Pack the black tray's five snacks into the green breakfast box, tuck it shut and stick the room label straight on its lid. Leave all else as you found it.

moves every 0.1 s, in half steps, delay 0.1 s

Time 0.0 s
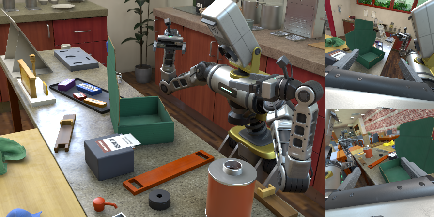C524 R511608644493507401400494507110e515674720 L565602537427507568568504573110e606670503

hold
R500496500 L500496500
R500484500e500484500 L500484500e500484500
R500468500e501470498 L500468500e499468502
R500456500e501456498 L500456500e500456500
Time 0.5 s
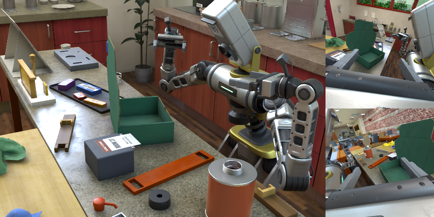C524 R511605644493507400400494507110e515670720 L565598537427507568568504573110e606666503

R500448500e499446504 L500448500e503448497
R500446500e498444506 L500446500e502446494
R500452500e497452503 L502452501e500452497
R500458500e500460500 L500458500e500460500
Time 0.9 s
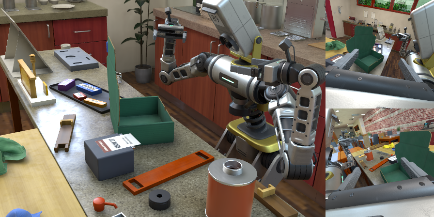C524 R511594644493507401400494507110e514659721 L565587537427507568568504573110e606655502

R500458500e501460498 L500460500e500460500
R500458500e501460498 L500460500e500460500
R500460500e500460497 L500460500e500460500
R500460500e501462498 L500460500e500460500
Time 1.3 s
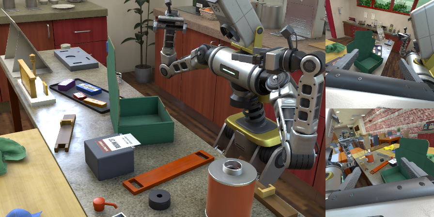C524 R511584644493507401400494507110e514650721 L565577537427507568568504573110e606646502

R500466500e502468494 L500466500e497466503
R500480500e504482493 L500478500e498478506
hold
hold
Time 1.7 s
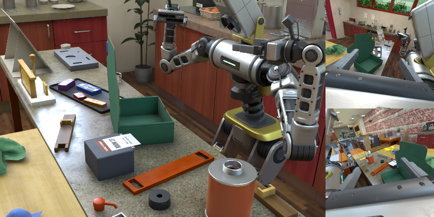C524 R511580644493507401400494507110e515646719 L565573537427507568568504573110e606641503

hold
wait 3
L500500500
R498500496501500498500
R496502492504500498500e493492499
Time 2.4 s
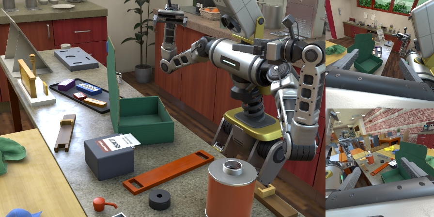C524 R511580644493507401400494507110e515645720 L565573537427507568568504573110e606642503

R493504489505500497500e487490497
R492504488507500495500e485488496
R491506485509500495500e486484499
R488508483509502495500e484480497
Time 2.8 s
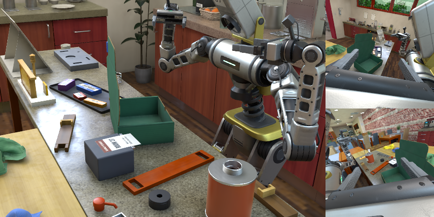C524 R509581642493512401400497506110e512642719 L565573537427507568568504573110e606641503

R485510480512504495500e483480499
R484512479514504493500e481474498
R484514479515504491500e481472498
R479516478518508491500e480472499
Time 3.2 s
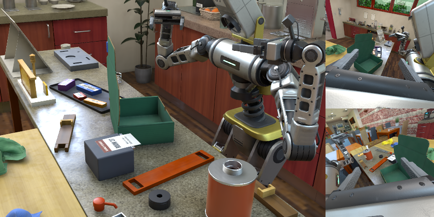C524 R506584637492522403400501508110e508638719 L565573537427507568568504573110e606642503

R477518478519510492500e481464498
R474520478520512491500e485464503
R471522482520514491500e486462501
R467524483520518491500e489462504
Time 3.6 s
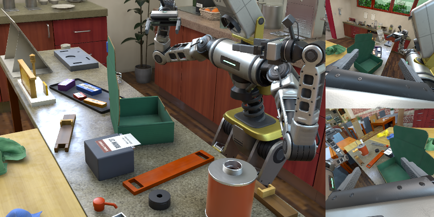C524 R501588633487536408402506516110e505630719 L565573537427507568568504573110e606642503

R463526488520520491500e492462504
R460526495520524491500e496460507
R456528503522528492500e498462509
R452528507522530492500e499458507
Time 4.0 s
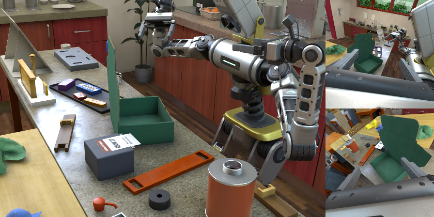C524 R493593631475551418406508533110e504622720 L565573537427507568568504573110e606642503

R449528515520532491500e505460512
R447528524519536492500e509466515
R445528532519540492500e509466515
R443526541516542493500e511468515
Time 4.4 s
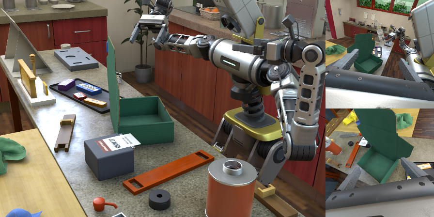C524 R482599634460564434418506556110e505613722 L565573537427507568568504573110e606641503

R444526550514542493500e517474517
R447526558512544495500e522478518 Le500500500
R451526563511544493500e524482518
R454524568509546495500e523486516
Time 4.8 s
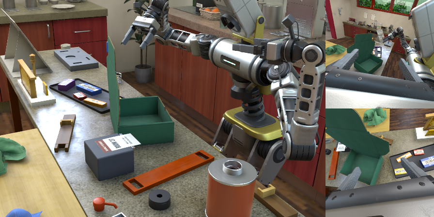C524 R470605645446572457440503580110e509609726 L565573537427507568568504573110e606642503

R456524573508546494500e524488518 Le500498500
R462526575507544495500e526494516
R466526576504544495500e521502515
R472526575504542495500e523502513
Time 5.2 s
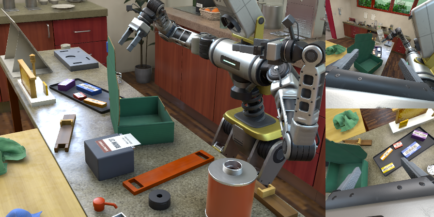C524 R461610660438576480469501595110e514607730 L565573537427507568568504573110e606642503

R477528575502540494500
R482528573501538496500
R485528568501536496500e521504515
R488528562501534496500e517508511
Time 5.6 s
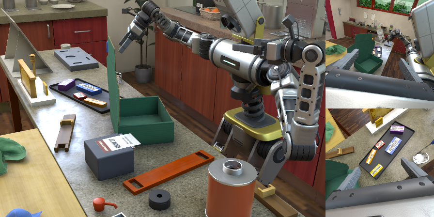C524 R456616676438578499498500600110e520608733 L565573537427507568568504573110e606642503

R493528556501532496500e511520506 Le500500500
R497528551500528497500e512518507
R497530551498528496500e511522506 Le499498502
R499532546498526496500e510518503
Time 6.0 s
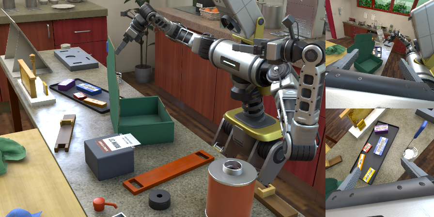C524 R454622688441580512520500598110e522611735 L565573537427507568568504573110e606641503

R500524534500520497500e509512502
R501522527500516497500e507510501
R502518523500514497500e504510498
R500514518500512497500
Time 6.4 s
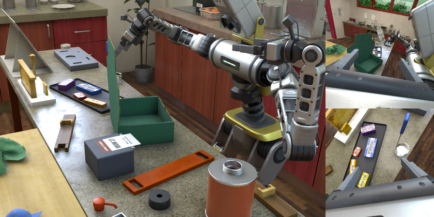C524 R454627695445582519534500594110e524614735 L565573537427507568568504573110e606641503

R500510513500508500500
R501508508500504500500
R502504504500502500500
hold
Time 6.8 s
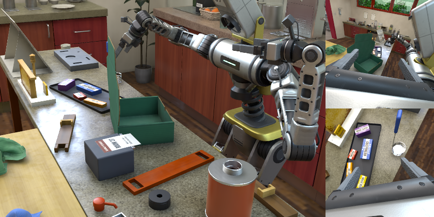C524 R454629697447582522539500592110e525615736 L565573537427507568568504573110e606642503

hold
R488502495502502501497
R475504490502506504487
R451508481505514507500
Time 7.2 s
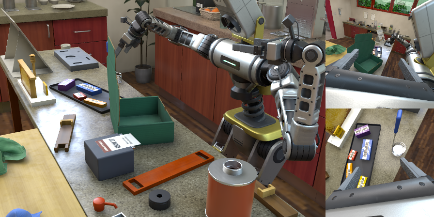C524 R452629696447581524541500591097e523613735 L565573537427507568568504573110e606641503

R432512473505520509489
R414516466508524512500
R408518463510526513490
R413516464507526514500e425460433
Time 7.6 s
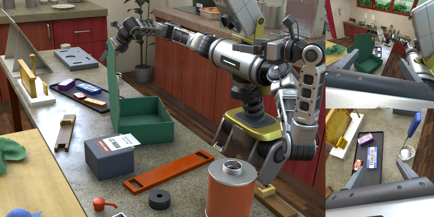C524 R435632690446575538556499583076e508605725 L565573537427507568568504573110e606641503

R422514469505522512497e438466436
R442508479505516509500
R466506485503510505500
R485502493502504504500
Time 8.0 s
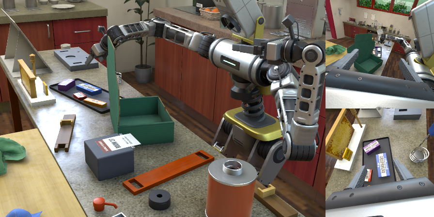C524 R422635684447570547566500575073e498599714 L565573537427507568568504573110e606641503

hold
hold
R496502505497500497500
R491510511495500493500
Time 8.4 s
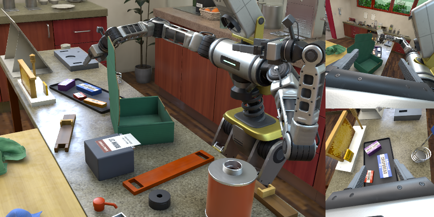C524 R422635684446570547566500575073e498599714 L565573537427507568568504573110e606641503

R486534520492502491500
R484558523489502488500
R486570520490500490500
R489570514494500492500
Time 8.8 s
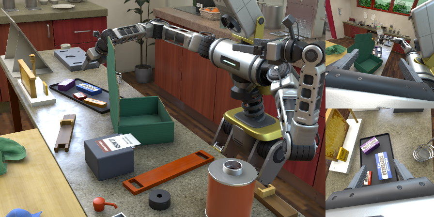C524 R419646688453577543567500574073e498602714 L565573537427507568568504573110e606641503

R494554508495500496500
R496534505497500497500
R499516502
R500504500
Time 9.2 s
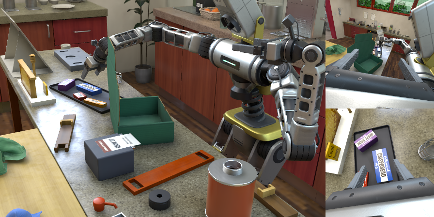C524 R418654690455579541567500574073e498604714 L565573537427507568568504573110e606641503

hold
hold
R497506503
R492516506
R487534513
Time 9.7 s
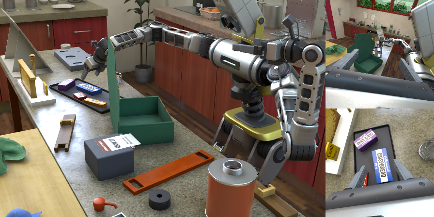C524 R417655690455579541567500574073e497605714 L565573537427507568568504573110e606641503

R483546517
R479556519e492510491
R479556519e492506488
R483546514
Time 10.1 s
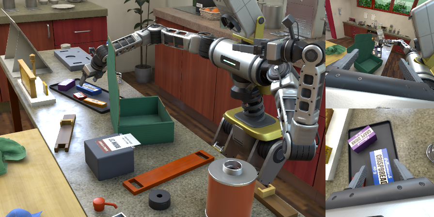C524 R413666694455579541567499574073e496607712 L565573537427507568568504573110e606642503

R488532511
R492520506
R496514505
hold
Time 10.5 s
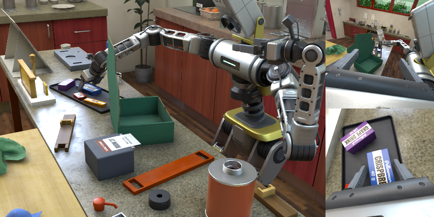C524 R411672696455579541567500574073e495608710 L565573537427507568568504573110e606641503

hold
R500500500500500500496
R500500500
R500500500500500500496
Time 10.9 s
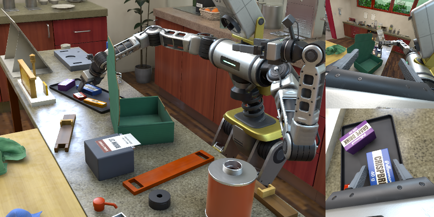C524 R411672696455579541567500574069e495608710 L565573537427507568568504573110e606641503

hold
R500500500500500500496
hold
R500500500500500500496
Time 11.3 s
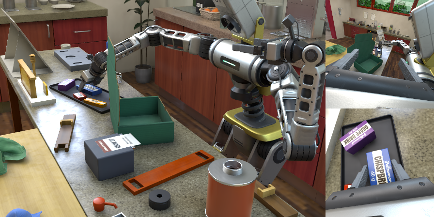C524 R411672696455579541567500574062e495608710 L565573537427507568568504573110e606642503

hold
R500500500500500500496
hold
R500500500500500500496
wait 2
R500490500
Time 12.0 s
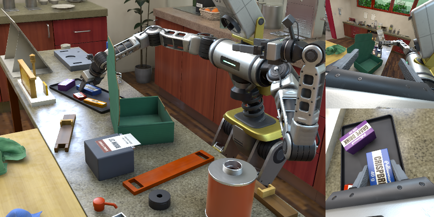C524 R411672696455579541567500574057e495608710 L565573537427507568568504573110e606642503

R501476498
R503454497
R509440492500498500500
R533440475500494500500
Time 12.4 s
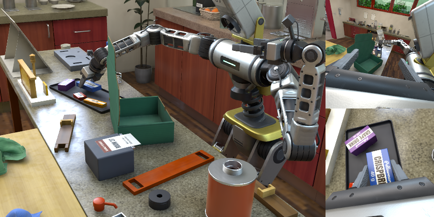C524 R413662694454579541566500575057e496606712 L565573537427507568568504573110e606641503

R561452457500490500500
R575466443500486500500
R580476437500484500500
R580482431500484500500
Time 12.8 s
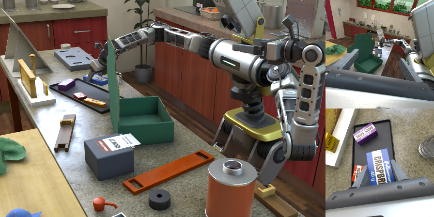C524 R427655684450579536559500581057e501605719 L565573537427507568568504573110e606642503

R580484428500484500500
R578484424500482497500e498488496
R575484422500480497500e494482492
R571486416500480500500
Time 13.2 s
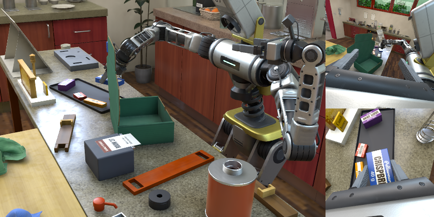C524 R443651669446579529548500588057e502604719 L565573537427507568568504573110e606641503

R570490415500482500500
R565490411498480499500
R561492410500478497500
R556492406501478498500
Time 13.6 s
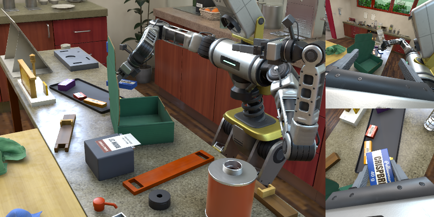C524 R458649651442579521534500594057e496601711 L565573537427507568568504573110e606642503

R552492403500478500500e460472426
R546494400498478499500e464470418
R543494398498478499500
R537496396500476500500
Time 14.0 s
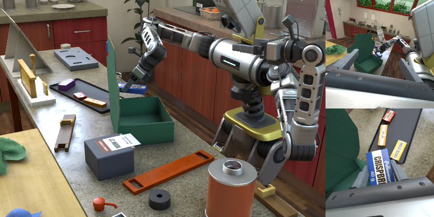C524 R468648630440579512519500598057e488595694 L565573537427507568568504573110e606641503

R532496395500474500500
R528496394500474500500
R526496392498474499500e490486411
R523498390498474499500e495488415
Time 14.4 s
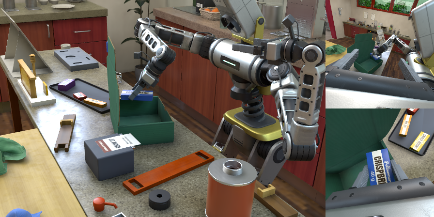C524 R475647607439579500500499600057e484593674 L565573537427507568568504573110e606641503

R519496392499474502500e500494415
R516498399499474502500e504500423
R511498411500478500500e505500437
R506500435498484499500e506502455
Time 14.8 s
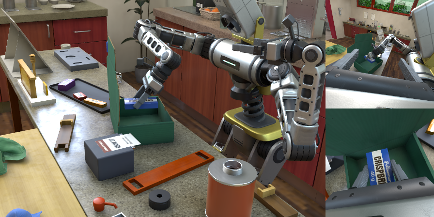C524 R479647586440579490482499598057e485592657 L565573537427507568568504573110e606641503

R505500460498488499500
R501500483
hold
hold
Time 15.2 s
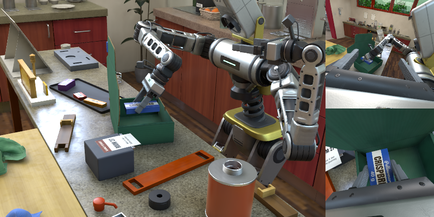C524 R479647580441579486477500597057e485592654 L565573537427507568568504573110e606641503

hold
R499510502
R497524500
R494546501
R492566501500498500500
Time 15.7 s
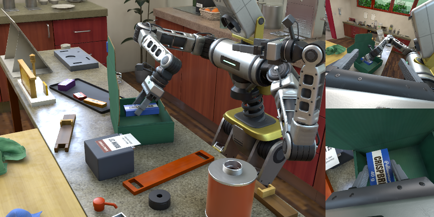C524 R479652580441579486477500597057e485595654 L565573537427507568568504573110e606641503

R489580501
R489584501
R492566501
R496544499
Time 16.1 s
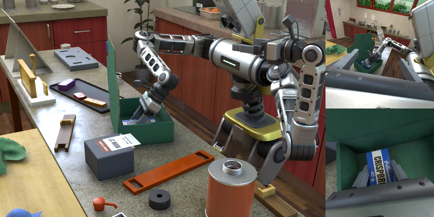C524 R476668580441579486477500597057e484604653 L565573537427507568568504573110e606641503

R498524499e500506497
R500516500500498500510
hold
R500502500500500500500
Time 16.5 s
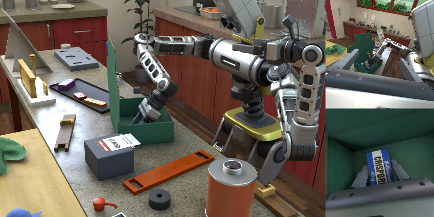C524 R476672580441579485476500597067e484606652 L565573537427507568568504573110e606641503

R500500500
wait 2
R502488501
R503474500
R508448499
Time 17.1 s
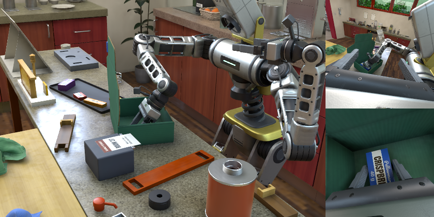C524 R476670580441579485476500597067e484604653 L565573537427507568568504573110e606641503

R513426500
R517406504500502500500
R520400514e507444516
R513424550499508494500e503454547
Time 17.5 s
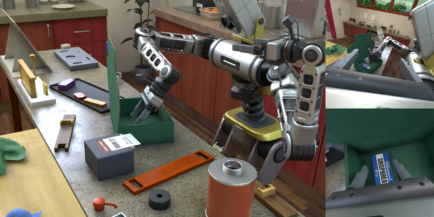C524 R479654581441579485477500597067e485595655 L565573537427507568568504573110e606641503

R501458587499516489500
R489486608499520486500
R485498612497520485500
R481504614497520485500
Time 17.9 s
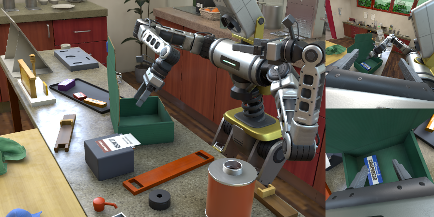C524 R479646599446583491487503599067e484593675 L565573537427507568568504573110e606642503

R477506613498520483500
R471506611498522483500e531514611
R468506608500522484500
R462504606500522484500
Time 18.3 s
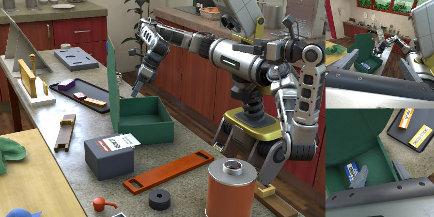C524 R473647623455589496503506600067e490597699 L565573537427507568568504573110e606642503

R458506605498522483500
R447506602497524485500
R440506595497524485493
R429508584498524483500
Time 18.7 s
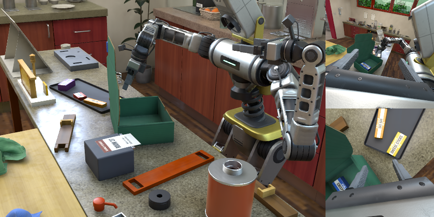C524 R463648645466594502520506598067e499602715 L565573537427507568568504573110e606642503

R419508570498524483479
R408510552497524482500e487496484
R402510528497524482500e469488459
R406508498498522483500e452486432
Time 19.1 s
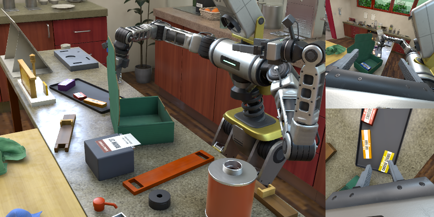C524 R445650658480598504538504592045e497602713 L565573537427507568568504573110e606642503

R420508471499520486500e446486414
R449506461499516489500e462494430
R478504464499510494500e475498451
R495502478
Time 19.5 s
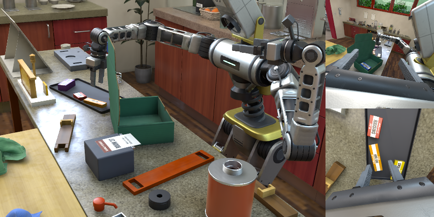C524 R431651653491599505550500586045e489601698 L564573537427507568568504573110e606641503

R498500490
hold
R500500500500502500500
hold
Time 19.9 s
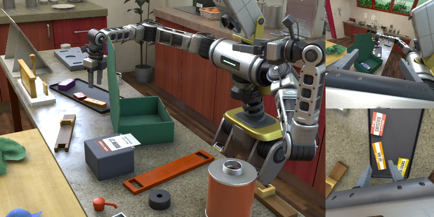C524 R431651651491599505551500586045e488601697 L565573537427507568568504573110e606641503

R500500500500500500500
R500502500
R500508500
R499520502
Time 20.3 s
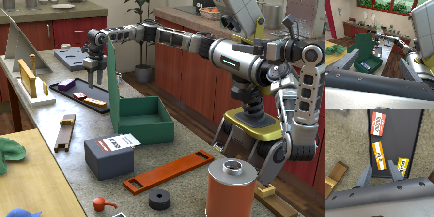C524 R431652651491599505551500586045e488601697 L565573537427507568568504573110e606641503

R497538503500502500500
R496556502
R496564502
R497564503500502500500
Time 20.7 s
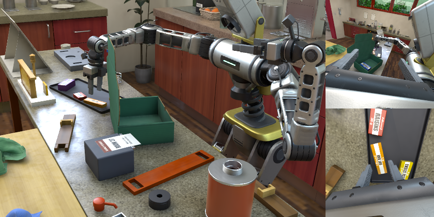C524 R430663652491599505552500585045e488605697 L565573537427507568568504573110e606641503

R497554503
R497540503
R497526500
R500516500
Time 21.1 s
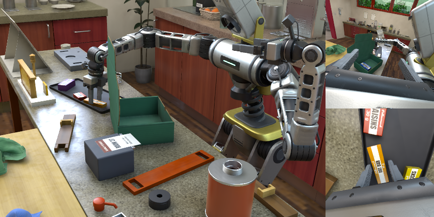C524 R430672652492600505553500585045e488608697 L565573537427507568568504573110e606641503

hold
hold
hold
R500500500500500500496
hold
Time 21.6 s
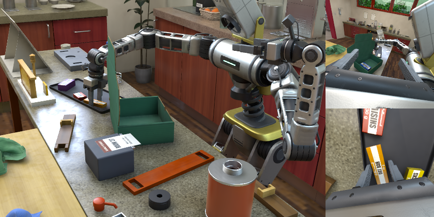C524 R430673652491599505553500585045e488609697 L565573537427507568568504573110e606641503

R500500500500500500496
hold
R500500500500500500496
hold
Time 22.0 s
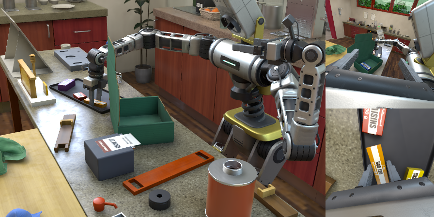C524 R430673652491599505553500585034e488609697 L565573537427507568568504573110e606641503

R500500500500500500496
hold
hold
R500500500500500500506
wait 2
R500488500
R500474500
R502450501
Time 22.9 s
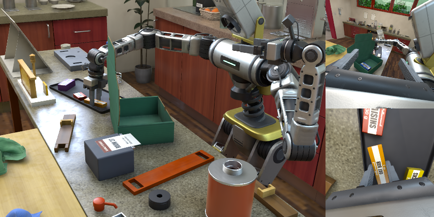C524 R430671652491599505553500585033e488608697 L565573537427507568568504573110e606641503

R511434506500496500500
R540434520500488500500
R572446528500480500500
R594458521500476500500
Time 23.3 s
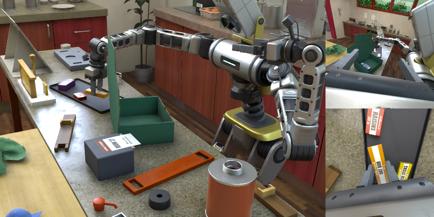C524 R435659655491599505548500588033e492604706 L565573537427507568568504573110e606642503

R604468500501474498500e540492556
R603474473501472498500e524488530
R597478451500470497500
R586482431500470497500
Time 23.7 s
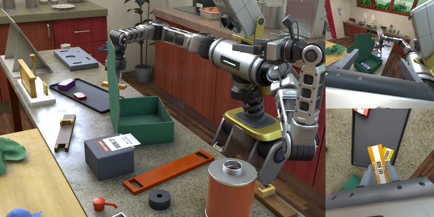C524 R456652653489599503530500595033e498602714 L565573537427507568568504573110e606641503

R573486415501470498500
R562488403500470500500
R551490397498468499500
R541494394498468499500
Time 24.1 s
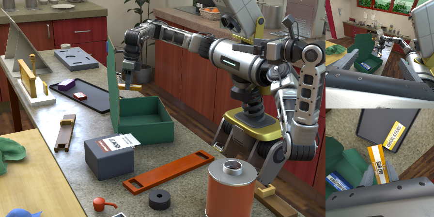C524 R471648635489599501508500600033e491599703 L565573537427507568568504573110e606641503

R532496392498468499500e464476408
R524496395500470500500
R515496406500472500500
R510500431498480499500
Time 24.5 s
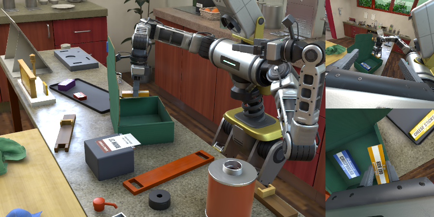C524 R478647613490599499485499599033e485595684 L565573537427507568568504573110e606641503

R504500457497486500500
R501498480
hold
R500500500
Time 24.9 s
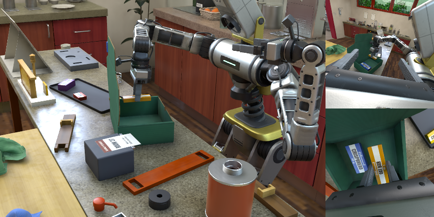C524 R479647605490599497476500597033e484595679 L565573537427507568568504573110e606641503

hold
R499502502
R499510502
R497524500
R493546499
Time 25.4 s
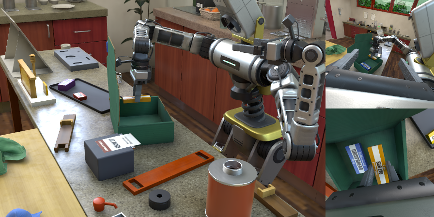C524 R479650605490599497477500597033e484596679 L565573537427507568568504573110e606641503

R490566497
R487580497
R490582497
R493564496
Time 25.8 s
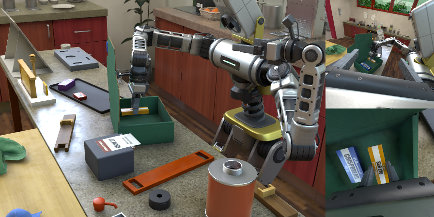C524 R476666605490599497477500597033e483604678 L565573537427507568568504573110e606641503

R496542499
R497524500
R497516500501500498510
hold
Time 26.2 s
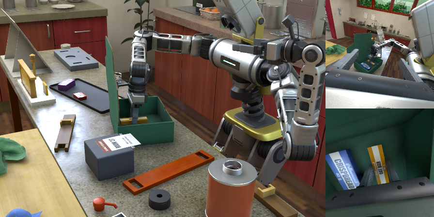C524 R475672604490599498477500597033e482607677 L565573537427507568568504573110e606641503

R500502500
hold
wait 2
R501488498
R503474500
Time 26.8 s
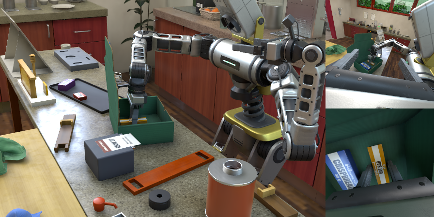C524 R476672604490600498477500597043e482607677 L565573537427507568568504573110e606642503

R507450501e503468505
R512428505500502500500e505460509
R517408511500504503500
R516404521502508504503
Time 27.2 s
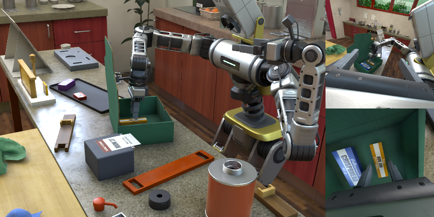C524 R477660605490599498478500597043e483599679 L565573537427507568568504573110e606641503

R506426543502518507500
R494456565504530511500
R486482574507536514500
R482494573507536514500
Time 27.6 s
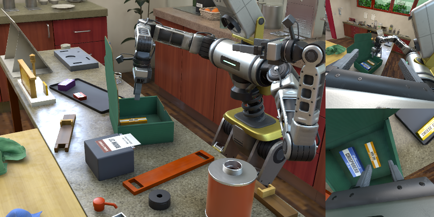C524 R478647616483599502494497600046e486595688 L565573537427507568568504573110e606642503

R480500572506534515500
R482500573506536515504
R480502572506536515500e518498541
R477502566506534515500
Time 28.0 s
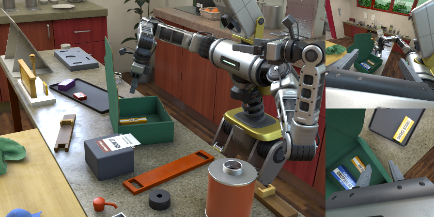C524 R473646631474596511520494598050e490595698 L565573537427507568568504573110e606641503

R476504561505534512500
R474506557505536512500
R471510551506536515500
R469514547506536515500
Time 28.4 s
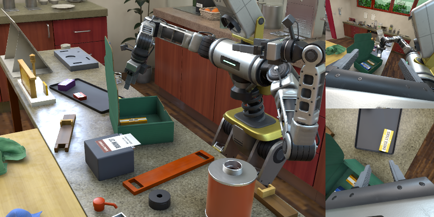C524 R468647644469592522546494589050e492597704 L565573537427507568568504573110e606642503

R467514540506534515500
R464516538506534515500
R466516535505532512500
R470514530505530512500
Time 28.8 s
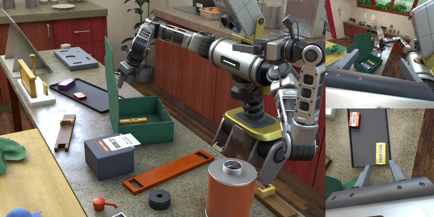C524 R460651652466588534567497574050e492599704 L565573537427507568568504573110e606642503

R478510521504522511500
R487506513502514507500
hold
R499500502
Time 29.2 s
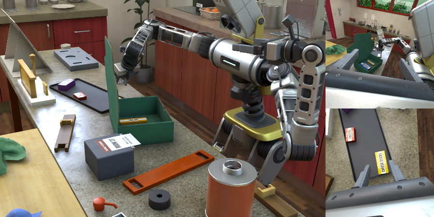C524 R456652656466585541577500563050e492600704 L565573537427507568568504573110e606641503

hold
hold
R499508502
R496518505
R492536509
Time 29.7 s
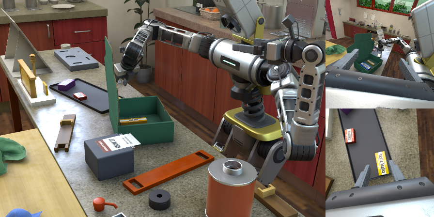C524 R456655657466585541577500564050e492600704 L565573537427507568568504573110e606641503

R489550514e502510507
R486558517
R484556516
R489548514
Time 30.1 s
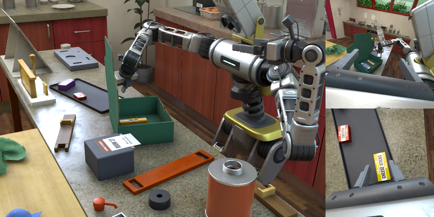C524 R453667660466585541577500564050e492604705 L565573537427507568568504573110e606641503

R491536511
R495522506
R497514503
R499506502
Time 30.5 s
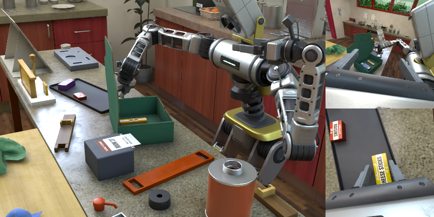C524 R452671661466585541577500564050e492606705 L565573537427507568568504573110e606641503

hold
hold
R500500500500500500496
hold
R500500500500500500496
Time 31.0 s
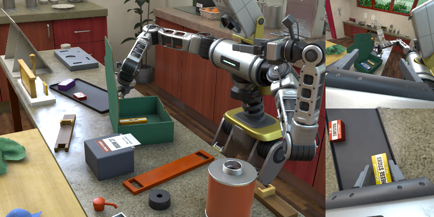C524 R452671661466585541577500564046e492606705 L565573537427507568568504573110e606641503

hold
R500500500500500500496
hold
R500500500500500500496
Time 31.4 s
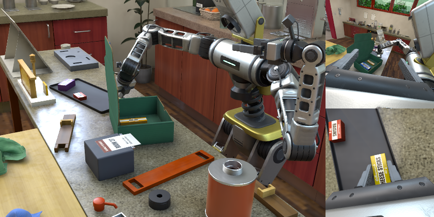C524 R452671662466585541577500564039e492606705 L565573537427507568568504573110e606641503

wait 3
R500488500
R500474500
R501452496500498500500
R505432491500494500500
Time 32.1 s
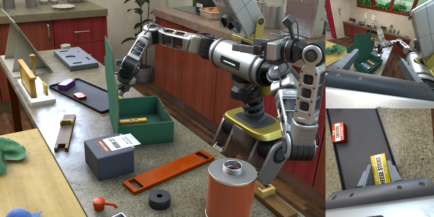C524 R452666661466585540577500564039e492604706 L565573537427507568568504573110e606642503

R508414478500488500500
R515410466500478500500e502464494
R525426461501470498500
R532450461501464498500
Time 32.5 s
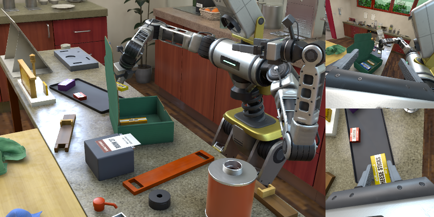C524 R455649655460585535566500575039e493598706 L565573537427507568568504573110e606641503

R535474467500462500500
R535488470500462500500
R537496468500462500500
R535498464500462500500
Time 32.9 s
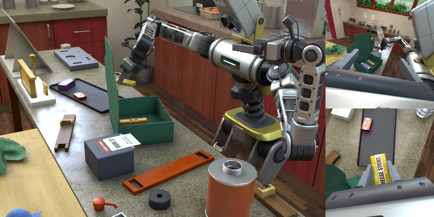C524 R463645648452585523543500590039e494597707 L565573537427507568568504573110e606642503

R532500454500462500500
R530502444500462500500
R526504428498462499500e484484466
R520504416498462499500
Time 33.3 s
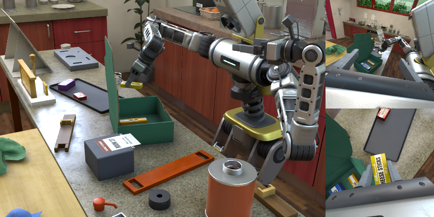C524 R469645636448585508516500599039e492595704 L565573537427507568568504573110e606642503

R514502401500462500500
R512504391500464500500
R511504392500466500500
R509504404500468500500e482490434
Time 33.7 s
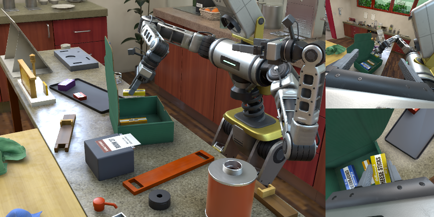C524 R473646614448585495489499599039e487593688 L565573537427507568568504573110e606641503

R507502431497476500500
R503500458497486500500
R501500483
R499500494500498500500
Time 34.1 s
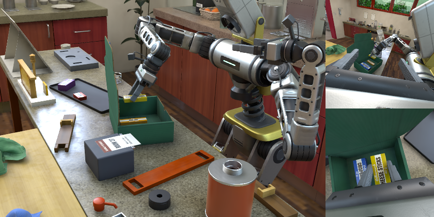C524 R474647604449585488477500597039e485592680 L565573537427507568568504573110e606641503

hold
hold
R497508500
R496520499
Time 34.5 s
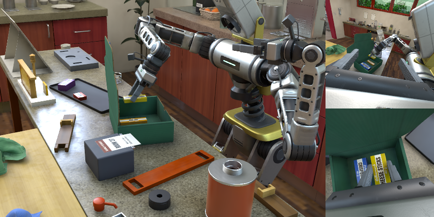C524 R473648604449585488477500597039e485592680 L565573537427507568568504573110e606641503

R491540498
R488556498500498500500
R486566499
R486566499500498500500e494528495
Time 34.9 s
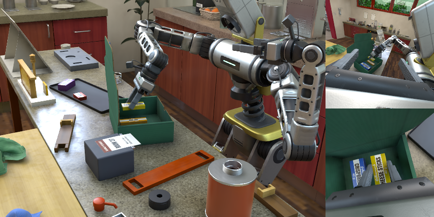C524 R471658603449585487476500597039e484598680 L565573537427507568568504573110e606641503

R491554498e495520493
R496538499
R498522499
R498512499500500500510
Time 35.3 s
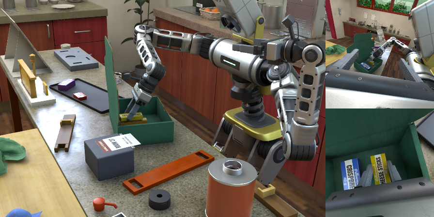C524 R470667603449585487476500597039e483602678 L565573537427507568568504573110e606642503

R500504500
hold
hold
R500500500
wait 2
R500490500
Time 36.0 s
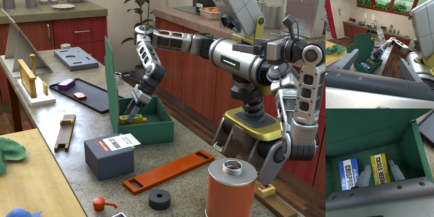C524 R470667603449585487476500597049e483602678 L565573537427507568568504573110e606642503

R503476500
R507454501
R512434505
R517416514500502500500
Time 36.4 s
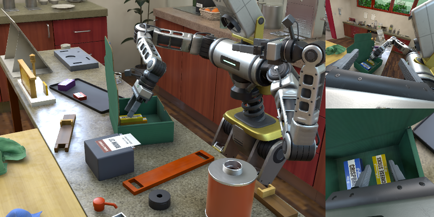C524 R471658603449585487476500597049e484598680 L565573537427507568568504573110e606641503

R516412528500506500500e516454528
R500440560498516499500
R480474590500528497500
R466496607500534497500
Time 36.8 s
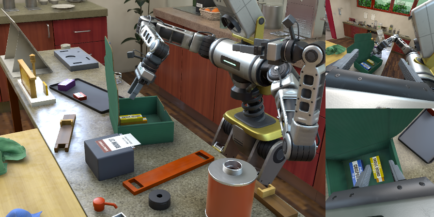C524 R471646615448585492487501599049e487593690 L565573537427507568568504573110e606642503

R461502605500534497500
R457504602500534497500
R453504601500534497500e535516568
R448504597500536497500e533516558
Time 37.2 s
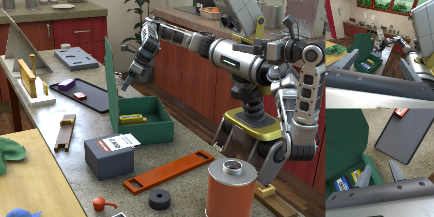C524 R462646637450586505512502599049e494597707 L565573537427507568568504573110e606642503

R444502594500536497500e529516547
R438504591500536497500e523514535
R433506588500536497500e517514524
R430508582500536497500e510506513
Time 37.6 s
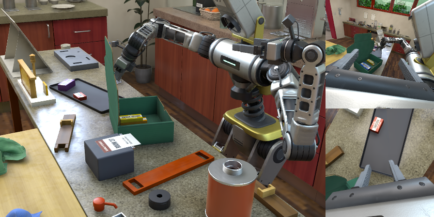C524 R447647659456588518541502591049e499601715 L565573537427507568568504573110e606642503

R425508576500536497500
R418508562500536497500
R413510550500536497500
R408510533498538499500
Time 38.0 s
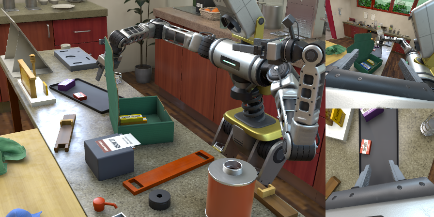C524 R431649670464589527561501579049e496601712 L565573537427507568568504573110e606641503

R408510515498536499500
R418510487498534499500
R434510467498530499500
R456508462500522500500
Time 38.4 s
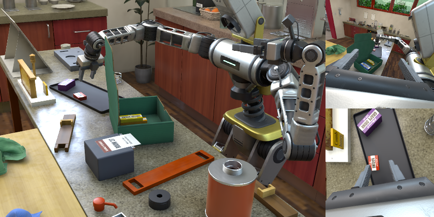C524 R414651670473590534579500561049e487600694 L565573537427507568568504573110e606641503

R479504469500512500500
R492502481
hold
R500500497502500501500
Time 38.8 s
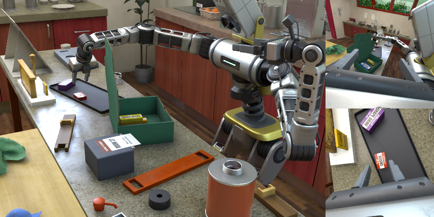C524 R411652666476590536582500557049e485601686 L565573537427507568568504573110e606641503

hold
R500500500500500500500
R500502500
R499508502
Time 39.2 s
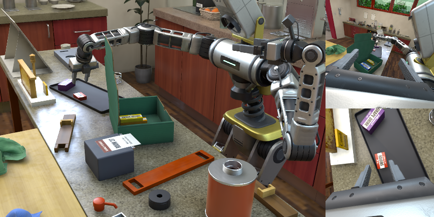C524 R411652666475590536583500556049e485601686 L565573537427507568568504573110e606641503

R496518505
R493534512
R490550518
R489556520
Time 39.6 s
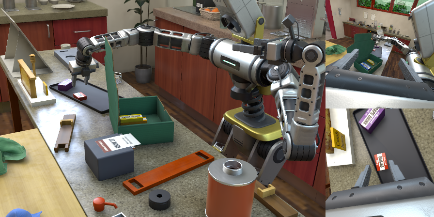C524 R410659668475590536583500556049e484604686 L565573537427507568568504573110e606641503

R489552517500498500500
R491542511
R494532508
R496522505
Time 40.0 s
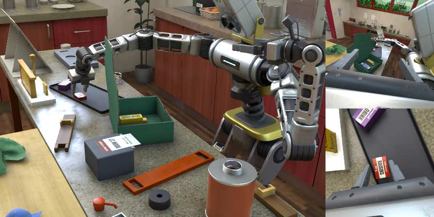C524 R408668671475590536582500557049e484608686 L565573537427507568568504573110e606641503

R499512504
R503506505
R509502508
R512500507
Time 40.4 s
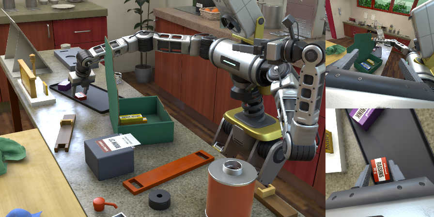C524 R409670672475590536582500557049e484609687 L565573537427507568568504573110e606641503

R511500506
R505506504
R500512500
hold
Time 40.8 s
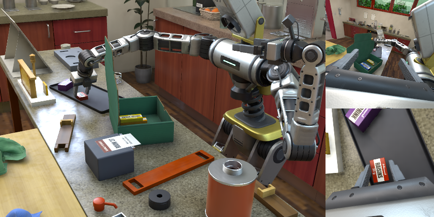C524 R410671673475590536582500557049e485609689 L565573537427507568568504573110e606641503

hold
R500500500
R500500500500500500496
hold
R500500500500500500496
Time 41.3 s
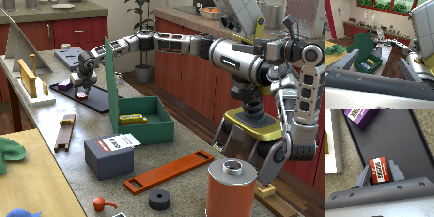C524 R410672673475590536582500557045e485609689 L565573537427507568568504573110e606641503

hold
R500500500500500500496
hold
R500500500500500500496
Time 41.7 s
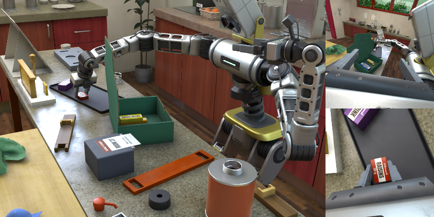C524 R410672673475590536582500557040e485609689 L565573537427507568568504573110e606641503

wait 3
R500490500
R500476500
R502454501
R509438502500496500500
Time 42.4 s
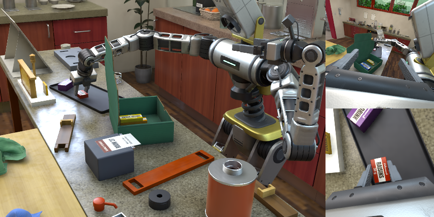C524 R410667673475590536582500557040e485607690 L565573537427507568568504573110e606641503

R537438505500486500500e524466556
R568450509500476500500e540472587
R590464501500468500500e551486596
R597472486500464500500e551494583
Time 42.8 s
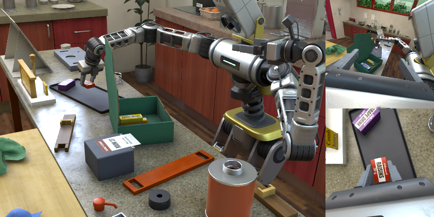C524 R422655674469590531572501570040e492602705 L565573537427507568568504573110e606642503

R596478468500464497500
R595480454500464497500
R588482440501462498500
R581484430501462498500
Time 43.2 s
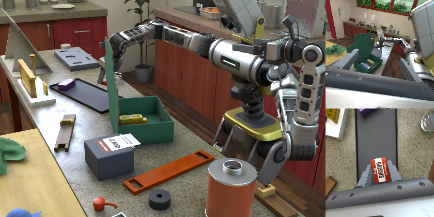C524 R442651665462590522551500586040e499602715 L565573537427507568568504573110e606642503

R574488419500462497500
R568490411498464499500e485484477
R560492405500464500500e477476465
R553492401500464500500
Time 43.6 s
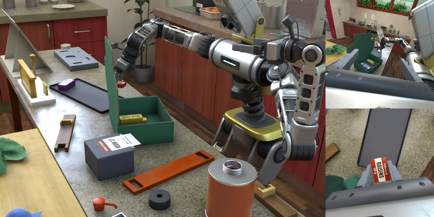C524 R457648647457590511526500597040e496599711 L565573537427507568568504573110e606641503

R548494397500464497500
R544494396498464499500
R538496394500464500500
R534496393500464500500e471480425
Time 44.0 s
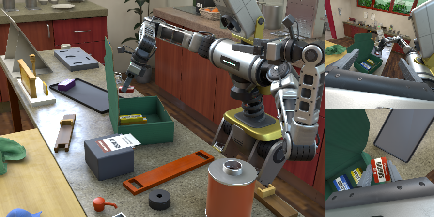C524 R467647625456590500499500600040e489595697 L565573537427507568568504573110e606641503

R529498399500466500500e477480427
R522498410498470499500
R515500432498478499500
R510500456500486500500
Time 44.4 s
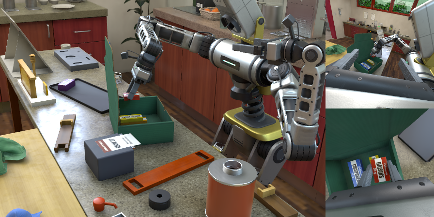C524 R472647606458590491478500598040e486592683 L565573537427507568568504573110e606641503

R504500480499494502500
hold
hold
hold
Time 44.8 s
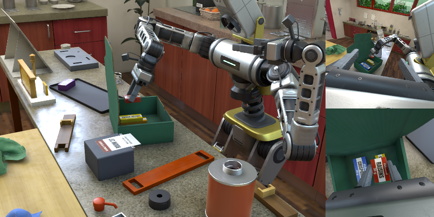C524 R472647604458590489476500597040e485592681 L565573537427507568568504573110e606641503

R500500500
R500504500
R496516499
R491536498
R484558497
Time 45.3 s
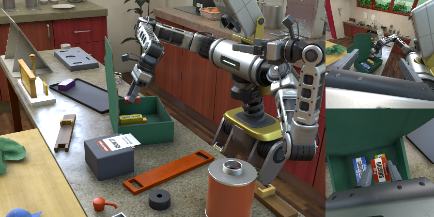C524 R472649604458590489476500597040e485594680 L565573537427507568568504573110e606641503

R484566497
R488556498
R496538499
R498522499
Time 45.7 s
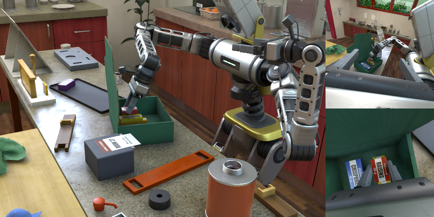C524 R469661603458590489476500597040e483600679 L565573537427507568568504573110e606641503

R500512500500500500510
hold
hold
hold
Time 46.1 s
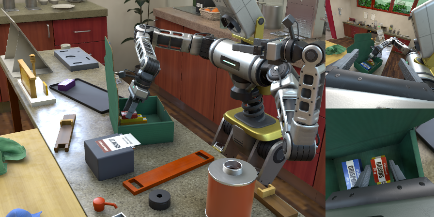C524 R469664603458590489476500597050e483601679 L565573537427507568568504573110e606641503

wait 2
R500490500e502488501
R502476501
R509454502
R513434506
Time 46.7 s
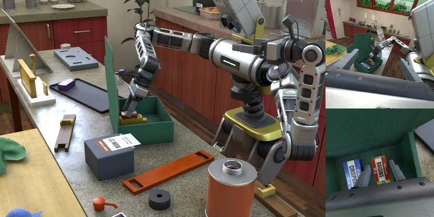C524 R469660603458590490476500597050e484598680 L565573537427507568568504573110e606641503

R514428527
R508436553
R491462580500502500500
R472488596500504503500e533508595
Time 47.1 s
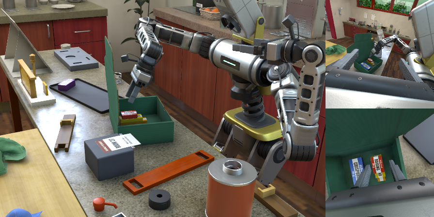C524 R471646611457590489476500597050e487594691 L565573537427507568568504573110e606642503

R460500599500506503500
R456502598500506503500
R450502599502508504500
R446504598502508504500
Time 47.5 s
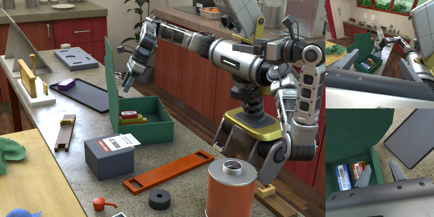C524 R462646632455589491480500598050e496599711 L565573537427507568568504573110e606642503

R441504594501510506500
R438504591501510506514
R435504589501512506500
R432504586501514508540
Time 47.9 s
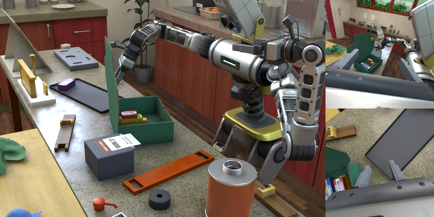C524 R449647652451587494486499599065e505605722 L565573537427507568568504573110e606642503

R427506582501514508537
R424506580501514508514
R421508577500516510500
R419508576501518511500e501498498
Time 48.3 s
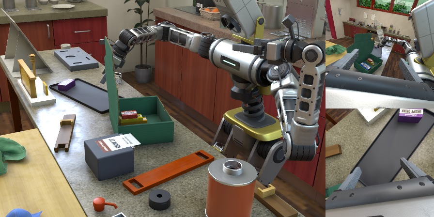C524 R431648671445584500499498600107e508607725 L565573537427507568568504573110e606641503

R418508575501520511500e492494494
R415508572500520513500e486492486
R414512569500522513500e478498482
R416510568501522514500e473498476
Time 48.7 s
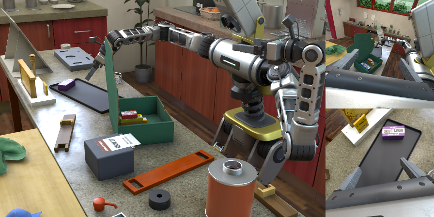C524 R415650685440580508511499599107e506606723 L565573537427507568568504573110e606642503

R421512562503520513500
R427510554501520511500
R447508536501514508500
R467504522499508507500
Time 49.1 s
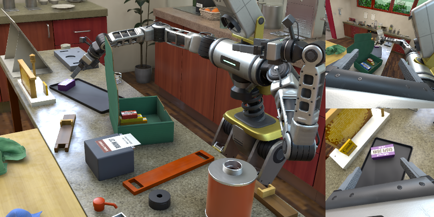C524 R399652698436575518526499596107e500606717 L565573537427507568568504573110e606642503

R485500509499504504500
hold
hold
hold
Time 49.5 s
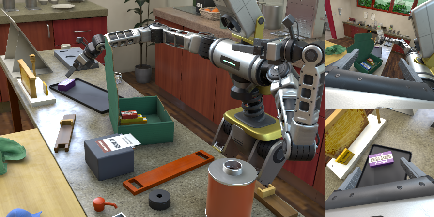C524 R396653699435573519529500596107e499606716 L565573537427507568568504573110e606641503

R500500500
R499502502
R496508502
R490516502
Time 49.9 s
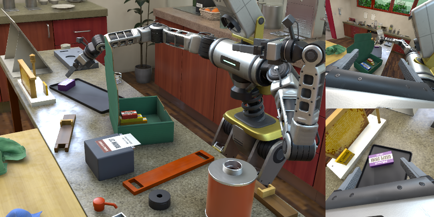C524 R396653700435573519529500596107e499606715 L565573537427507568568504573110e606641503

R483530504500502500500
R475544508
R470552509
R470554509
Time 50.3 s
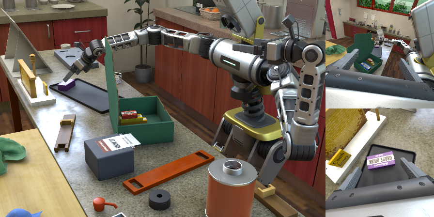C524 R391662701435573520529500596107e495609710 L565573537427507568568504573110e606641503

R476544507
R483532504
R489520504
R493512502
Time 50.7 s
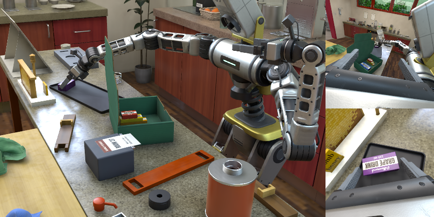C524 R387669702435573520529500596107e491612705 L565573537427507568568504573110e606641503

hold
hold
R500500500500500500496
hold
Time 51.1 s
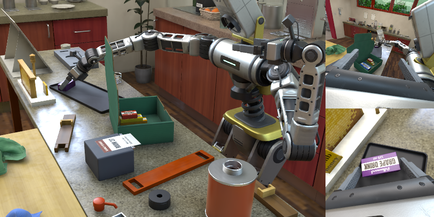C524 R387670702435573520529500596102e491613705 L565573537427507568568504573110e606641503

R500500500500500500496
hold
R500500500500500500496
R500500500
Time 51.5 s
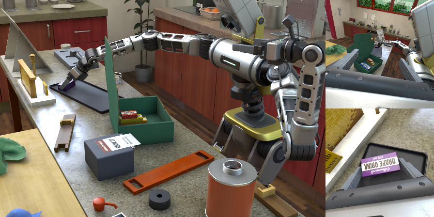C524 R386670702435573520529500596094e491613705 L565573537427507568568504573110e606641503

R500500500500500500496
hold
R500500500500500500496
hold
R500500500500500500496
hold
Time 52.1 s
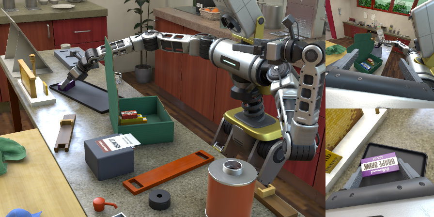C524 R386670702435573520529500596089e491613705 L565573537427507568568504573110e606641503

R500500500500500500506
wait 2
R500490500
R501474498
R505450497
R515434494500498500500
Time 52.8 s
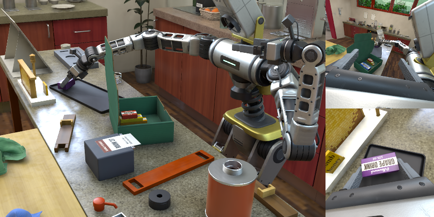C524 R387665702435573520529500596089e492611706 L565573537427507568568504573110e606641503

R543440479500492500500
R575458463500486500500
R592474451500482500500
R595482444500480500500
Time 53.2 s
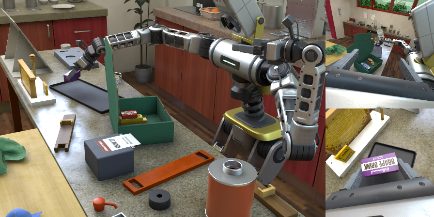C524 R401655695433573514521500598089e502608719 L565573537427507568568504573110e606641503

R595486438500480500500
R595486435498482499500
R591488433500484497500
R590488429501484498500
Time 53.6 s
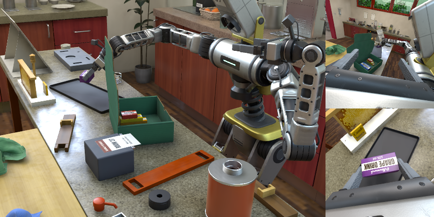C524 R421652682432573505508500600089e511609728 L565573537427507568568504573110e606641503

R588488425500484500500
R586490423498484499500
R582492420498486499500
R580494415501486498500
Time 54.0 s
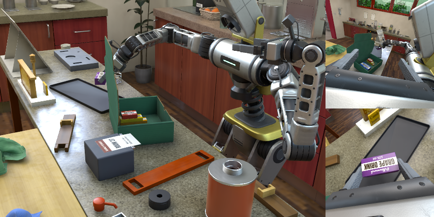C524 R439649667432573498497500600089e514610730 L565573537427507568568504573110e606641503

R576494410501486498500e471486479 Le500502500
R572494409500488500500e461476468
R566492407500490500500e447476457
R563496404498490499500e440474440
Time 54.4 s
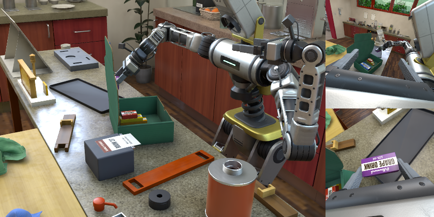C524 R455647648432573492488500599089e506606723 L565573537427507568568504573110e606641503

R560498402498490499500e436468427
R557496399500490500500
R553496398500492500500
R551496397500492500500
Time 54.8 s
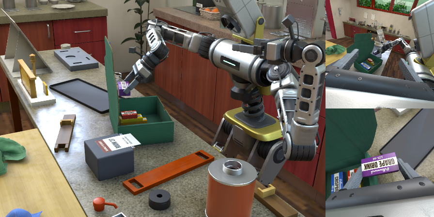C524 R467647627433573488482500598089e492599704 L565573537427507568568504573110e606641503

R547496396500494500500
R544498393498494499500e464478374
R538498391498494499500e476478374
R535498391
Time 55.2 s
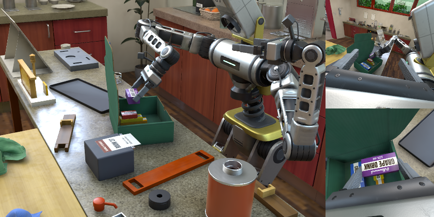C524 R477646604434573485478500597089e484595678 L565573537427507568568504573110e606641503

R531498399500496500500
R527500408
R519500430
R511498455500498500500
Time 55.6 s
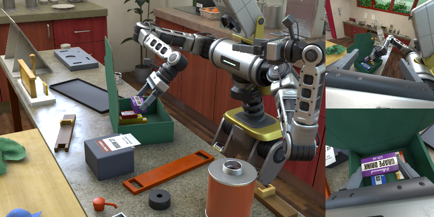C524 R483646584434573484476500597089e485595657 L565573537427507568568504573110e606641503

R504498480
hold
R500500500
hold
R500500500
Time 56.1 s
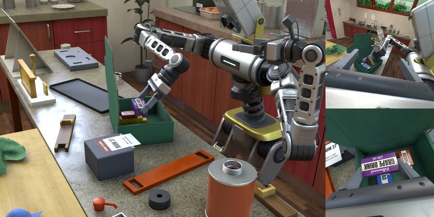C524 R483646583434573484476500597089e485595654 L565573537427507568568504573110e606641503

R497506500
R496516499
R493532499
R491548498
R488558498e497526495
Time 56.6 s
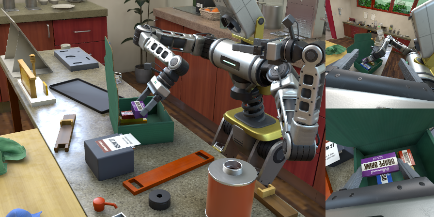C524 R482651582434573484476500597089e484598654 L565573537427507568568504573110e606642503

R488560498e498526493
R491548498
R496534499
R498520499
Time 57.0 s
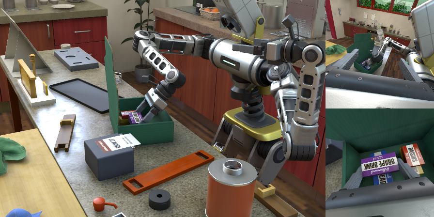C524 R480662582434573484476500597089e484603653 L565573537427507568568504573110e606642503

R500514500500500500510
hold
hold
hold
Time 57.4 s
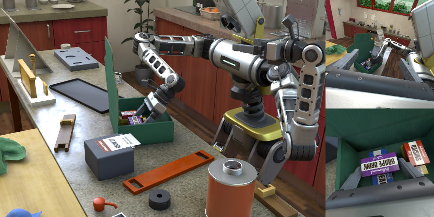C524 R480665582434573484476500597099e484604652 L565573537427507568568504573110e606641503

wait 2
R503490500
R504476501
R509454502
R513434506500500500491
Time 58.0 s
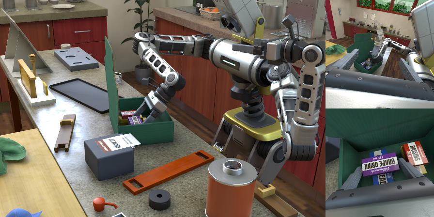C524 R480661582434573484476500597099e484602653 L565573537427507568568504573110e606642503

R517416514e504450517
R517408524500500500473e506444528
R507416539
R496432549500500500492
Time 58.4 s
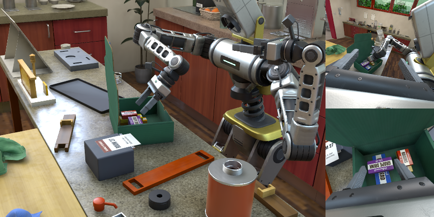C524 R484643586434573483475500597068e485592659 L565573537427507568568504573110e606642503

R493454541
R496472527
R497488513
hold
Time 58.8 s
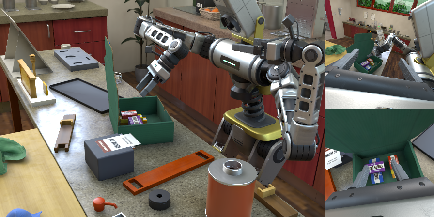C524 R482635594434573483475500597060e485589667 L565573537427507568568504573110e606642503

hold
hold
B496500498
B484500494
B467500488
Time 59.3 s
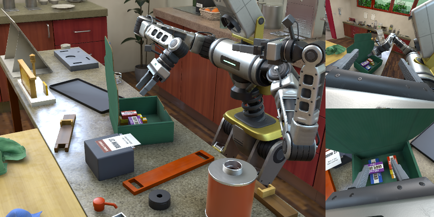C524 R483635594434573484476500597060e488589668 L565573537427507568569503573110e607641504

B454501482
B448501480
B450501481
B460500485
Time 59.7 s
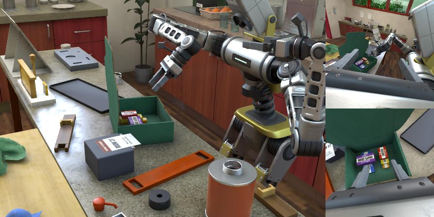C524 R499635609433573487481500598060e508589683 L578573548431507572572504569110e619641513

B475500490
hold
hold
hold
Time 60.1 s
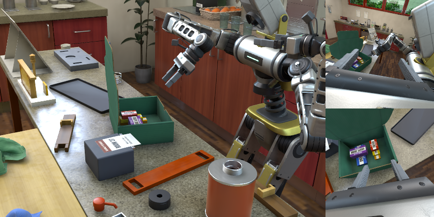C524 R507634616433573488483500599060e515589688 L585573553433507574574504567110e623641516

hold
hold
hold
hold
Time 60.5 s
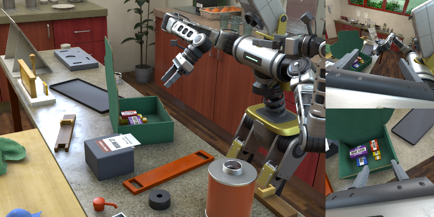C524 R506635615433573488483500599060e515589688 L584573553433507574574504567110e622641516

hold
L499500502
L495498503500502500500
L489496507
L485494511498504499500
L483494514497506497500
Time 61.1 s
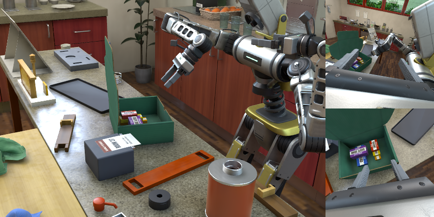C524 R506635615433573488483500599060e515589688 L582573554434507574575504566110e622640515

L478492518497506497500
L474492520497506497500
L469492521497506497500e498480493
L464492525497506497500e499478492
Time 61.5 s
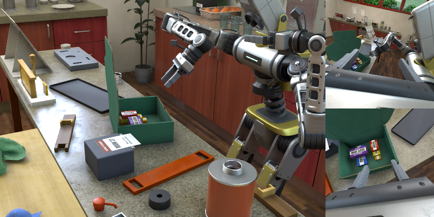C524 R506635615433573488483500599060e515589688 L577571558437510577578504563110e620636514

L462494528498506496500e496476492
L457498530497506495500e494476492
L453500529497506495500e496472492
L450504529497504495500e495472493
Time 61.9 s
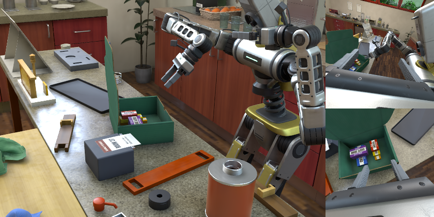C524 R506635615433573488483500599060e515589688 L568570564442515580581502559110e619631512

L447508529497502495500e498472493
L446512528495502493500e498468493
L444518527496500492500e501468493
L443522523496498492500e499468494
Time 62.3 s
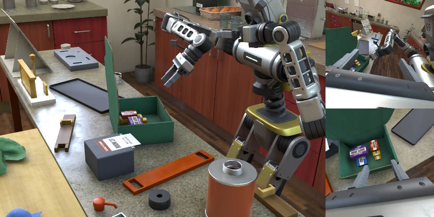C524 R506634615433573488483500599060e515589688 L557572570444520581582500557110e619624511

L440528516496496492500e505468494
L439534512495494493500e511468493
L439540505495490493500e509472495
L442546499496488492500e511470496
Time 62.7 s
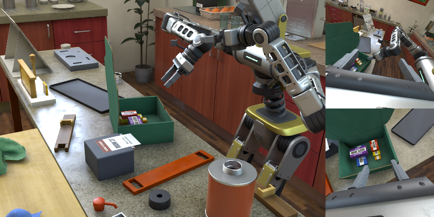C524 R506635615433573488483500599060e515589688 L544579573443526578580497559110e620617510

L442550491495488491500e511470496
L446552484494488492500e514468496
L448556478494486495500e514474496
Re500502500 L453558472494484495500e515478497
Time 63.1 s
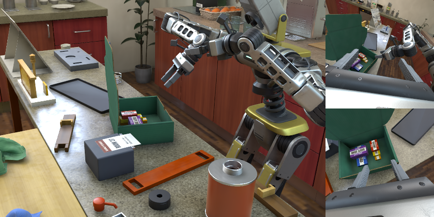C524 R506635615433573488483500599060e515589688 L532589570438532572575495566110e622611509

Re500502500 L458558466495484493500e514480499
L462558458494484495500e516478500
L466558456494484495500e520482498
L473556454494482495500e516482500
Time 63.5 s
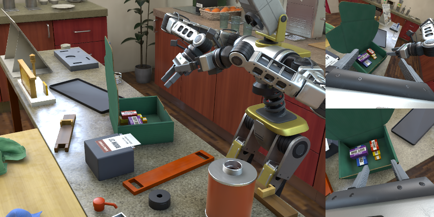C524 R506635615433573488483500599060e515589688 L523602563432537563566495575110e625607509

L477554453494484495500e513486500
L483552452493484496500e516488500
L486548455493486496500e516488500
L489544457494488498500e513490500
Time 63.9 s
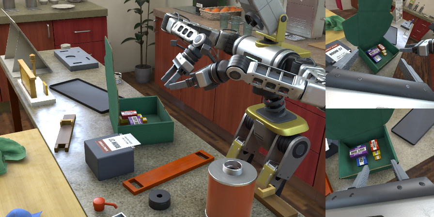C524 R506635615433573488483500599060e515589688 L519613553426542553557497582110e629604509

L492540460495488496500e513492500
L495536462497488497500e513492500
L498528467496490499500
L499524473496492499500
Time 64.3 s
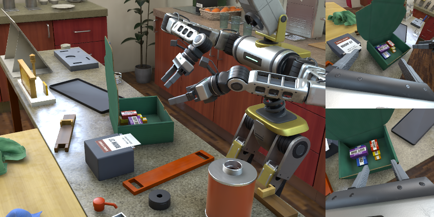C524 R506634615433573488483500599060e515589688 L517622544423545545550499587110e631603509

L499520479497494497500
L500514484e504494501
L500508490500498500500
hold
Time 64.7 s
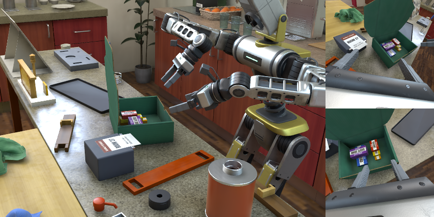C524 R506635615433573488483500599060e515589688 L517625540422547541547500588110e632603509

hold
hold
R490496502501496498500
R479492506503490497497
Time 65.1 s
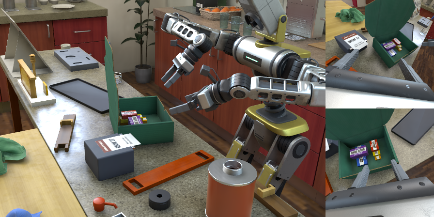C524 R506634616433574488482500598060e515589689 L517625540422547541546500589110e632603509

R461484512502482494500
R446478518505474491500
R433474522506470489500
R426472524506466489495
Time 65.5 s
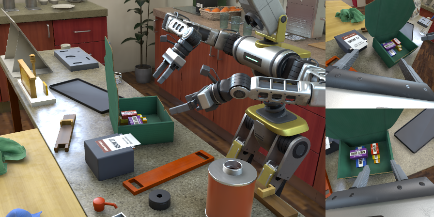C524 R495630619441578480466498594057e516591701 L517625540422547541547500589110e632603509

R424470526506464489500e514508555
R426470527507464488497e512502539 L497500500500500500494
R427468526509464489500 L487500500502502501500
R426470524508464491500 L470500499503502505482
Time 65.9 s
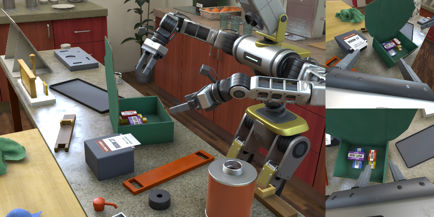C524 R479624624454584470442497582049e518592710 L516625540422546542547500588104e631603509

R424470526508464491500 L441496496507506511500
R426470527507464488495 L417494494510508513479
R427470526507462488500 L400494493513510516500
R427470526508464491500 L394494493515510520483
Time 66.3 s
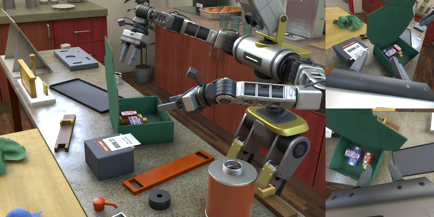C524 R463617629471589465423500563044e517592705 L500624539421536549552498585065e616607510

R432474527508468491500 L400496493513510519500
R440476523506472492497 L411494492513510516494
R456482518505478494500 L434494495510506513500
R471486513503486497500 L456498497506502508500
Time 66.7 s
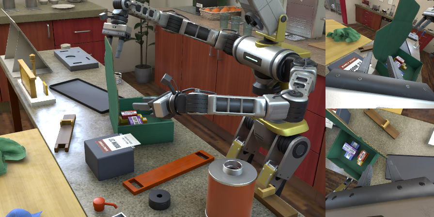C524 R451612634485592464411503546041e515589691 L482623537421522558558497581041e596615517

R485492509 L477498497502500504500
R493496505502498501500
hold
L501500498500500500500
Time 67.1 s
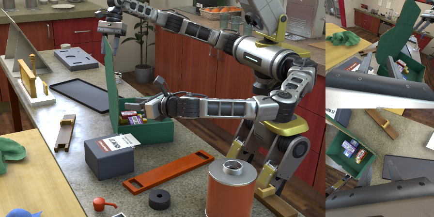C524 R449611635486592464410503543041e515588687 L479623537421520558559497581041e593616519

hold
hold
R498510496 L492502506
R496520492 L483504514
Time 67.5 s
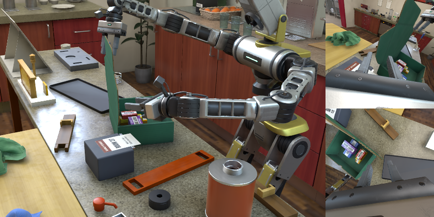C524 R449612635486592464410503543041e515588687 L479623537421520558559497581041e592616519

R493540486 L466508526
R488554483500500500497 L455512533500498500497
R490556481 L452512536
R491546482 L459510531
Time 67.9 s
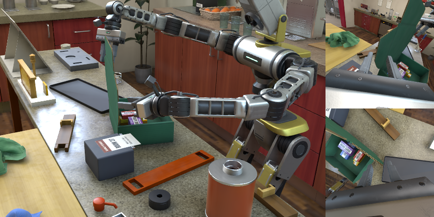C524 R447622631486592465410503543038e514593686 L470625543421520558558497581038e584617525

R496530486 L474506520
R498518493 L485504511
R500506497
R500502500
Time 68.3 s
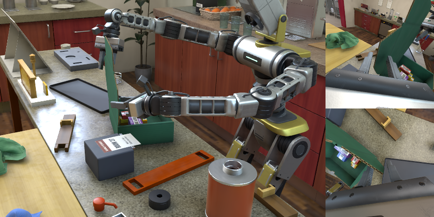C524 R446626629486592464410503543038e513595686 L466626546421520558558497581038e580617529

hold
R500500500500500500485 L500500500500500500485
hold
hold
hold
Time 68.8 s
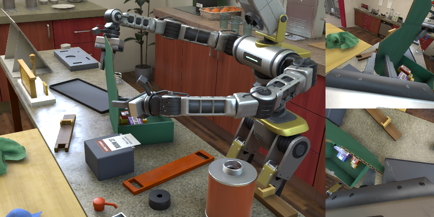C524 R446626629486592464410503543023e513595686 L466626546421520558558497581023e580617529

hold
R503500500500504500500 L502500501500496500500
R507500498500510500500 L504500501500490500500
R513500500500518500497 L512500505500482503497
R520498501500526500496 L516500508502476504496
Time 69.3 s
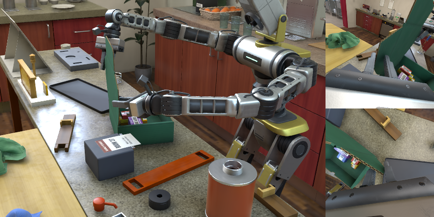C524 R447626629484592465412503547023e513595689 L467626547418520553554498584023e585618525

R525498498500532500500 L520500514502470504500
R526498493500534500495 L519498521502466504496
R527498489500536500500 L518498528502466507500
R527498483500536500495 L516498534502468507495e502406504
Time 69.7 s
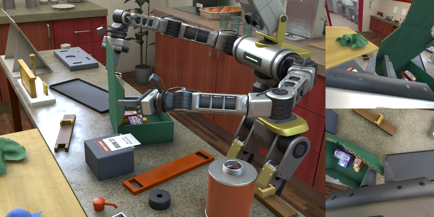C524 R452626630476593471426502567018e514594696 L471626548407516532532499595018e593609519

R526498480500536500500 L513500531502466507500e484402523
R524500481502536501497 L509502523501464506497
R521500478502536501500 L508502522499464504500
R520500475501536498497 L505502525497464503497
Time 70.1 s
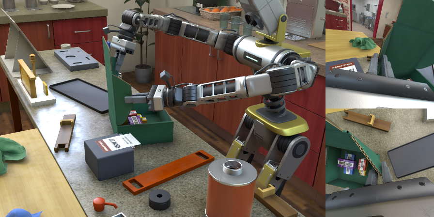C524 R457626627469593479446501584012e515592695 L474625554401510507507499600012e589592524

R517500473501536498500 L501502527496464505500e456480544
R513500475502536501497 L497502526498464506497e453504542
R510500475502534501500 L495502525499466504500e453512542
R507500479503530500500 L496504517497468503500e456508544
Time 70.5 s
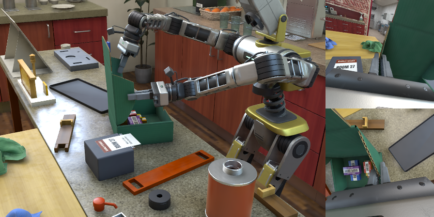C524 R461626621464593488470501595005e515589689 L474625559402506482482500598006e580591532

R504500485501522498503 L496504515497476503500
R502500491501514498500 L497504510499486502500
R501500496 L497504503500492500503
R501500496 L497502500
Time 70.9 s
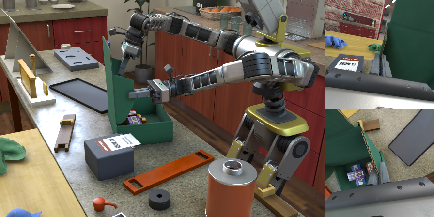C524 R462626619463593494484500599005e515589684 L474626562406504467467500594005e575592538

hold
hold
R500500500 L500500500
hold
R500500500500500500495
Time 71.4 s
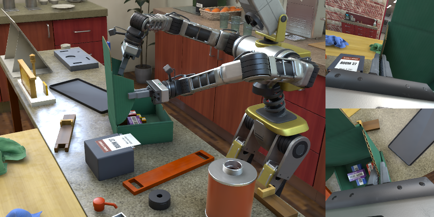C524 R462626618463593494484500599005e515588684 L474626561406504467467500594005e575592538

L499500502
R502500501499502504500
R506504502498502509500 L506502502
R513506503497500516500 L515504504502500501500
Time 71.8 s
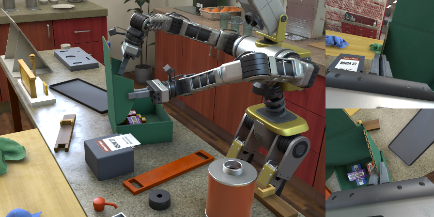C524 R462626618462592494484500599003e515589686 L474626562406504467467500594006e575592538

R519512505497498523500 L523510506503500503500
R528518507493498531500 L532514508
R532522508492498535500 L536518509503500503500
R534524510492498538500 L536522509
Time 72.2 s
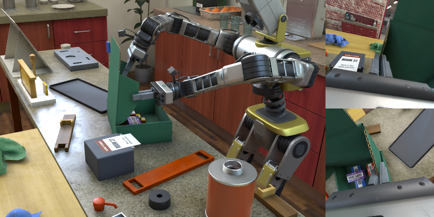C524 R467629620446583489483501599003e515590696 L480629563406503467467499594006e576593535

R532528508491500539500 L535526508502502504500
R529532509491500539500 L534530510
R528536507492498538500 L532534508502504501500
R525538508494498536500 L529536506502504501500
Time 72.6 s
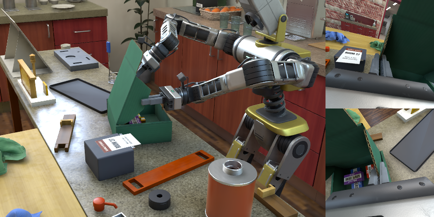C524 R473635622424564484481503598003e516595703 L487634565405502468468497595006e577597533

R523536506493498533500 L525536505e499520494
R520532504496498527500 L519532505500502503500e496516502
R514524501496500517500e496518492 L512524505e497520497
R507514501498500509500e497508495 L509514502e504520493
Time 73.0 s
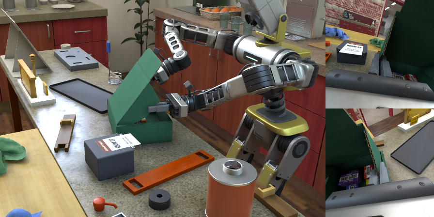C524 R478642623412542480479503598003e514601703 L492642566404500470470496595006e577601533

R503506500e499500502
hold
hold
L499500502500500500495
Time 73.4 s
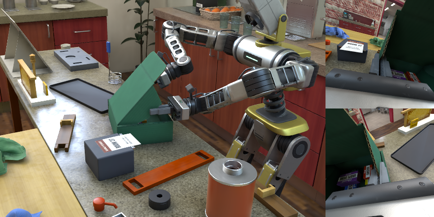C524 R479643623411540480479503598003e514601702 L493643566404500470470495595006e578602532

hold
hold
hold
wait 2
R500504500498500499512
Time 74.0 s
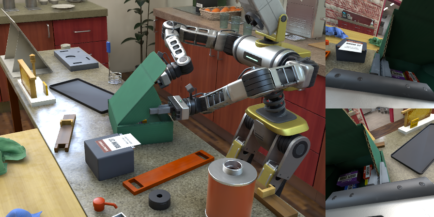C524 R479643623411540479479503598003e514601702 L493643567404500472472496596003e577602532

hold
L499500494
hold
R503496500
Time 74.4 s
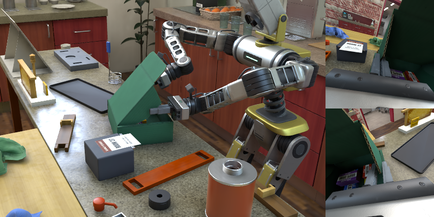C524 R479643623411540479479504598015e514601703 L493643566404500471471496596003e578602532

R513492503 L501502498503500500500
R529484509503500500500
R546474517503498500500
R547460525508490499500e516472534
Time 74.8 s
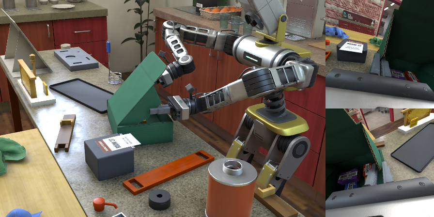C524 R483641624411541479479503598015e515600704 L493643566404500471471496596003e578602532

R529448537516480500500e531464569
R513440544521472499500e547468593
R506436549523468498500e561478605
R504438542523468498503
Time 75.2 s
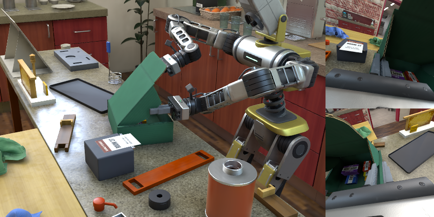C524 R489628634416545469460490591015e524593722 L493643566404500471471495596003e578602532

R501442527524468499503
R495446509524468499500
R489446491524468499500
R487448479524468499506
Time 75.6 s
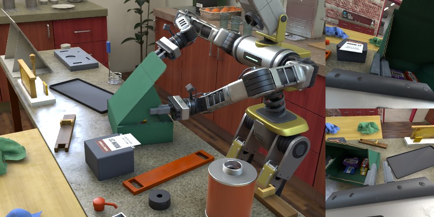C524 R488617637424551459443478579018e532592732 L493643566404500471471495596003e578602532

R486450470523468498500
R484452469523468498504
R484452469524468499500
R487456466524468499507e491462467
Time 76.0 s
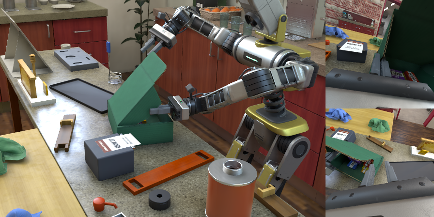C524 R485607631435559452426467559028e530586727 L493643566404500471471496596003e578602532

R489464460524468499500
R493472452524470499510
R497484443524470499500
R500490438521468499511
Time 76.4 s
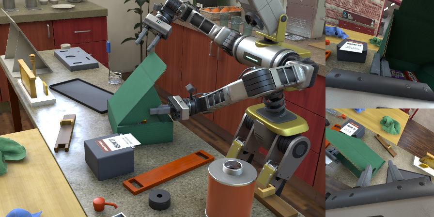C524 R484599622447568450415459534045e527578716 L493643566404500471471496596003e578602532

R501496433521468499500
R502496432524468499512
R502498432524468499500
R502496434521468499511
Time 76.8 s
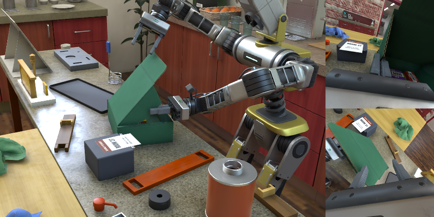C524 R484598608460578451410457506068e523574700 L493643566404500471471496596003e578602532

R502498434521470499500
R510506444521474497503
R525530466516480490500
R531548487511490483500
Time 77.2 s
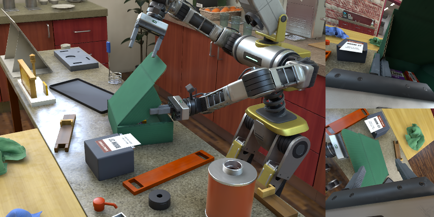C524 R486599595471586457410460480082e521574685 L493643566404500471471496596003e578602532

R527556499509496474500
R522560502508498465500e489522485
R520566504509500461500
R515570504509502464500 L497496500
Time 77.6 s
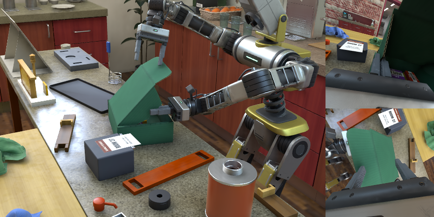C524 R492610595492592462405481475081e519578682 L493643566404500471471495596003e578603532

R506572502510500466500
R496568499507500472500
R488558498505500481500
R486548499503500490500
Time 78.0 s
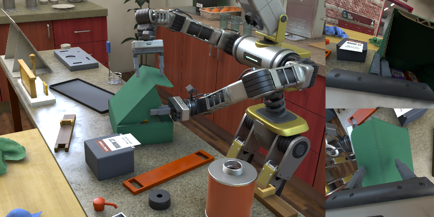C524 R492623595513594467403505475081e516586676 L493643566404500471471495596003e578603532

R481540498
R480532496501502498500
R483530499503502497500
R490524500
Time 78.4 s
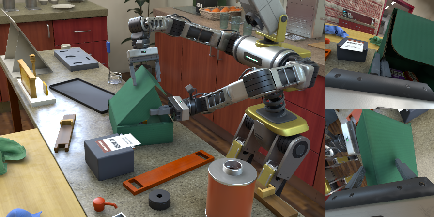C524 R489628594517593468404509475082e515589673 L493643566404501471471495596003e578603532

R493520502
hold
hold
hold
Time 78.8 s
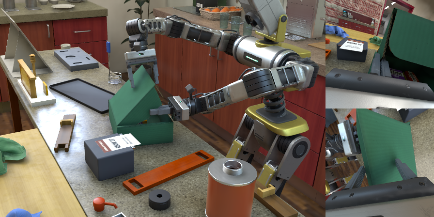C524 R488629594517593468404509475082e515590673 L493643566404501471471495596003e578603532

L500496500499500502512
hold
hold
hold
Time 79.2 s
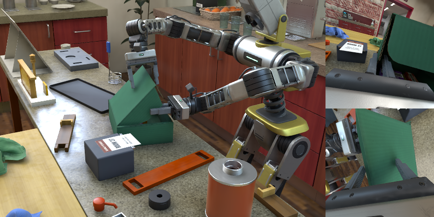C524 R488630594517593468404509474083e515590673 L493642566404500471471495596015e578602532

L503506503
L510506503
L525504508
L547504512
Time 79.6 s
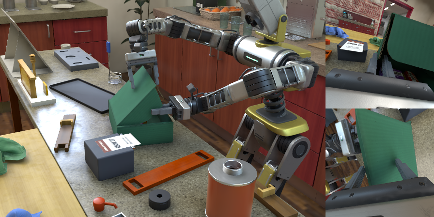C524 R488630594517593468404509474083e515590673 L495643567404500471471495596015e578603531

R496510502502502501500 L555500509506498499504
R499514502501502506500 L549492491517492501500
R503520503498502512500 L537482474526488500503e525494479
R510530503496502520500 L525478463530486501500
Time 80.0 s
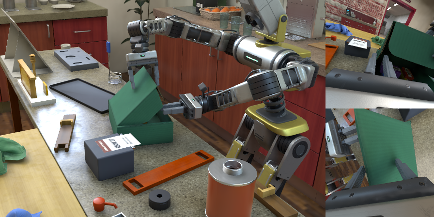C524 R489632595513594468403505475082e515590676 L506641566406504467467485593022e583603527

R513540506494502526500 L516474459533486501504
R518546507493502531500 L513476456533486501500
R515550507493502533500 L513478459531486500503
R515550507493502533500 L512480463528486500500
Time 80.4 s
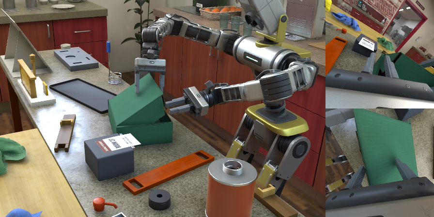C524 R493640595492592463405482476083e514589686 L509636557410512459458464583029e591601521

R513544506494502523500 L509484471523490501500
R512536505498500506500e501498511 L505490481516494500500
R511528506505500488500e498504496 L503494490508496499500
R509522505509500474500 L501498496
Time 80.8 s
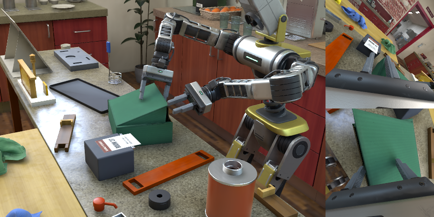C524 R495647596484591461406474476084e515589689 L511633553412517456453454575029e595601518

R507520504509500464500
R504516501509500461500
R502516501508500462500
R502518501508500465500
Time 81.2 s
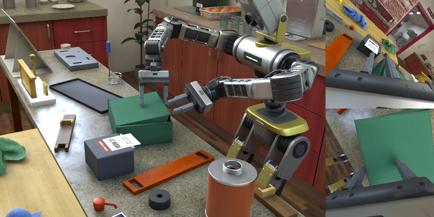C524 R496650596508594467403500475081e513595684 L511633553412517456453453575029e595601518

R500516500507502472500 L498500499
R500510500505502481500
R500506500502500488500
hold
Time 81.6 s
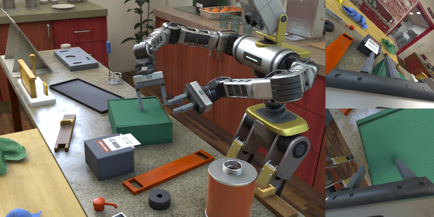C524 R496652596522593470404515476082e513598679 L511633552412517456453454575029e595601518

hold
R502492501 L497502497504498501503
R499476504 L491504495510496500507
R491452521494506501500 L485506490518492500500
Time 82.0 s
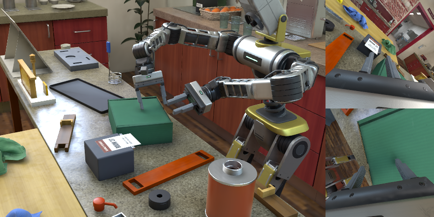C524 R496650597523593470404516476082e513598679 L510633552413518455452451573036e595601518

R480438540487512503495 L480506486526488500506
R468450567479518506500 L476506485533486501500
R460470586475522508497 L471508484536484501505
R457478597471524510500 L470510483536484501500e491504505
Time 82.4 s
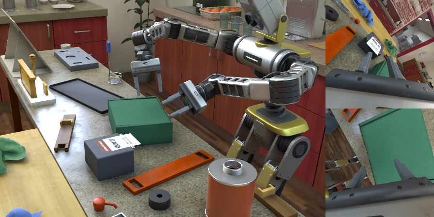C524 R490640610514589456401509486074e514596699 L505635548417528452446436555047e593603519

R456480598470524509497e538518624 L473508483536484501506
R458482592472524508500 L473508483536486501500
R461482582475522508500 L473510483536486501506
R472488560482516506500 L471510484536484501500
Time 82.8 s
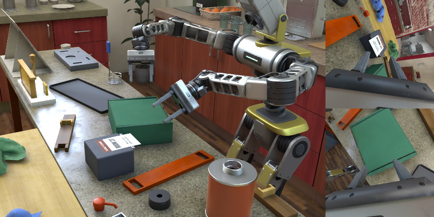C524 R481636629499578437400501503071e523600722 L499637545422540452442424530059e592604520

R481492539489510504500 L471508484536484501505
R492498516 L471510484536484501500
R498500506 L473510486536486501506
R500500500 L473508486536486501500
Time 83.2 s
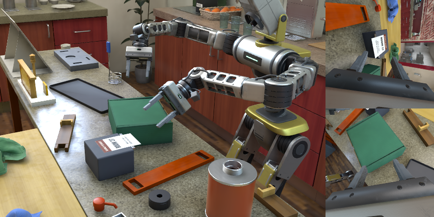C524 R478635634495574433400500507071e525602727 L493639541427552455441419502070e590607521

L473508486536484501505
L473508486534486500500
L476508488530488501500
L484504492522490502500
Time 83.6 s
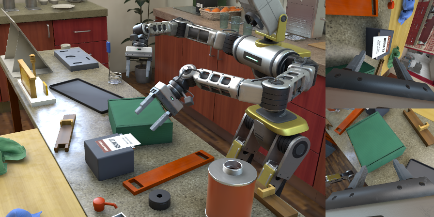C524 R478635634495575433400500507071e525602727 L488641538431562462443422476075e587609523

L489502494513494500500
L494502498506498499500
hold
hold
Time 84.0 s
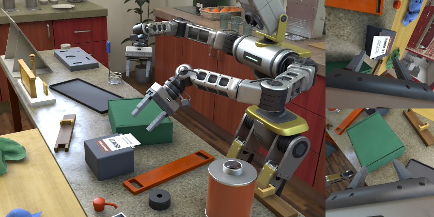C524 R478635634495575434400500507071e525602727 L486641538432564464443423470075e587609523

hold
L497504497
L489510494
L480520489
L472526487
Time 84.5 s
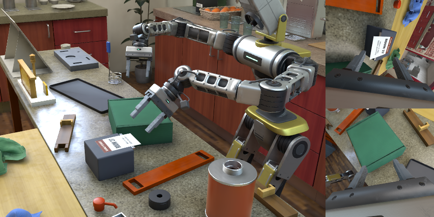C524 R478635634495575434400500507071e525602727 L484643536432564464443423470075e586610524

L470530486500498500500
L471528484
L476524488
L482516490
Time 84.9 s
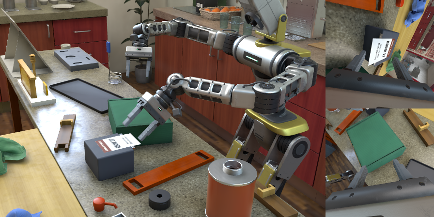C524 R478635634495575434400500507071e525602727 L478649533433564463444423469075e582613527

L489510494
L493506496e497498503
L496504499e499494502
hold
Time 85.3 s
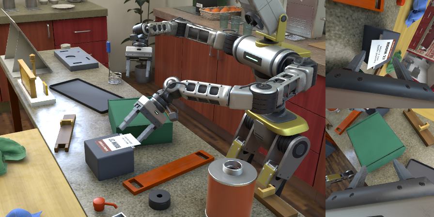C524 R478635634495575434400500507071e525602727 L476651532433564463444423469075e581613528

hold
L500498500500500500460
L500500500500500500460
L500500500500500500460
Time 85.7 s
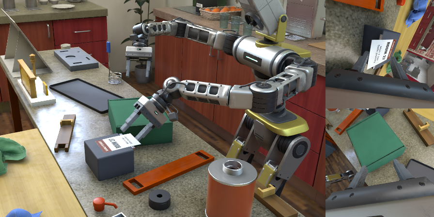C524 R478635634495575433400500507071e525602727 L476651532433564463444423469035e581613528

L500500500500500500465
hold
hold
hold
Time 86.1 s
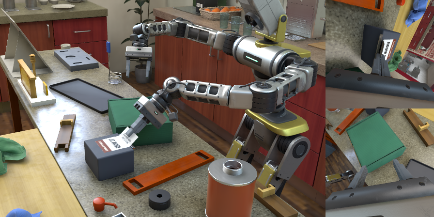C524 R478635634495575434400500507071e525602727 L476651532433564463444423469000e581613528

hold
L500492500499500502500
L498482499497500503500
L497464497495500509500
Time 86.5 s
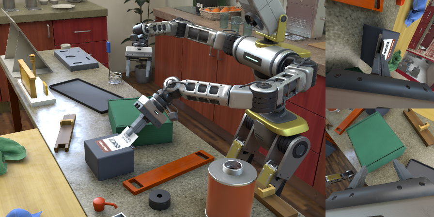C524 R478635634495575434400500507071e525602727 L476649532432563463445422470000e581613528

L497448500493500515500
L503432515489502522500
L510426534487506528500
L519444565488510524500
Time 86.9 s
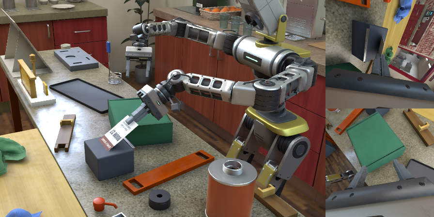C524 R478635634495575433400500507071e525602727 L477636536423549460457413477000e584610525

L524466590493512518500
L526480604494514513500e491496508
L526486607495514512500e483498514
L525492606497514510500e476504519
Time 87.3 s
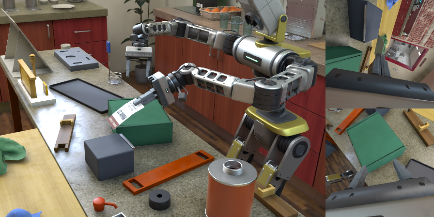C524 R478635634495575433400500507071e525602727 L482630556414538466465407485000e582610527

L522500609498514509500e470506527
L520508607496512507500e464508535
Re500502500 L516512606496512507500e463512542
L512516598496510507500e462516546
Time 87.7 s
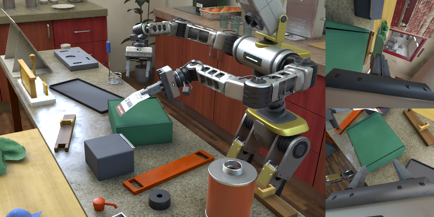C524 R478635634495575434400500507071e525603727 L486631579409532473470405491000e575612534

L511514587496508507500e466514545
L509514564499506504500e477510531
L505508538500504503500
L502502517
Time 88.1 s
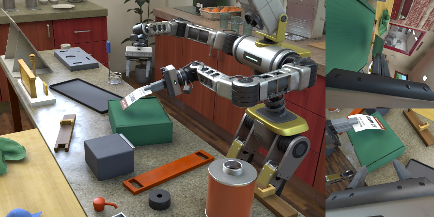C524 R478635634495575434400500507071e525602727 L487633594407528477473404493000e570614541

hold
hold
hold
hold
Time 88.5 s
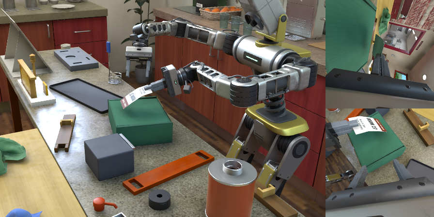C524 R478635634495575434400500507071e525602727 L488633594407528477473404493000e569614541

L500508500
L501520498
L500538497
L501550496
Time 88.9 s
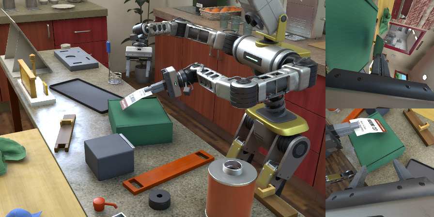C524 R478635634495575434400500507071e525602727 L488639594407528477473404493000e570617541

L507550498
L512544502
L513536503
L509530502
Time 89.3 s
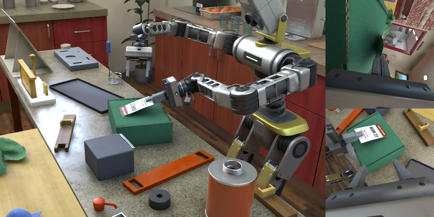C524 R478635634495575434400500507071e525602727 L489647594407528477473404493000e570622541

L504522501
L503512500500500500512
L502504501
hold
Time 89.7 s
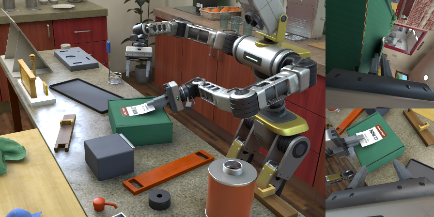C524 R478635634495575434400500507071e525602727 L490650594407528477473404493012e571624541

hold
L502500501
L506500502
L513498503
L526496503e502494494
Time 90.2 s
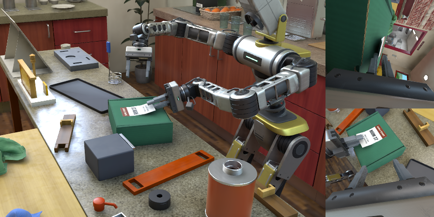C524 R478635634495575434400500507071e525602727 L492650595407528477473404493012e571624541

L536496506e502494494
L541494510
L538494510
L531496507
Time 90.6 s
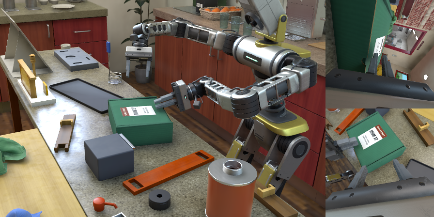C524 R478635634495575433400500507071e525602727 L500649597407528478473404493012e571624540

L517498504
L509500502
hold
L500500500
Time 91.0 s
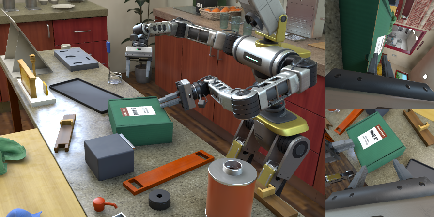C524 R478635634495575434400500507071e525602727 L502649597407528477473404493012e572624540

hold
L497500500500500500503
L496498499501500496500
L493494499502500491492
L487490497504500483500
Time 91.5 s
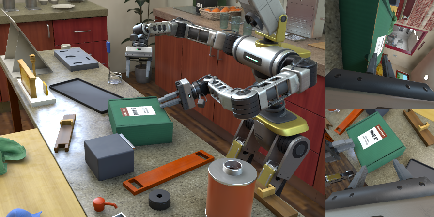C524 R478635634495575434400500507071e525602727 L501648597408531478470405492012e572623540

L480488496505500475488
L474488494505500468500
L468492495508500465500
L464502494509500464500
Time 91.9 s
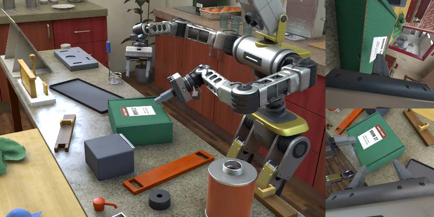C524 R478635634495575434400500507071e525602727 L496646596416551479451414488000e570618541

L462516492508500465500e490480512
L472526493506500477500
L485530496503500487500
L496528499502500494500
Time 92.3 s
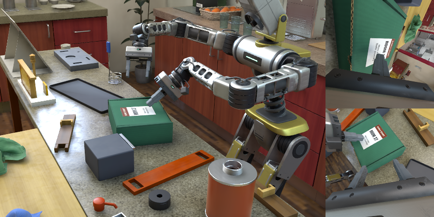C524 R478635634495575434400500507071e525602727 L490651594427566482436425484000e569617543

L497518500
L500510500500500500500
hold
L501500498
L497492497
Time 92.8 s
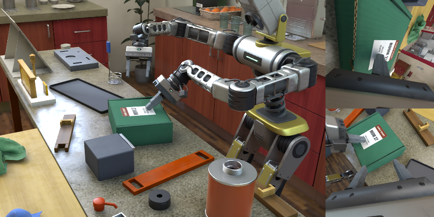C524 R478635634495575434400500507071e525602727 L490653594428567482435425484000e569618543

L477480494
L454474490
L451492491
L461514491
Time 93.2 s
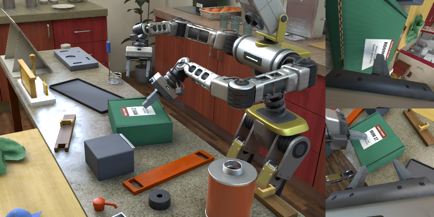C524 R478635634495575434400500507071e525602727 L483649593428567482435426484000e567616546

L478520495
L493516499
L500510500
hold
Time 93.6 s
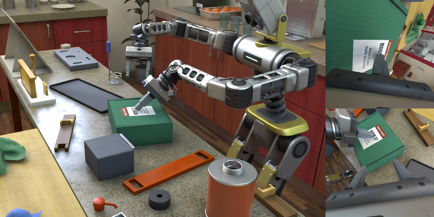C524 R478635634495575434400500507071e525602727 L479652592428567482435426484000e566618547

L501500498
L497492497
L477480494
L455474489
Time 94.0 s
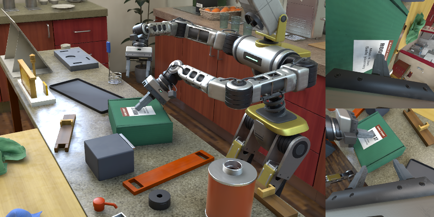C524 R478635634495575434400500507071e525602727 L479652592428567482435426484000e566617548

L451492491
L461512491
L478520495
L493516499
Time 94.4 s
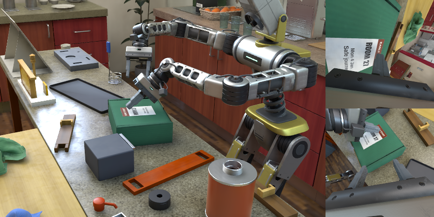C524 R478635634495575434400500507071e525602727 L470651589428567482435426484000e564617552

L500512500
L500508500
hold
hold
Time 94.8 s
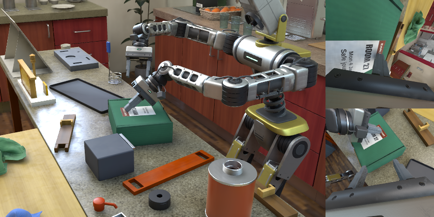C524 R479635634495575433400500507071e525602727 L469652589427566482436425484000e564618552

L500498500
L500486500
L501460498
L506440492500500500518e503466490
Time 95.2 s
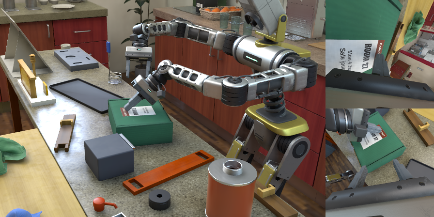C524 R478635634495575434400500507071e525602727 L469649589428567482435426484000e564616552

L522434464e516460461
L535438438500500500528
L538454435
L530464447500500500509
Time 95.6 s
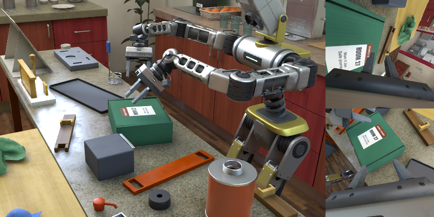C524 R478635634495575434400500507071e525602727 L476636579428567482435426484028e569609542

L527474455
L527474455500500500517
L534466443
L539460434500500500506
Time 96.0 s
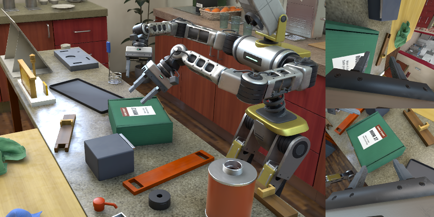C524 R478635634495574433400500507071e525602727 L482630569428567482435425484054e576607533

L533468444
L521480465
L508492484
hold
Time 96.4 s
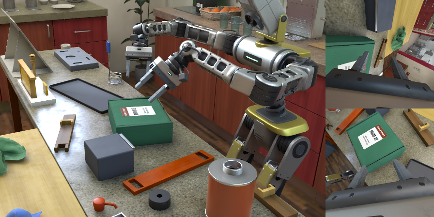C524 R478635634495575433400500507071e525602727 L487625560428567482435426484060e582606527

L500500500
hold
hold
hold
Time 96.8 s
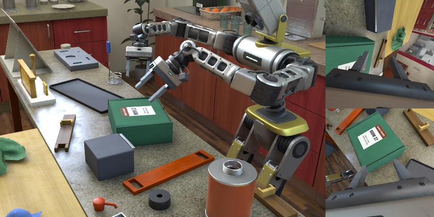C524 R478635634495575434400500507071e525602727 L487625560428567482435426484060e582606527

hold
hold
hold
hold
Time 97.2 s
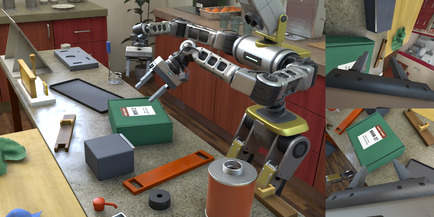C524 R478635634495575434400500507071e525602727 L487625560428567482435426484060e582606527

done
